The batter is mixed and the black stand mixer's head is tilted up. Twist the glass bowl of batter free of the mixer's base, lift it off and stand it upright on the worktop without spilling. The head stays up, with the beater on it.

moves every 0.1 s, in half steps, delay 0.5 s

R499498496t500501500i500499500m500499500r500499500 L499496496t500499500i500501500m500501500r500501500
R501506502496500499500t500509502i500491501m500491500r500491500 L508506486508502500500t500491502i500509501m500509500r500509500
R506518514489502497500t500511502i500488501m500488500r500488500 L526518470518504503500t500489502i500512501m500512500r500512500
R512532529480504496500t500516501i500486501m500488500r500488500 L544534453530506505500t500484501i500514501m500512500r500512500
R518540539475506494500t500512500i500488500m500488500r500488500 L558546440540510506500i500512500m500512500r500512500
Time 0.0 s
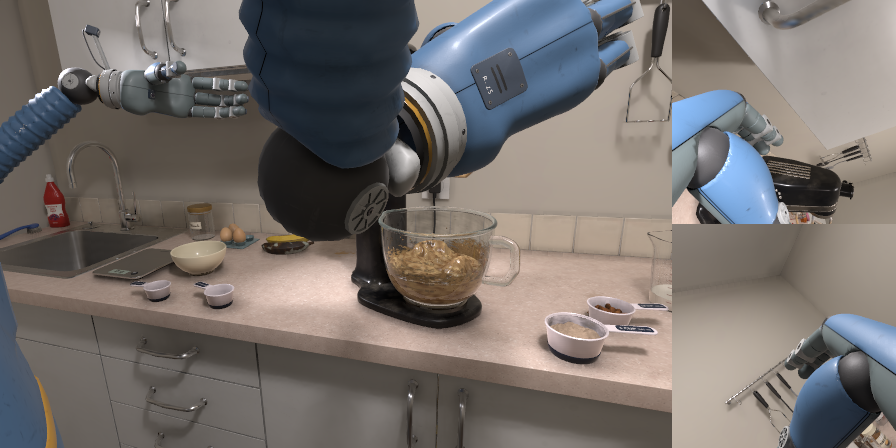C515 R547488368527495596587459473154t526483696i537667699m507668700r478668694e500424254 L432481491586499450451478416153t526517696i537333699m507332700r478331694e277542461

R520548546471506493500t500509500i500489500m500488500r500488500 L566552432546512507500t500491499i500511500m500512500r500512500
R521552548467506492500t500511500i500489500m500488500r500488500 L568554426548512508500t500489500i500511500m500512500r500512500
R522556551465506492500t500511500i500488500m500488500r500488500 L566552426550512509500t500488500i500512500m500512500r500512500
R524556551465506492500t500510500i500489500m500488500r500488500 L564550425550512509500t500488500i500511500m500512500r500512500
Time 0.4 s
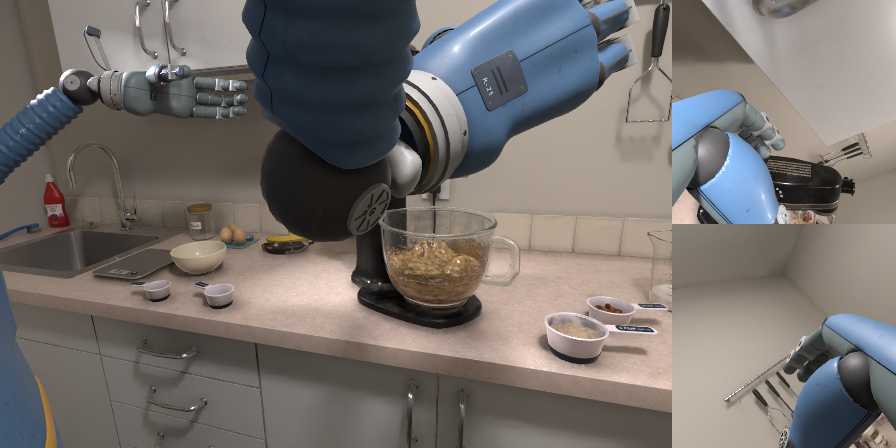C515 R548490369528497596587457474139t527492698i537656700m507658700r478658694e500424255 L434483489586502448450481416138t527508698i537344700m507342700r478342694e277542461

R524558553465508492500t500509500i500489500m500488500r500488500 L564548427550514509500t500490500i500511500m500512500r500512500
R521558554463508491500t500509500i500488500m500488500r500488500 L564546427550514509500t500490500i500512500m500512500r500512500
R521560554463508491500t500509500i500489500m500488500r500488500 L563546429550514509500t500490500i500511500m500512500r500512500
R521558554463508491500t500509500i500495500m500495500r500495500 L562544431550514509500t500491500i500505500m500505500r500505500
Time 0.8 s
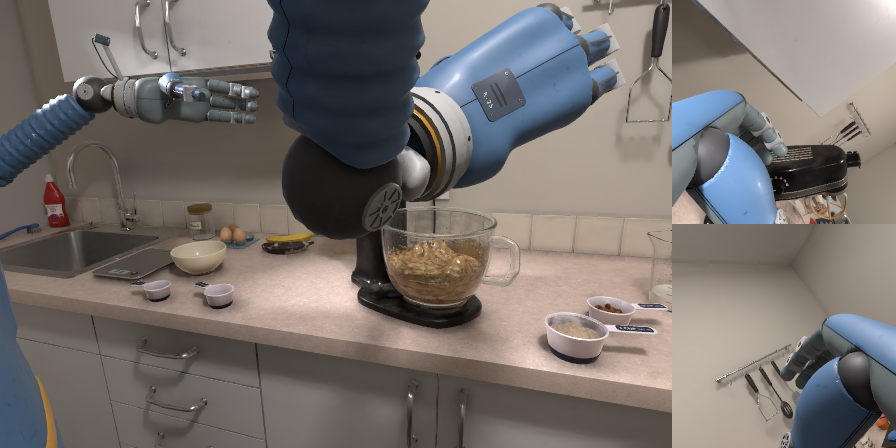C515 R551498377530511595584451479109t527507698i537641700m507643700r478643694e499423263 L444492479582517446445499417109t527493698i537359700m507357700r478357694e279539465

R523558555463508491500t500508500i500497500m500495500r500496500 L564542434550514509500t500498500i500503500m500505500r500504500
R523558555463506491500t500504499i500495499 L564542434551514511500t500498500m500502500
R523556555465506492500t500501500i500498500 L565540436551514511500t500501500m499500500
R522556553466506490500t500504500i500497500m500498500 L566540440551514511500t500494499i500504499m500501499
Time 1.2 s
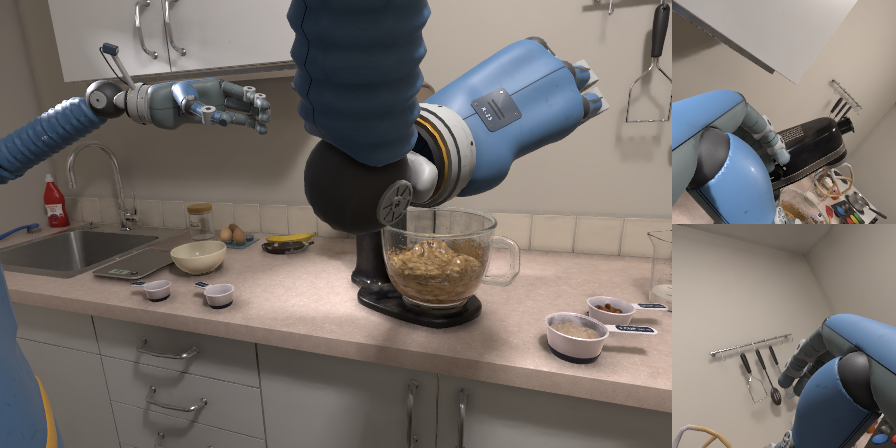C515 R556508385534526590581444486082t527519698i537626700m507628700r478628694e497423275 L454501469577534446439518423080t527480698i537374700m507373700r478372694e281532471

R520554550466508490500t500513498i500494499m500496499 L567540443550514509500t500497500i500501500m500501500
R520554550464508489500t500501500i500501500m500501500 L567542445550516509500t500495500i500503500m500502500
R520552550463508491500m500502500 L567542449550514509500t499500500i500498500m500500501
R520550550465506492500e459518594 L568540454550514509500
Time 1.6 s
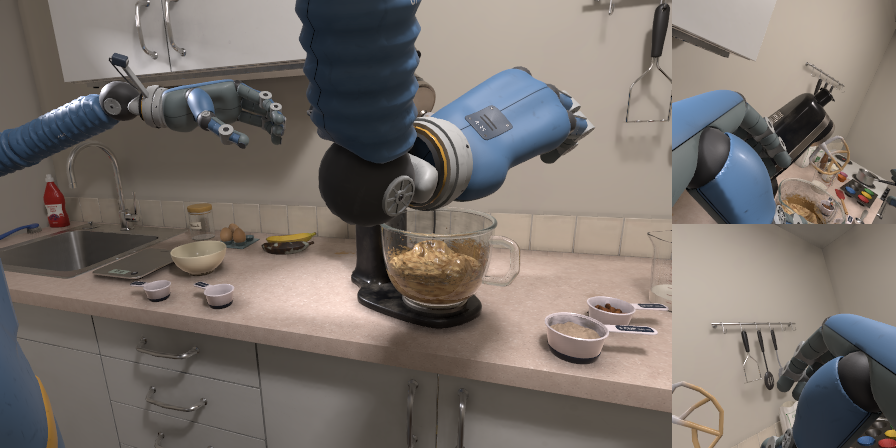C515 R559517393538539584579439493068t527527698i537621700m507621700r478622694e494423287 L462508460572549451433532433070t527474698i537378700m507379700r478377694e288521480

R519548548465506492500e458522592 L571540457550512509500i500498500
R519548548466506490500 L575540460550514509500t500501500
R518544545466506490500e468530578 L578542463550514509500
R515542542467506490500e485534558 L581542466550514509500
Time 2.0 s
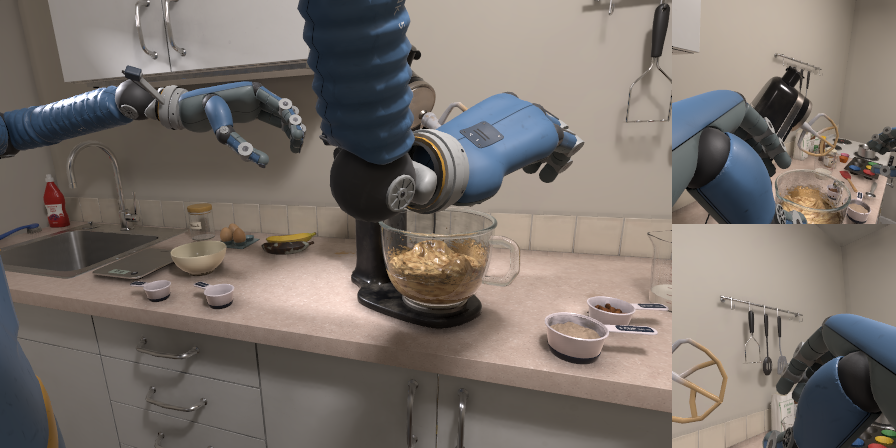C515 R564528402543553573575434504059t527533697i537617699m507620699r478622694e491425300 L474517452565566462425545451063t527470698i537381700m507380699r478378694e299505491

R514536538471506491500e502536536 L586542472550512509500
R511532533473504492500e515540521 L590544477552510509500
R512528529477504493500e518540516 L596544481552510509500
R510524524479502494500e516538515 L601546491552510507500
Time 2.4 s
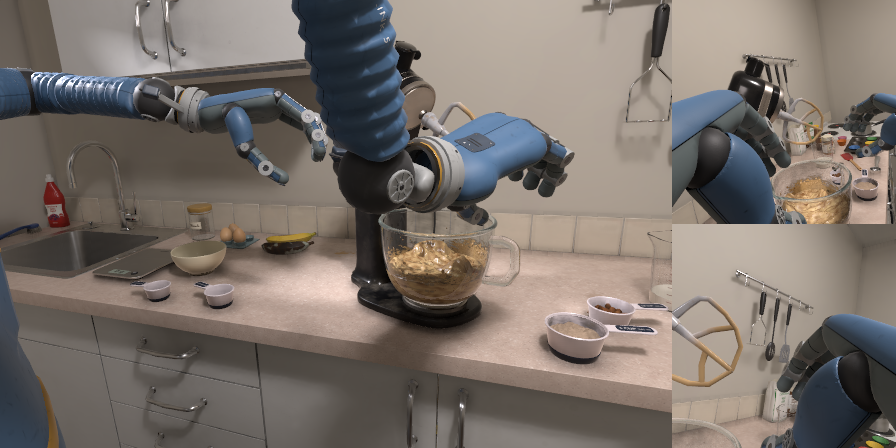C515 R567536408546563563573433513066t527529698i537620700m507621699r478622694e485426313 L483523447560576475421551467066t526471698i537379700m507379700r478378694e316481498

R507518519485502495500e514532515 L601546499548510506500
R503510511 L598546507546510506500
L591540511541508504500e637478468
L581534514535506502500
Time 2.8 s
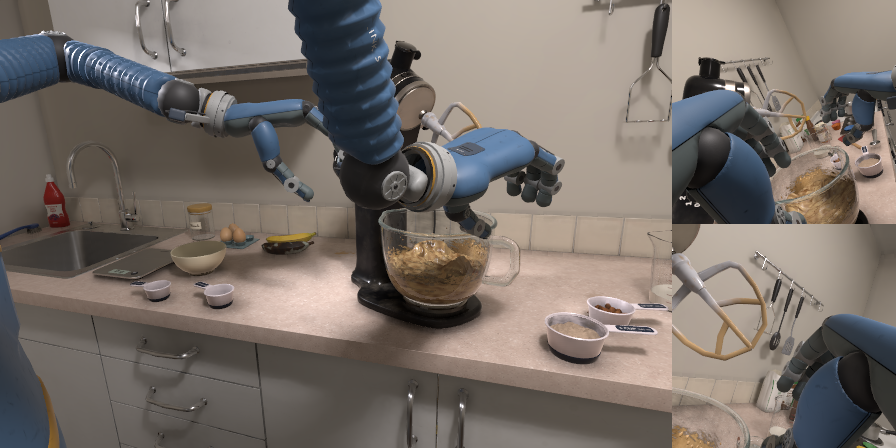C515 R570543414551570550571433522066t527529698i537620700m507621699r478622694e483430319 L495531444554583492416553486066t526471698i537379700m507379700r478378694e339462499

L561524512527504500500
L538512507517502499500
L518502503
hold
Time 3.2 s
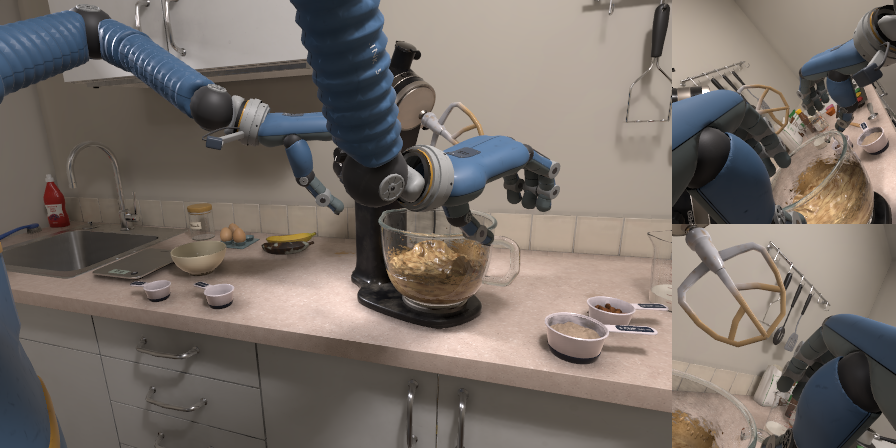C515 R572547417553573542569434528066t527529698i537620700m507621699r478622694e484433321 L512540446550586513413550506066t526471698i537379700m507379700r478378694e364451494

hold
hold
hold
hold
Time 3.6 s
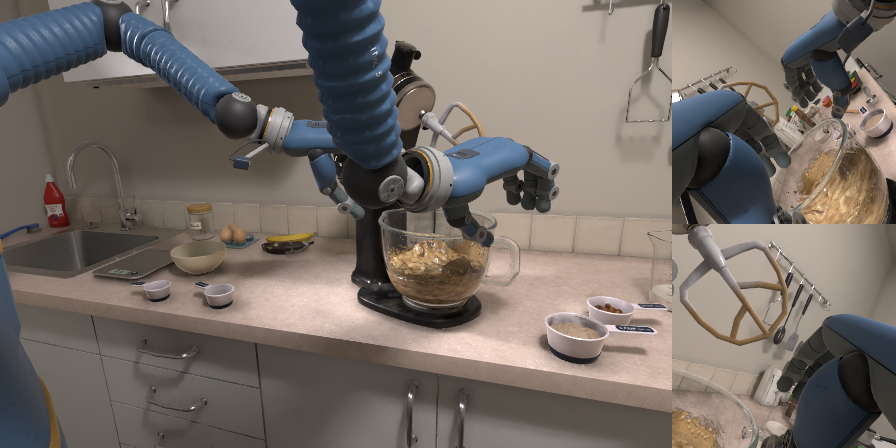C515 R572548417554573542569434528066t527529698i537620700m507621699r478622694e484434321 L521545448549584523413547515066t526471698i537379700m507379700r478378694e378448490

R499496496 L499496496
R498494493 L497494495
R498492493
L497494495
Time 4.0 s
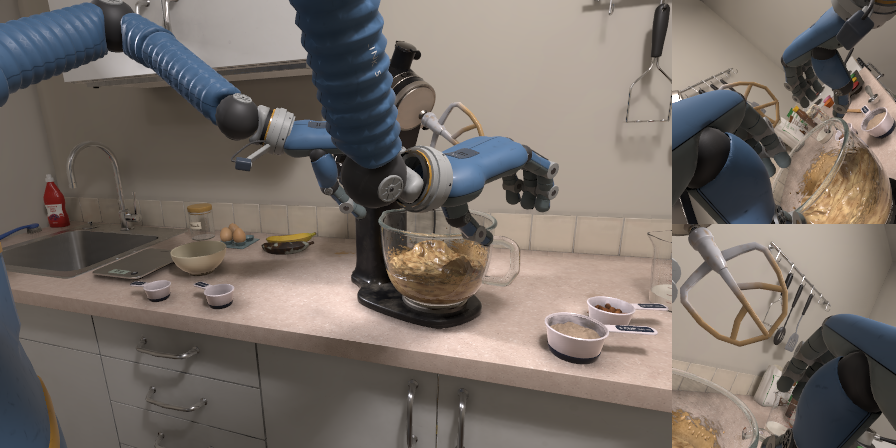C515 R572548418553573542569433528066t527529698i537620700m507621699r478622694e484434321 L522545449550583524413547515066t526471698i537379700m507379700r478378694e379448489

hold
hold
R503508497499498502500t500503500i500498500m500498500r500497500 L500506494
R507518498499496504500t500506500i500495500m500495500r500495500 L501516490
R513532500500496506500r500495500 L502532486502502501500
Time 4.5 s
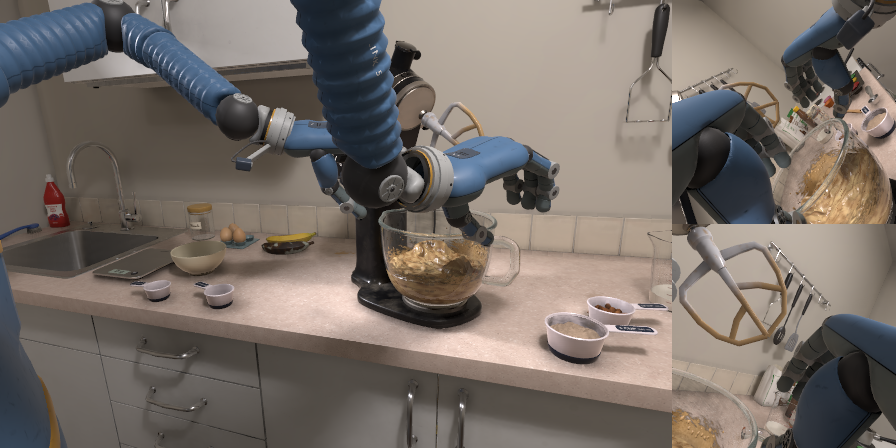C515 R572547417553573542569433528066t527529698i537620700m507621699r478622694e484433321 L522544448550583524413548515066t526471698i537379700m507379700r478378694e379448490

R518538503500494506500t500505500i500495500m500495500r500495500 L504542487
R521542506t500504500i500495500m500495500r500495500 L504550487502504499500
R517544512501496504500t500504500i500495500m500495500r500495500 L503554489
R514540515t500504500i500495500m500495500r500495500 L503552489e528556511
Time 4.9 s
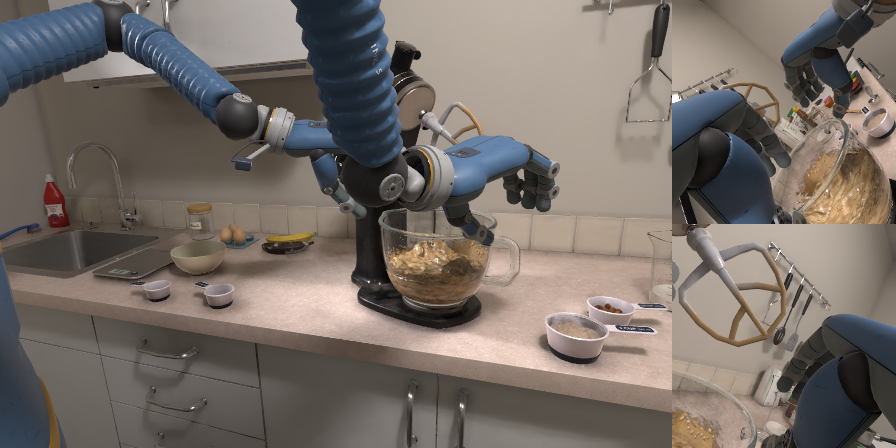C515 R572548417553574542569434528064t527530698i537619700m507620699r478620694e484433321 L522545448550583524413548515066t526471698i537379700m507379700r478378694e379448489

R512534516501498502500t500504500i500495500m500495500r500495500 L503550490
R509526513t499504500i500495500m500495500r500495500 L502542492
R506518508t499505500i500495500m500495500r500495500 L502534494
R503510503t500505500i500495500m500495500r500495500 L501524496
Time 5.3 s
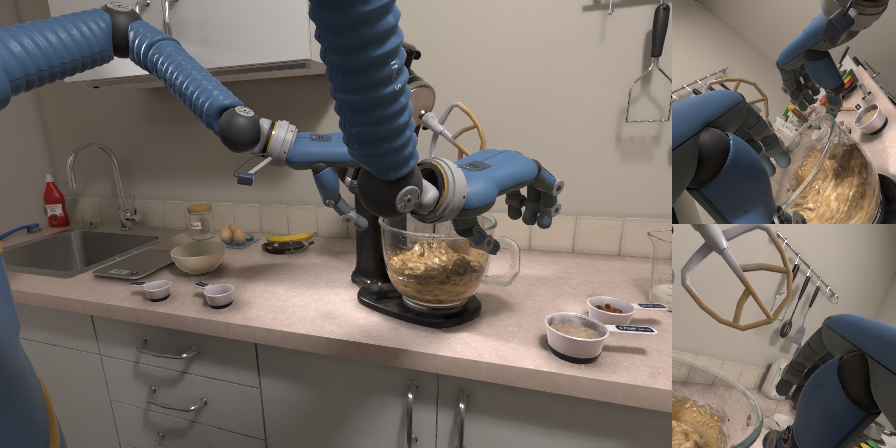C515 R574553418550575543571436530052t527536698i537613700m507614699r478615694e488437320 L522550447550583524413547516066t526471698i537379700m507379700r478378694e383451490

Rt500505500i500495500m500495500r500495500 L501516496
Rt500505500i500495500m500495500r500495500 L499508496
Rt500505500i500495500m500495500r500495500
R499496498t500505500i500495500m500495500r500495500
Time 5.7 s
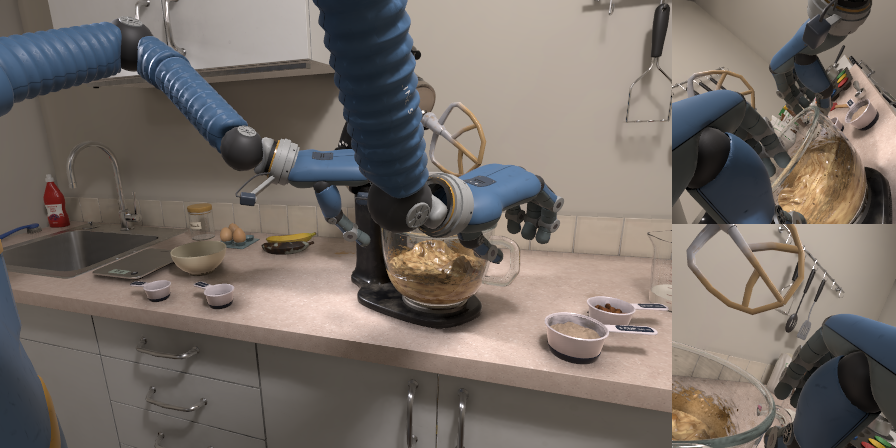C515 R577560421548576544571437531040t527541698i537606700m507607699r478607694e491443321 L523559446551583524414548517066t526471698i537379700m507379700r478378694e386458491

Rt500505500i500495500m500495500r500495500
Rt500505500i500495500m500495500r500495500
Rt500505500i500495500m500495500r500495500
Rt500505500i500495500m500495500r500495500
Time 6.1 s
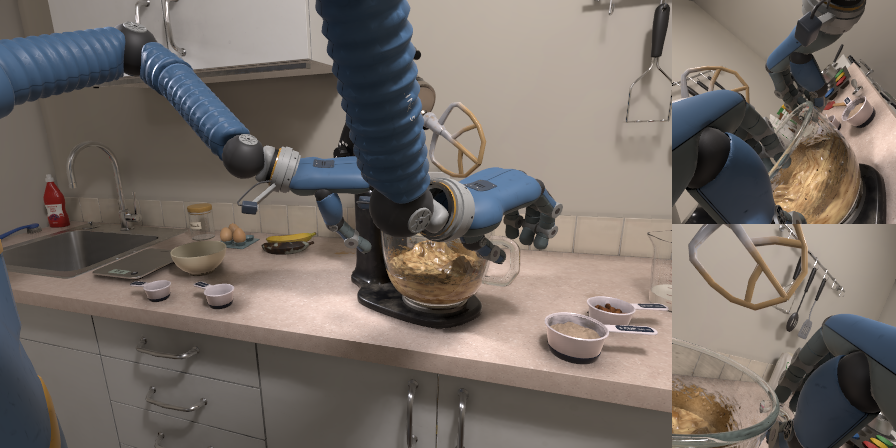C515 R577561422548576544571437531027t527547698i537600700m507601699r478601694e491445322 L524563446551583524414548517066t526471698i537379700m507379700r478378694e387461491

Rt500505500i500494500m500495500r500495500
Rt500505498i500497499m500499499r500495500
Rt501515495i500492497m500497498
Rt502525491i500488494m500494496
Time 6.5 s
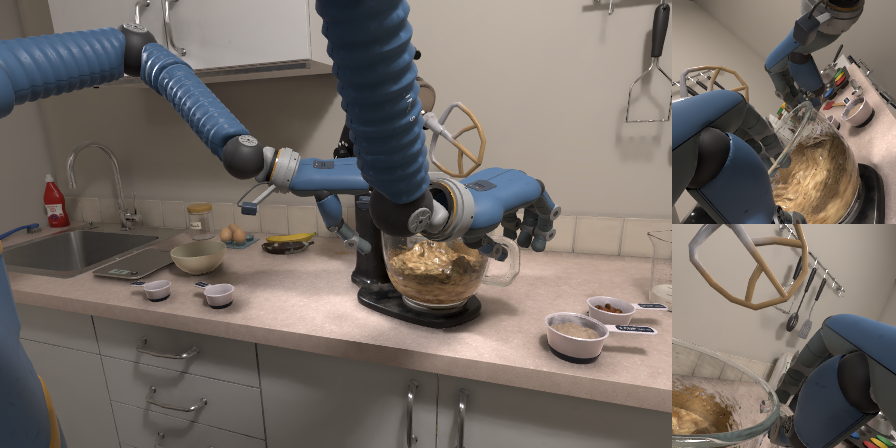C515 R577561422548576544571437531016t527553698i537594700m507595699r478596694e491445322 L523563445551583524414548517066t526471698i537379700m507379700r478378694e387461491

Rt502526491i499486494m500493497
Ri499485495m500492497r500499500 L499496498
Rt502519494i499488496m501494498
R499492496t502517495i500489497
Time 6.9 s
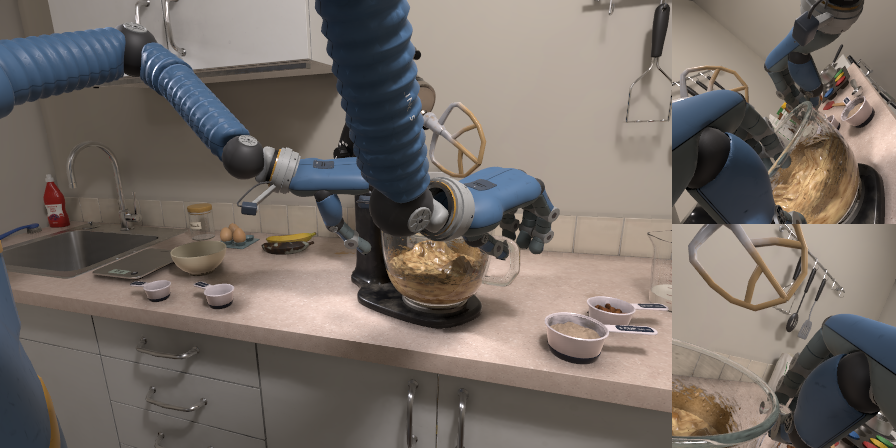C515 R577561422548576544571437531010t527556698i537591700m507593700r478589694e491445322 L523563445551583524414548517066t526471698i537379700m507379700r478378694e387461491

R499490496
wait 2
R501492498500496500500t502522492i499488495m500494497 Lt500496500i500504500m500505499r500504500
R505492504500492500500t502525492i499486495m500493497 Li500505500m500506499r500505500
R512492510500484500500t503526491 Lt500496500i500505500r500505500
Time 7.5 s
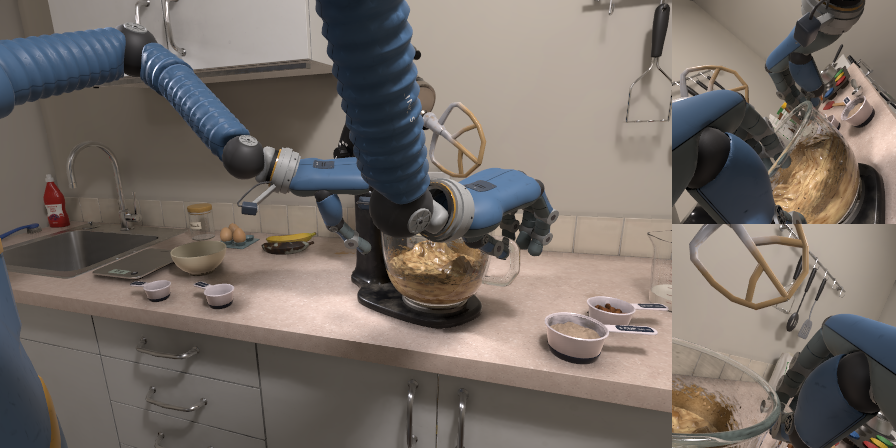C515 R577561422548576544571437531008t527557698i537590700m507592699r478587694e491445322 L524563446551583524414548517066t526471698i537379700m507379700r478378694e387461491

R518490518502478499500i499486495 Lt500497500i500505500m500504500r500505500
R527490527502470499500 Lt500497500i500505500m500504500r500505500
R531490536502464499500 L501498498t500497500i500505500m500504500r500505500
R533490543502458501500 Lt500496500i500505500m500504500r500505500
R530490547502454501500 Lt500496500i500505500m500504500r500505500
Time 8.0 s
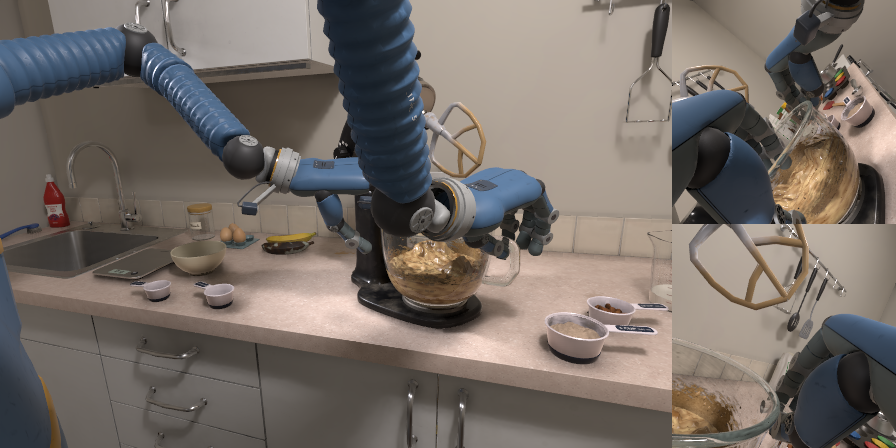C515 R578561422547576544571437532008t527557698i537590699m507591699r478587694e492445321 L524563446551583524414548517060t526468698i537382700m507383699r478381694e387461491

R526490545502454501500 Lt500496500i500505500m500504500r500505500
R521490542502458499500 Lt500496500i500505500m500504500r500505500
R516490538504462499500 Lt500496500i500505500m500504500r500505500
R513490533505466497500e542604471 Lt500496500i500505500m500504500r500505500
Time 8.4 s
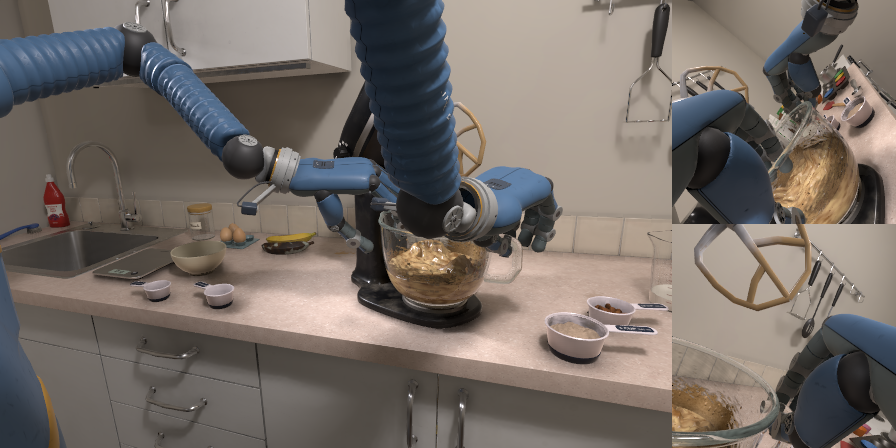C515 R580561425541576550566437541007t527557698i536589700m507591699r478587694e497448316 L524563445551583524414548517051t527465698i537389700m507388699r478387694e387461491

R512492531504468499500e526598489 L497496497t500496500i500505500m500504500r500505500
R510492530504470499500e510590524 Lt500496500i500505500m500504500r500505500
R509492532504470499500e493586552 Lt500496500i500505500m500504500r500505500
R507492533504470499500e480588573 L499496498t499495500i500505500m500504500r500505500
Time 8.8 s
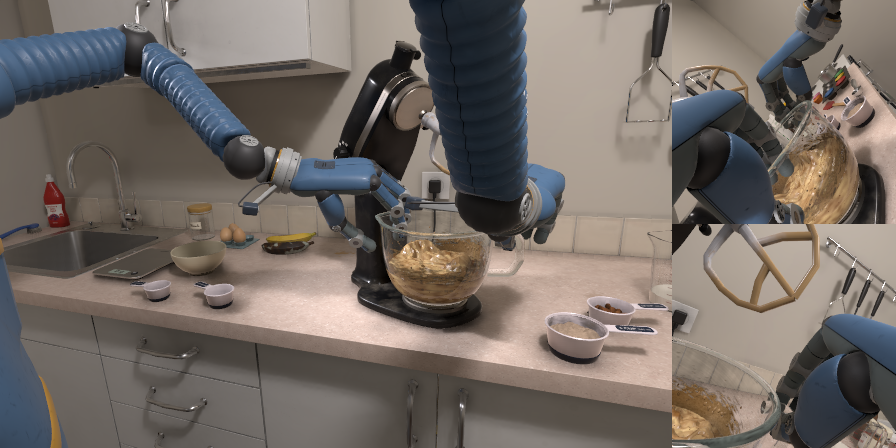C515 R585561434527577558555439557008t526557698i536589700m507592699r478587694e507458306 L524563445551583524414548517041t527461698i537395700m507393699r478394694e387461492

R503492530502472499500e478592575 Lt499495500i500505500m500504500r500505500
R502492528502476499500e474596572 Lt500495500i500505500m500504500r500499500
R499492525502480499500e476600560 Lt500495500i500505500m500504500
R496492520502484499500 L499498498t500495500i500501500m500504500
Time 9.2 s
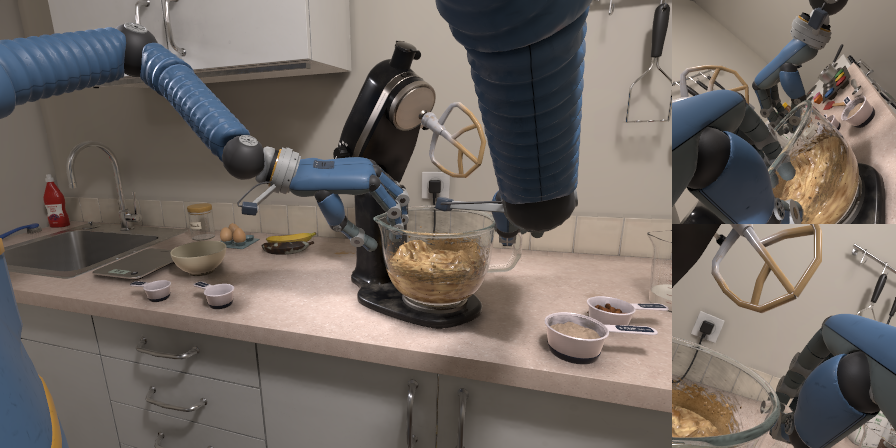C515 R586561440516577562543438566008t526557698i536589700m507591699r478587694e512469302 L523563446551583524414548517030t527456698i537401700m507398699r478400694e387461492

R495492515500488500500 Lt500495500m500504500
R495492509 Lt500495500m500504500
L497496497t500495500m500504500
R494492500502500499500 Lt499500500m500504500
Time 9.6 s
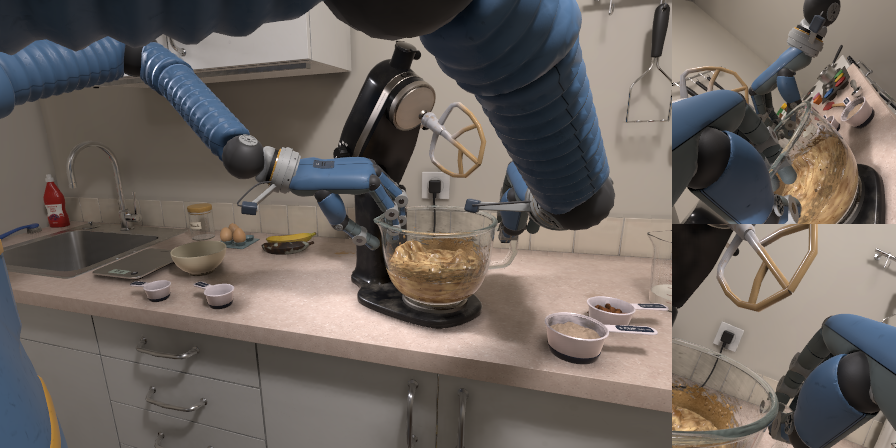C515 R587561445505576565532437571007t527557698i536589700m507591699r478587694e509479310 L524563445551583524414548518019t526450698i537407700m507403699r478404694e387461491

Lm500504501
Lm500504500
Lt500498500i500503500m500501500r500501500
Lt501488497i500508498m500502498r500502499
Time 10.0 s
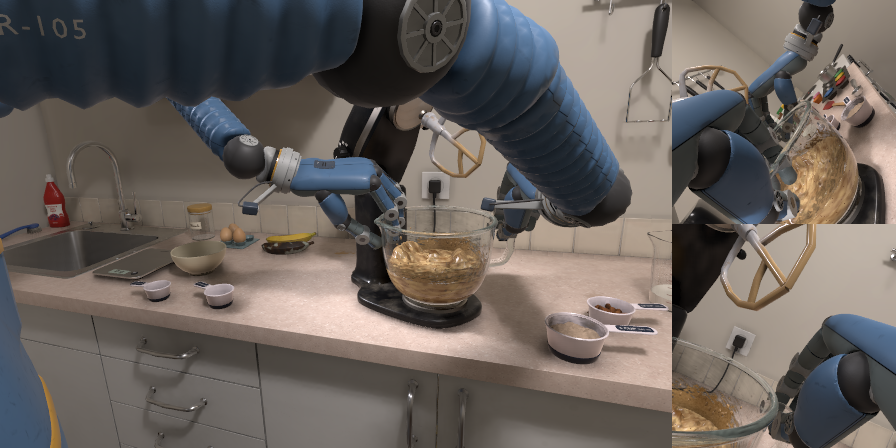C515 R587561448499576564526438574007t527557698i536589700m507591699r478587694e507488316 L524563445551583524414548517011t527444698i537407700m507408699r478402694e387461491

Lt502478493i500513495m500504497r500503499
Lt503473490i499517493m500507496r500504499
L497496497t503475491i499514495r500503499
L495494496m501507497r500503499
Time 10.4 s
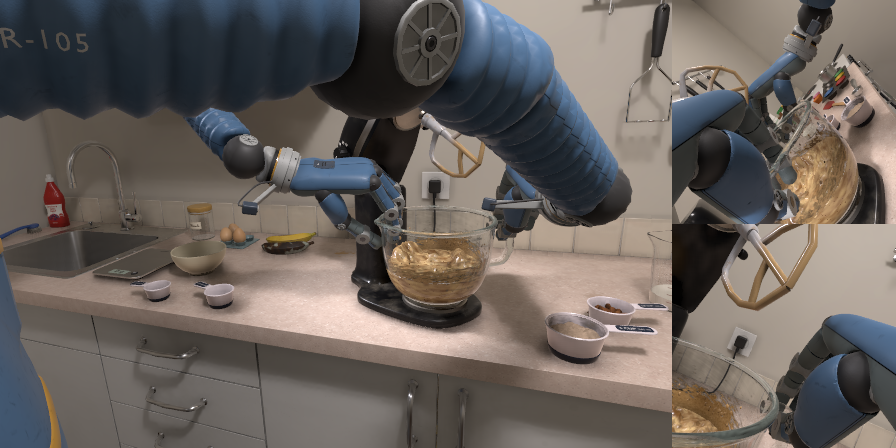C515 R587561449499576565525438574007t527557698i536589700m507591699r478587694e507489317 L524563445550583524414547517009t526444698i537406700m507412700r478402694e387461491

R493490494 L495490496r500503499
R493486494 L495484496i500512496
R493482494 L495478496501502496500
R494476492 L495470496
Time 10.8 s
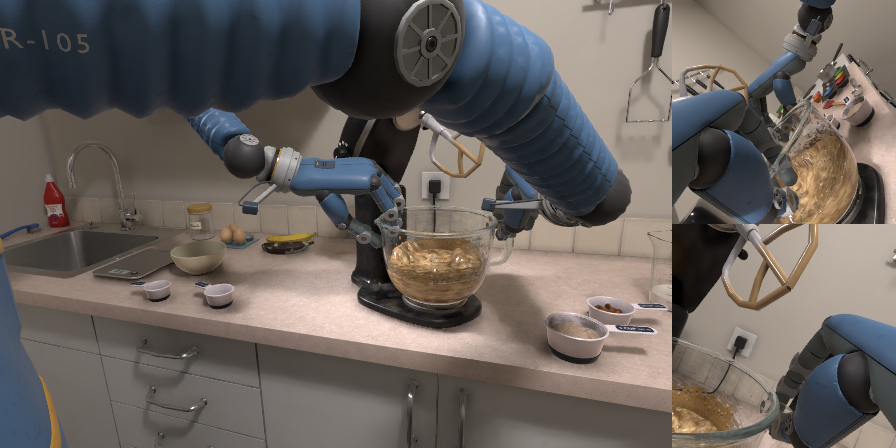C515 R587561449500576565525437574007t527557698i536589700m507591699r478587694e507489317 L524563446550583524413547517003t526441697i537411698m507413699r478403693e388460491

R496470493 L495462496
R496464493 L495454494
R497460491 L496448493
R497456489 L497444491
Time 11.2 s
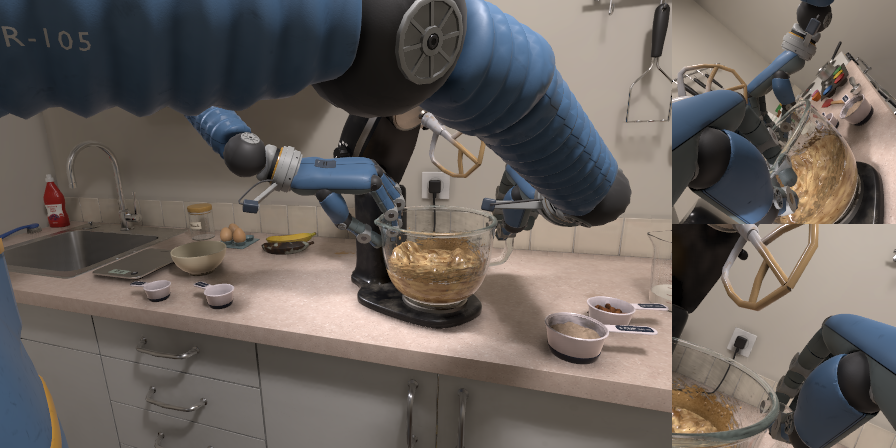C515 R587561449500576565525437574007t527557698i536589700m507591699r478587694e507488316 L524563445549584524413546517002t527440697i536411699m507413699r478404693e388459491

R498458487 L498446491t502474491i500512496e491496502
R500462485 L497444491
L498450493
hold
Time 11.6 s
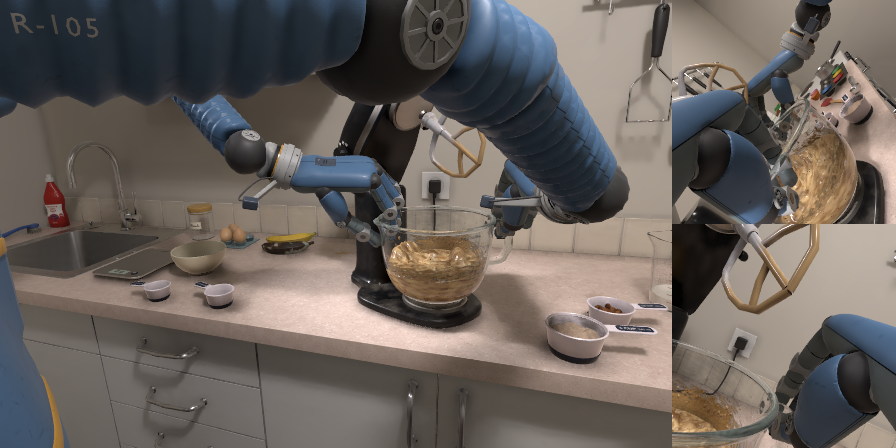C515 R587560449499576565525438574008t527557698i536589700m507591699r478587694e507486316 L523562446548584524412545517002t527441697i537412698m508413699r478404693e387457490

L498466493
R501482490
hold
R502482488t501527491
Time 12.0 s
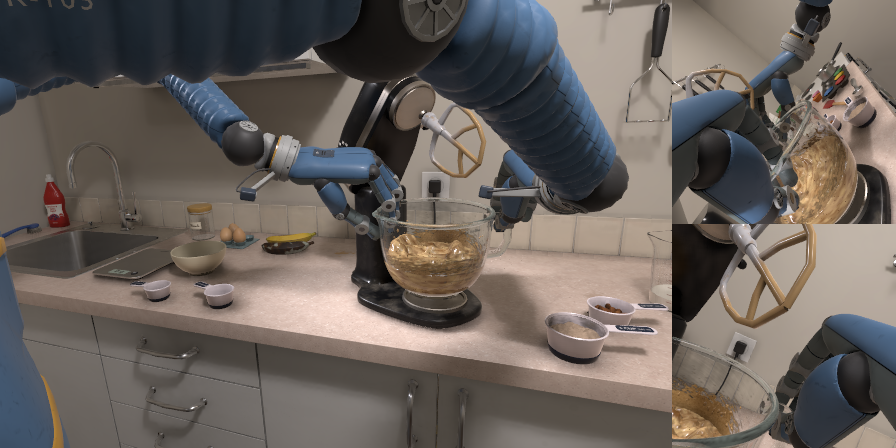C515 R586556449499576565525438574008t527557698i536589700m507591699r478587694e507482316 L523558446548584525412545517002t528441698i537412699m508414699r478404693e386455490

hold
L498472491e507504498
Le518488489
Le525472478
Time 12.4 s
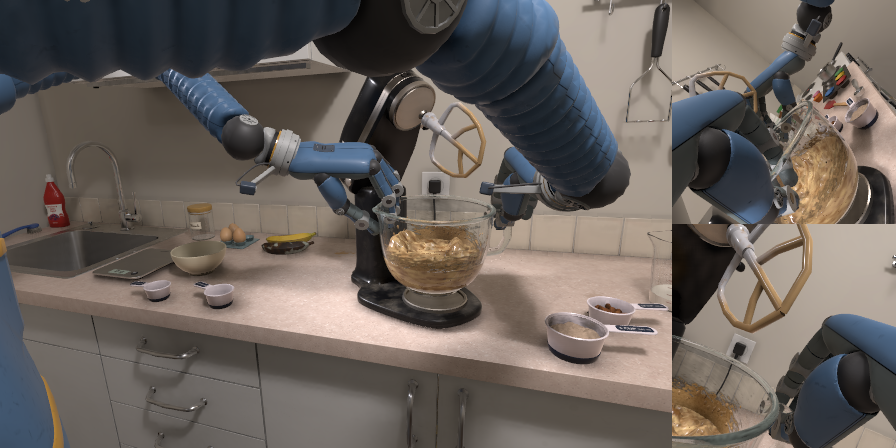C515 R586555449499576565525438574008t527557698i536589700m507591699r478587694e507482316 L523556446548584525412545517002t527441698i537412699m508414699r478404693e385453489

Le532458470
Le540442458
Le544418442
Le558408432
Le563402423
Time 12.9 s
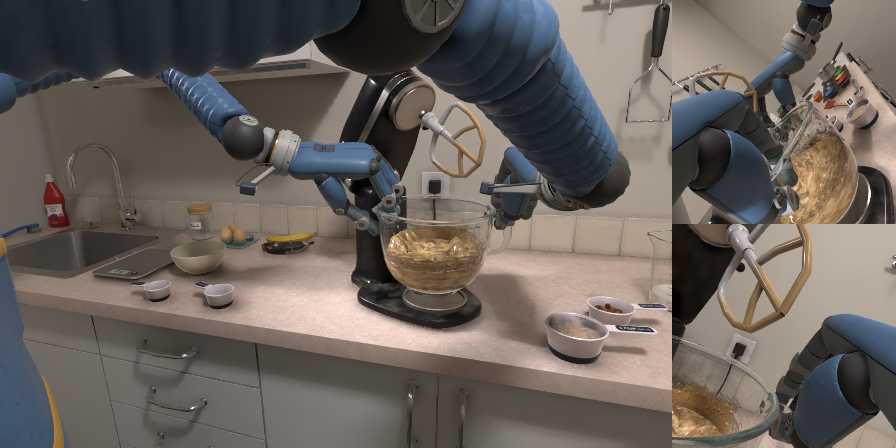C515 R586555449499576565525438574008t527557698i536589700m507591699r478587694e507482316 L523556446548584525412545517002t527441698i537412699m508414699r478404693e385452489

R500484485 Le554424433
Le553436435
Le553426426
Le568422412
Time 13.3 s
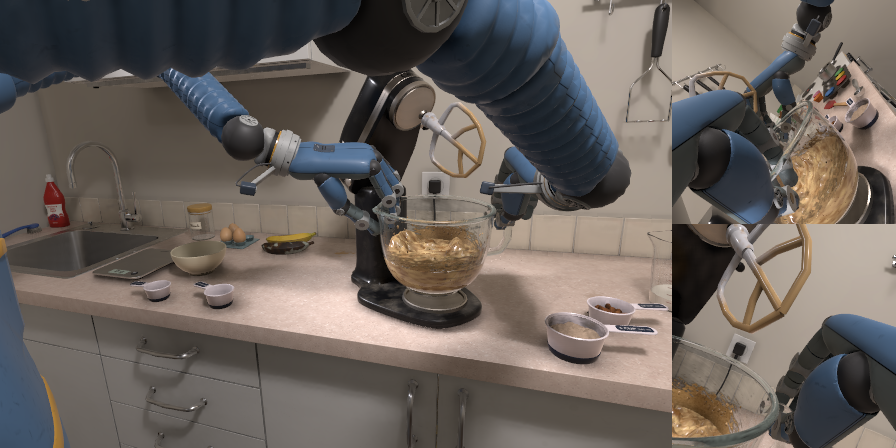C515 R586555449499576565525438574008t527557698i536589700m507591699r478587694e507482316 L523556446548584525412545517002t527441698i537412699m508414699r478404693e386450488

Le576418402
Le566438411
Le563448417
Le556444412
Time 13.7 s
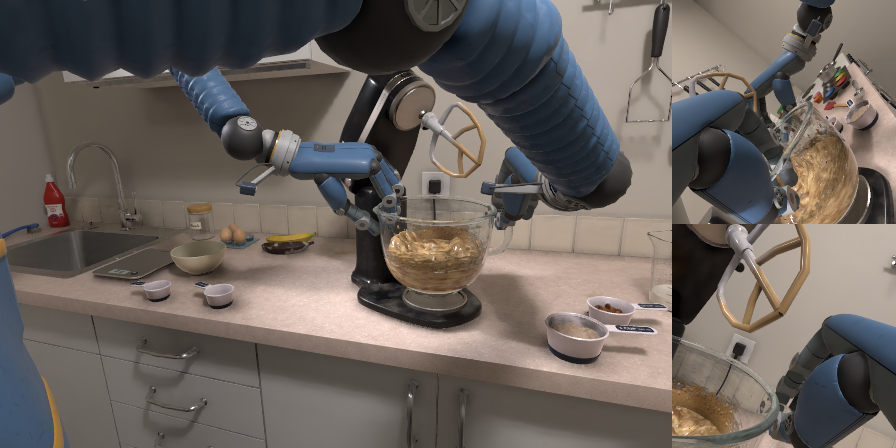C515 R586555449499576565525438574008t527557698i536589700m507591699r478587694e507481315 L523556446548584524412545517002t528441698i537412699m508414699r478404693e391440480

Le578440388
Le583438377
Le576452385
Le566456392
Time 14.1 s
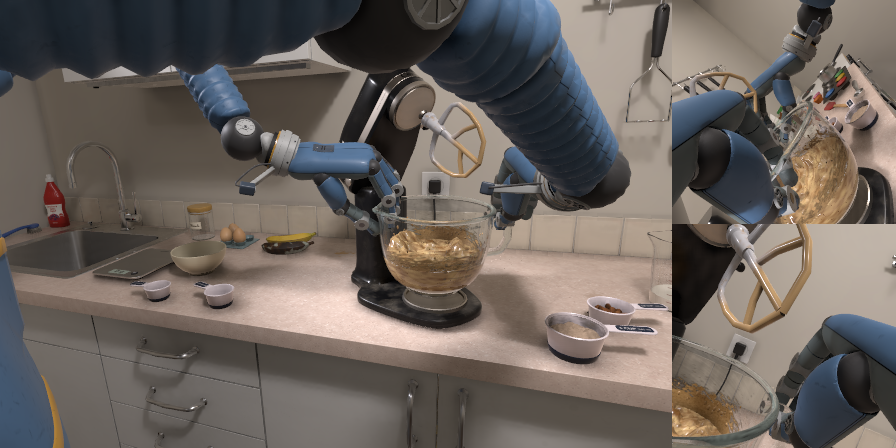C515 R586555449499576565525438574008t527557698i536589700m507591699r478587694e507481315 L523556446548584524412545517002t528441698i537412699m508414699r478404693e397430471

Le583462377
Le588464366
Le579476377
Le572484384
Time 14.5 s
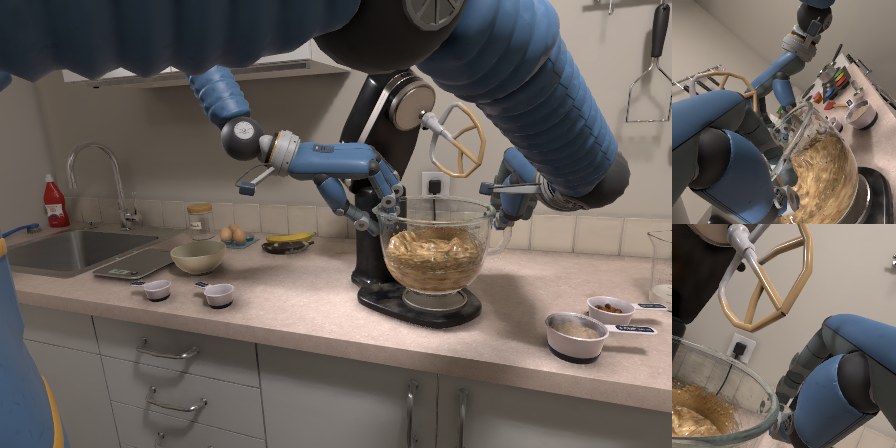C515 R586555449499576565525438574008t527557698i536589700m507591699r478587694e507481316 L523556446548584524412545517002t528441698i537412699m508414699r478404693e403423461

R499482481 L497472489e565494396
R497484468502504499500 L494472477502504494500e540504437
R492484450502508499500 L488472465502506494500
R487484433502510499500 L481472452502508494500
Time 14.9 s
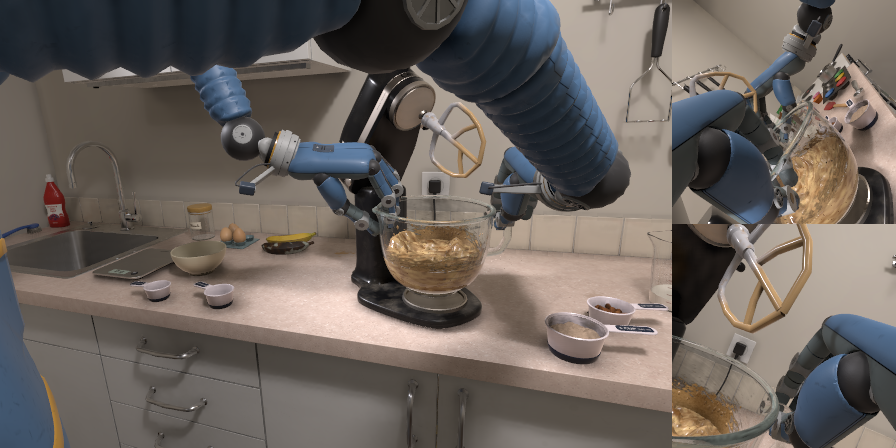C515 R586555449499576565525438574008t527557698i536589700m507591699r478587694e507481315 L523556446548584524412545517002t528441698i537412699m508414699r478404693e409417448

R480482415500512500500e525442432 L474474442502512492500
R472482398500514500500 L466474431500516492500
R461484388500516500500 L455476428500518492500
R445486383500518500500 L442476428498520493500
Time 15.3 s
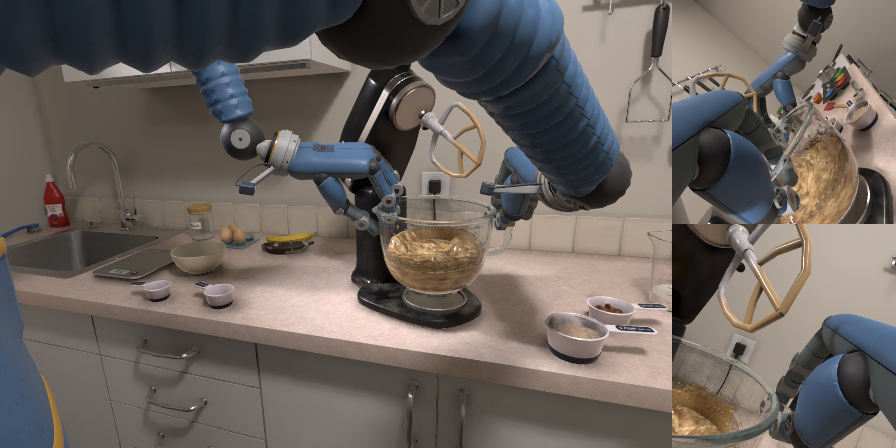C515 R586555449499576565525438574008t527557698i536589700m507591699r478587694e507480315 L523556445548584524412545517002t528441698i537412699m508414699r478404693e417413432

R424486392502518501500 L424476442498524493500
R402484408501520502500 L403478460498526493500
R384484436499520502500 L387478487498526493500
R369486469498518501500 L374480516498524493500
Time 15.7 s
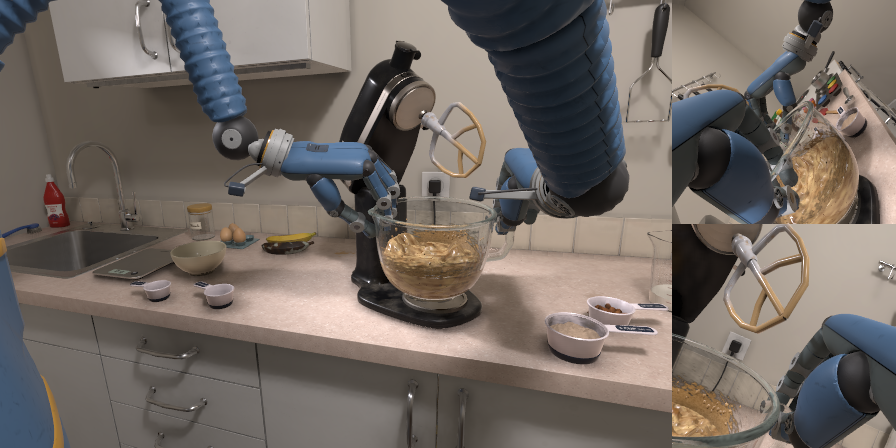C515 R583555439504576565529437572008t527557698i536589700m507591699r478587694e511468303 L519555438549584522413545522002t528441698i537412699m508414699r478404693e418412428

R366490501496514501500 L370480542498520493500
R369492527496512501500 L373480562497518495500
R378492545498510501500 L378482572497514495500e408512598
R385492555498508501500 L385482578497512495500e408512589
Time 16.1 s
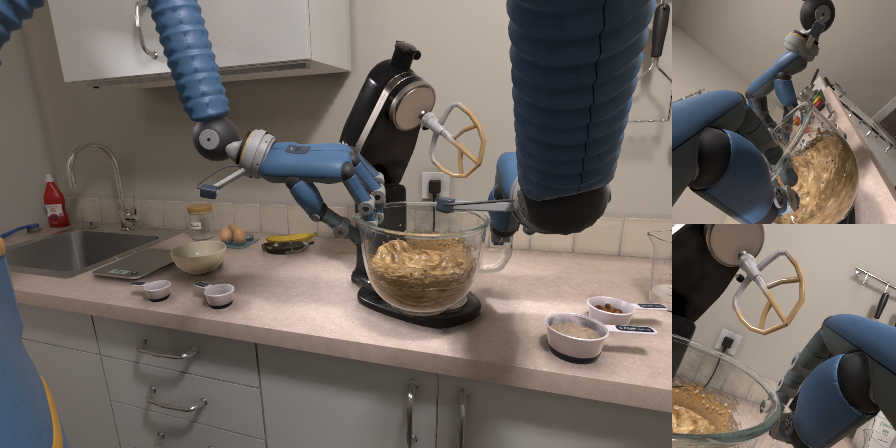C515 R576555424511575565536436568008t527557698i536589700m507591699r478587694e513455285 L512555430551584518415545529002t528441698i537412699m508413699r478403693e414410431

R389490563498506501500 L388482581497510495500e410514577
R391492570 L390482582e410514569
R396490575498504499500 L393482585497506495500e413514560
R400490576 L396484583e421518554
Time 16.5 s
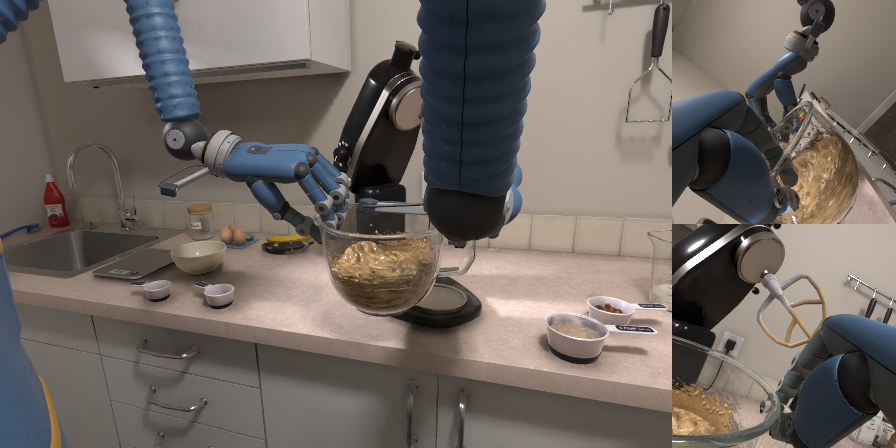C515 R554554420518575564544436563008t527557698i536589700m507591699r478587694e506443290 L492555433553584512420545539002t528441698i537412699m508413699r478403693e403409443

R406490576 L402486581e432518546
R414492572 L410486575e440518540
R426496565 L421492568499502496500e452522542
R438508554 L431504556e463532545
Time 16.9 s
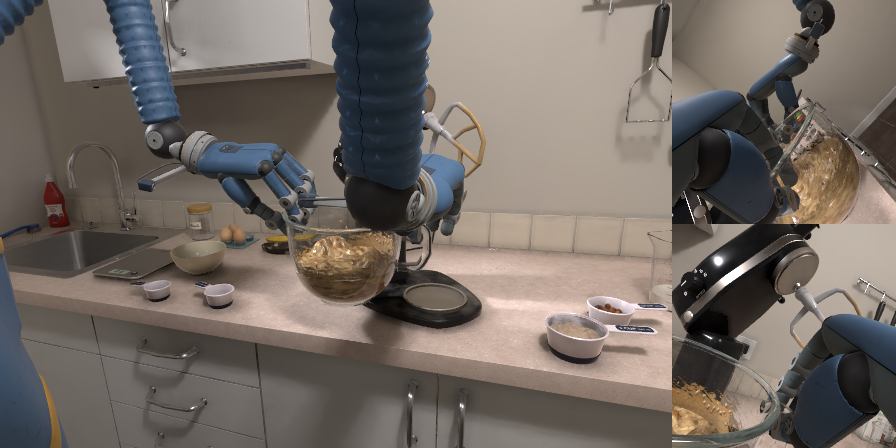C515 R537554430520576562547437562008t527557698i536589700m507591699r478587694e498438304 L476554446555583508423546543003t528441698i537411699m508414699r478403693e389408455

R452522540e501548540 L447518543e478542552
R467536526e522562523 L463530526e490552553
R484540512 L479534513e501556552
R494532498t503527490 L489532503e504554549
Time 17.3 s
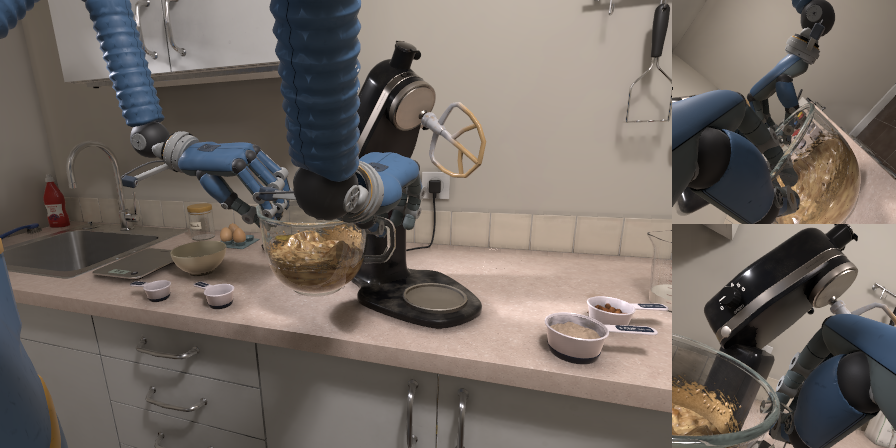C515 R522554443521576561548437562008t527557698i536589700m507591699r478587694e489437317 L461554460555583507423547544003t528441698i537411699m508414699r478403693e377409461

R498522493 L492524498e506548542
R498512491 L493516496e504542535
R498508491 L493510494e504536528
R500504494 L495506494e503536526
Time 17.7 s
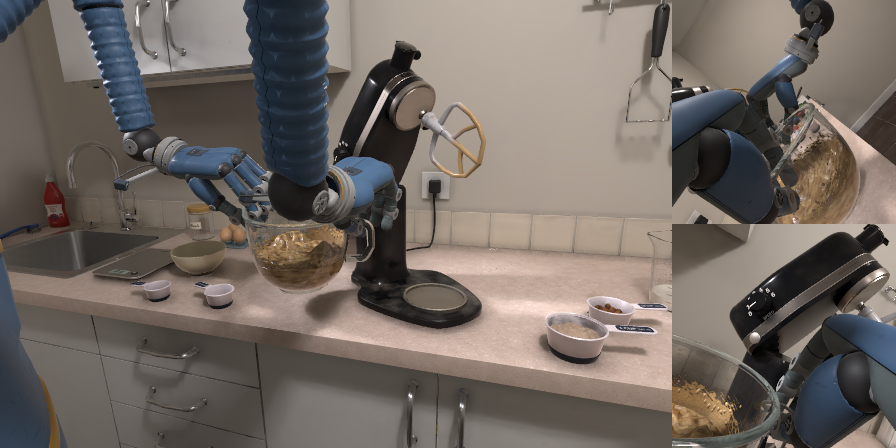C515 R514557451521576561548437562008t527557698i536589700m507591699r478587694e487441324 L453557468555583507424547544003t528442698i537411699m508414699r478404693e373412466

R502504494 L497506495e503532526
R502504494 L497504495e503534524
R502502492 L497502495e502530521
Le501524517
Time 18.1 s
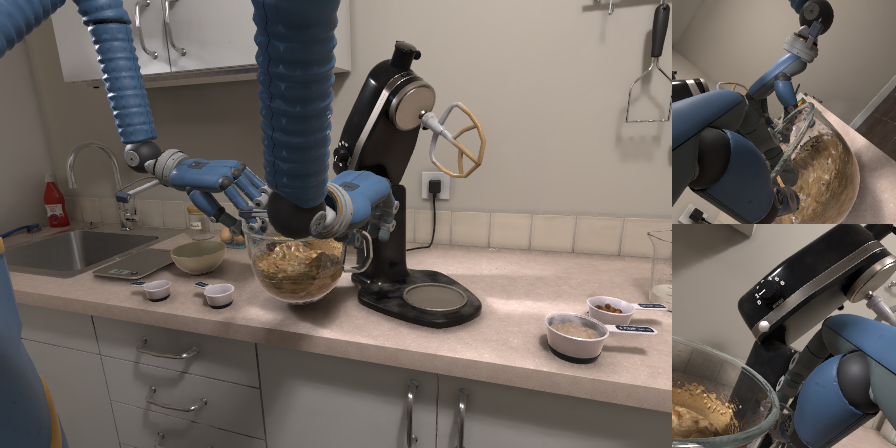C515 R513564452521576562548437562008t527557698i536589700m507591699r478587694e489447325 L452565469555583507423547544003t528441698i537412699m508414699r478404693e374418471

L495494494
hold
R500496494
hold
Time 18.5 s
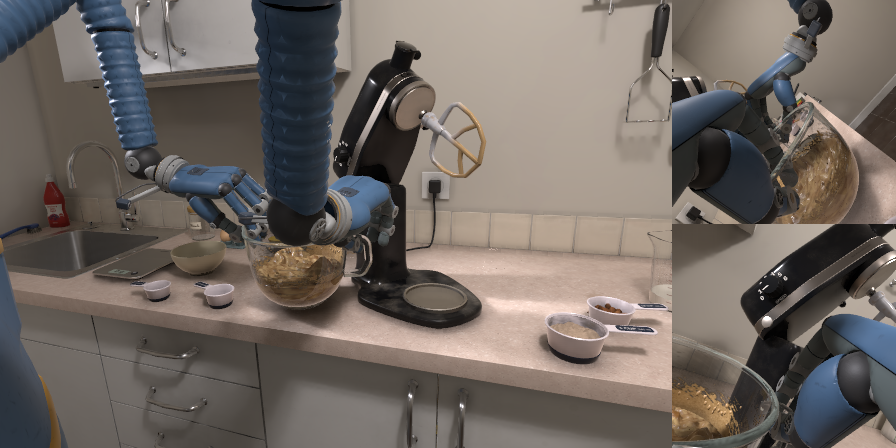C515 R513566452521576562547437562008t527557698i536589700m507591699r478587694e490449326 L452568469555583507424547544002t528441698i537412699m508414699r478404693e375421474

hold
R500500494t501513496i500493497m500497498 L495502494501500498500t501487496i500506498m500503499r500501500
R500498494t500499500i500499500m500499500 L495500494t500501500i500501500m500501500r500500501
Rt500498500i500501500m500501500r500502500 Lt500501500i500499500m500498500r500498500
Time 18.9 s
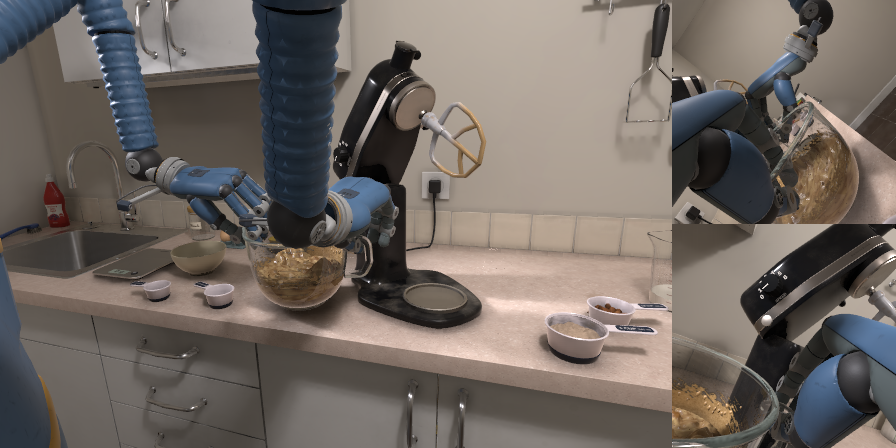C515 R513566452521576562547437561007t527557698i536589700m507591699r478587694e490449326 L452568469555583507424547544002t528441698i537412699m508414699r478404693e375422474

Rt500497500i500502500m500503500r500503500 L495498494t500503500i500498500m500497500r500497499
R496498493t500497500i500503500m500504500r500505500 Lt500503500i500497500m500496500r500496499
R494494492t500493500i500510500m500508500r500511500 L493496494t500507500i500493500m500491500r500492500
R493484488t500486500i500518500m500515500r500514499 L491484495t499514500i500481500m500486499r500486501e494496498
R494472484t500483500i500521499m500516500r500521500 L492470498t499520500i500470500m500478500r500481501e491482487
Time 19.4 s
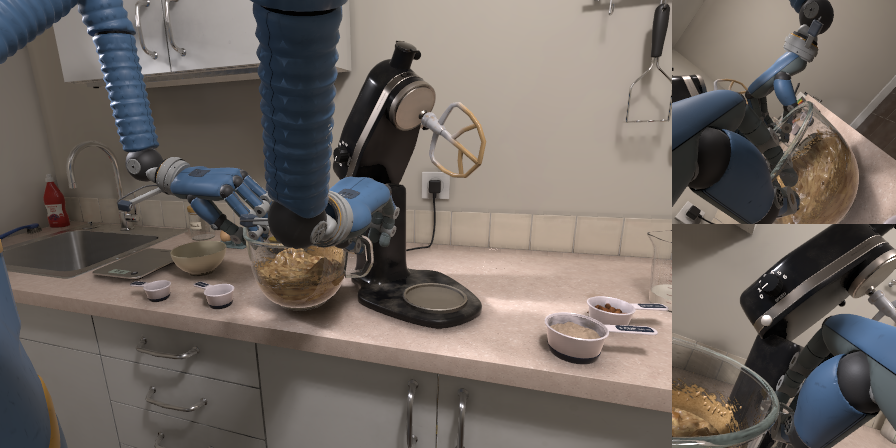C515 R513566452521576562547437561010t527555698i537591700m507592699r478587694e490449326 L452568470555583507424547544005t528443698i537411699m507413700r478403694e376422475

R492456477m500514500r500518500 L494448498t499515500i500481500m500484500r500486500e488464471
R491442468i500506500 L494432498i500495500m500488501r500495500e487448459
R496428457 L492410498r500502500
R504420445i500499500 L490396499r500503500
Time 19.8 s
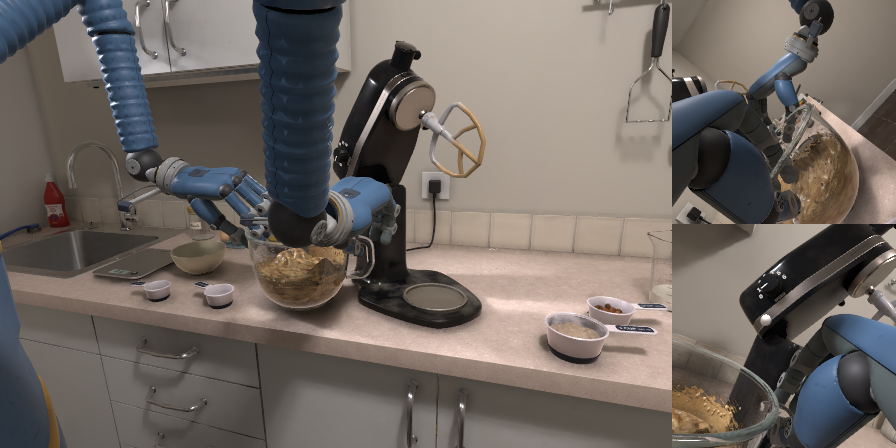C515 R513566452521576562547437561019t527551698i537596700m507597699r478593694e490449326 L452568469556583507424548544013t527446698i537406699m507408700r478399693e375422475

R515426438 L488386498
R526434433 L485382500e498420403
R534448435 L485386502e533428391
R537458440 L482394503e566440386
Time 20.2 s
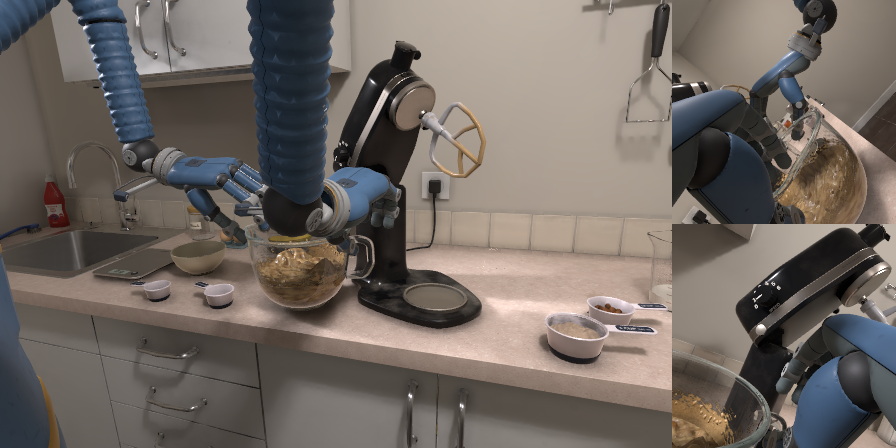C515 R512560449521576562548437561055t526535698i537616700m507615699r478615693e489444324 L451561469556582507424548544055t526465698i537383700m507386700r478381694e372417471

R535468446 L482406503e578456392
R530472455 L480418502e579468405
R520480468 L483430501e574480420
L483440501e570490433
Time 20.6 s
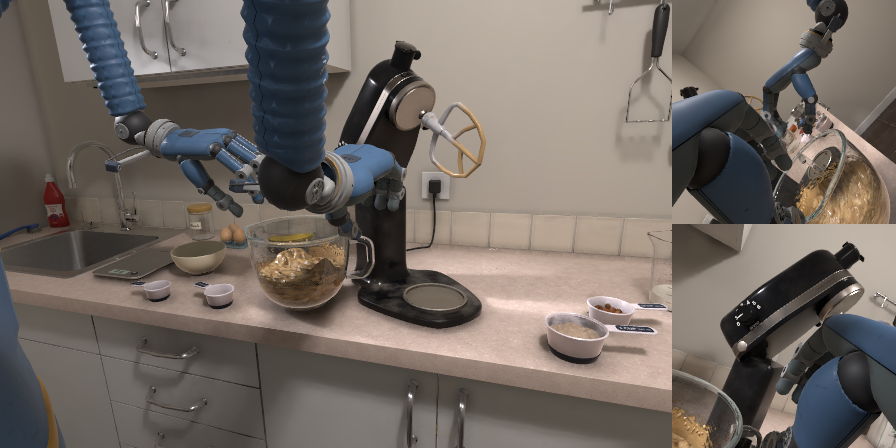C515 R514549440521576562547437561055t526534698i537615699m507615699r478616693e489434315 L449544470556582507424548544055t526466698i537384700m507385700r478384694e368404459

L488458498e555498456
hold
L499490498
hold
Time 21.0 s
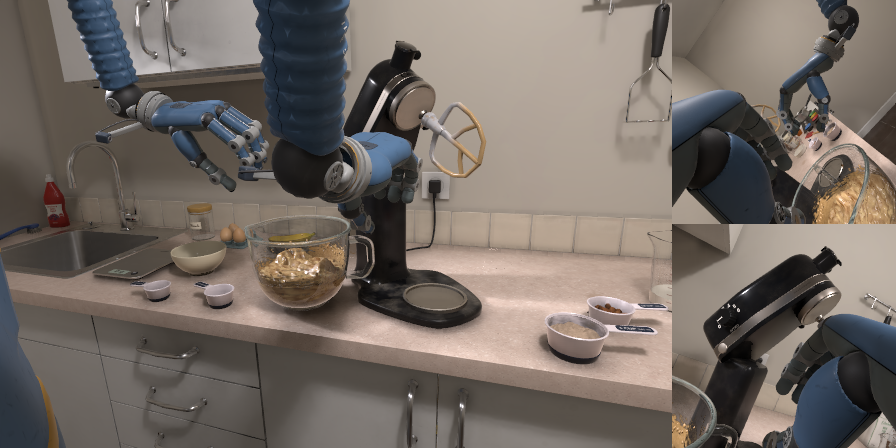C515 R520545432521576562547437562055t526534698i537615699m507615699r478616693e491429306 L447530471556583507424548544055t526466698i537385700m507384700r478384694e376395441

hold
hold
hold
hold
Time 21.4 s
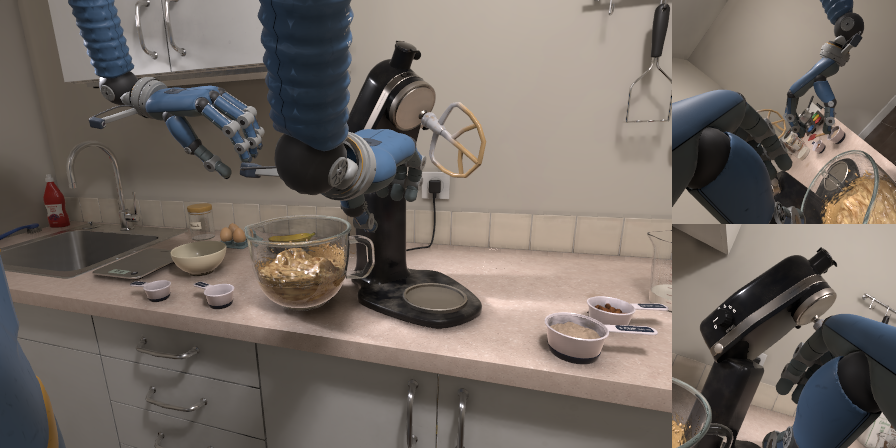C515 R520544431521576562548437562055t526534698i537615699m507615699r478616693e492428303 L445524471556583507424548544055t526466698i537385700m507384700r478384694e384393431

R499498498
R499500498
hold
hold
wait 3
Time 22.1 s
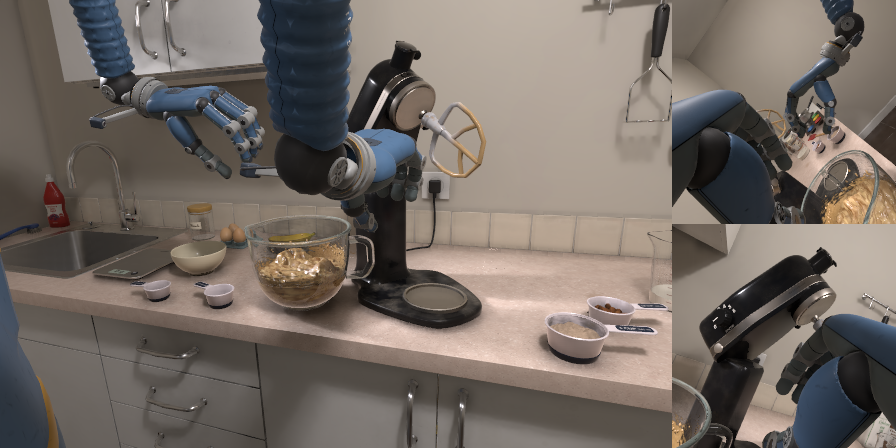C515 R521544431521576562548437561055t526534698i537615699m507616699r478616693e492428303 L445524471556583507424548544055t526466698i537385700m507384700r478384694e384393431

hold
hold
hold
hold
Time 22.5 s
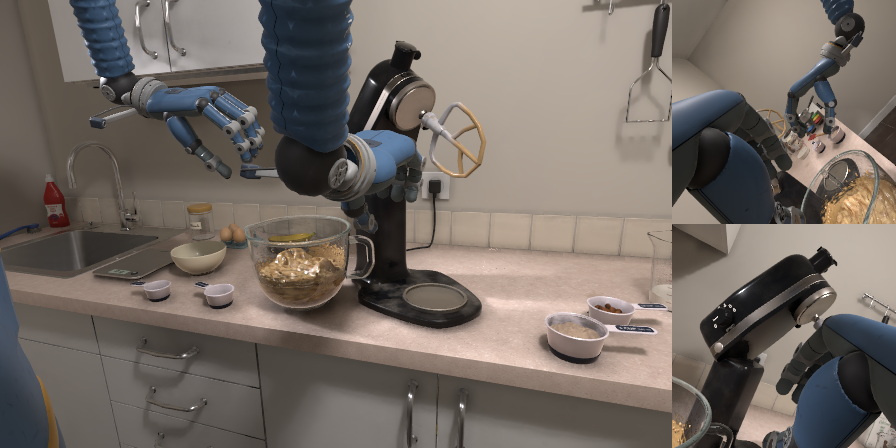C515 R521544431521576562548437562055t526534698i537615699m507616699r478616693e492428304 L445524471556583507424548544055t526466698i537385700m507384700r478384694e384393431

hold
hold
hold
hold
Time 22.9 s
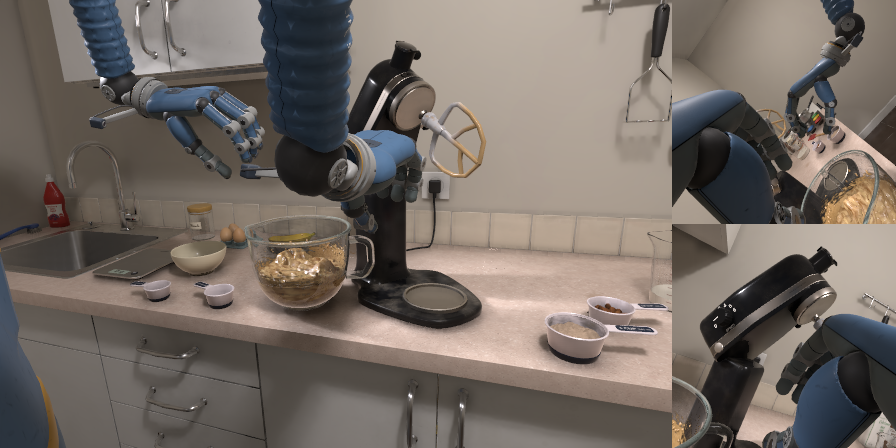C515 R521544431521576562548437562055t526534698i537615699m507616699r478616693e492428304 L445524471556583507424548544055t526466698i537385700m507384700r478384694e384393431

hold
hold
hold
hold
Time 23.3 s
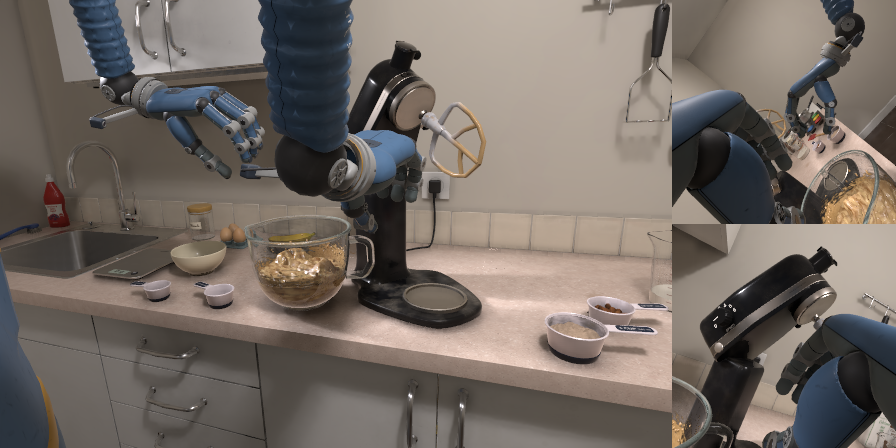C515 R521544431521576562548437562055t526534698i537615699m507616699r478616693e492428304 L445524471556583507424548544055t526466698i537385700m507384700r478384694e384393431

done
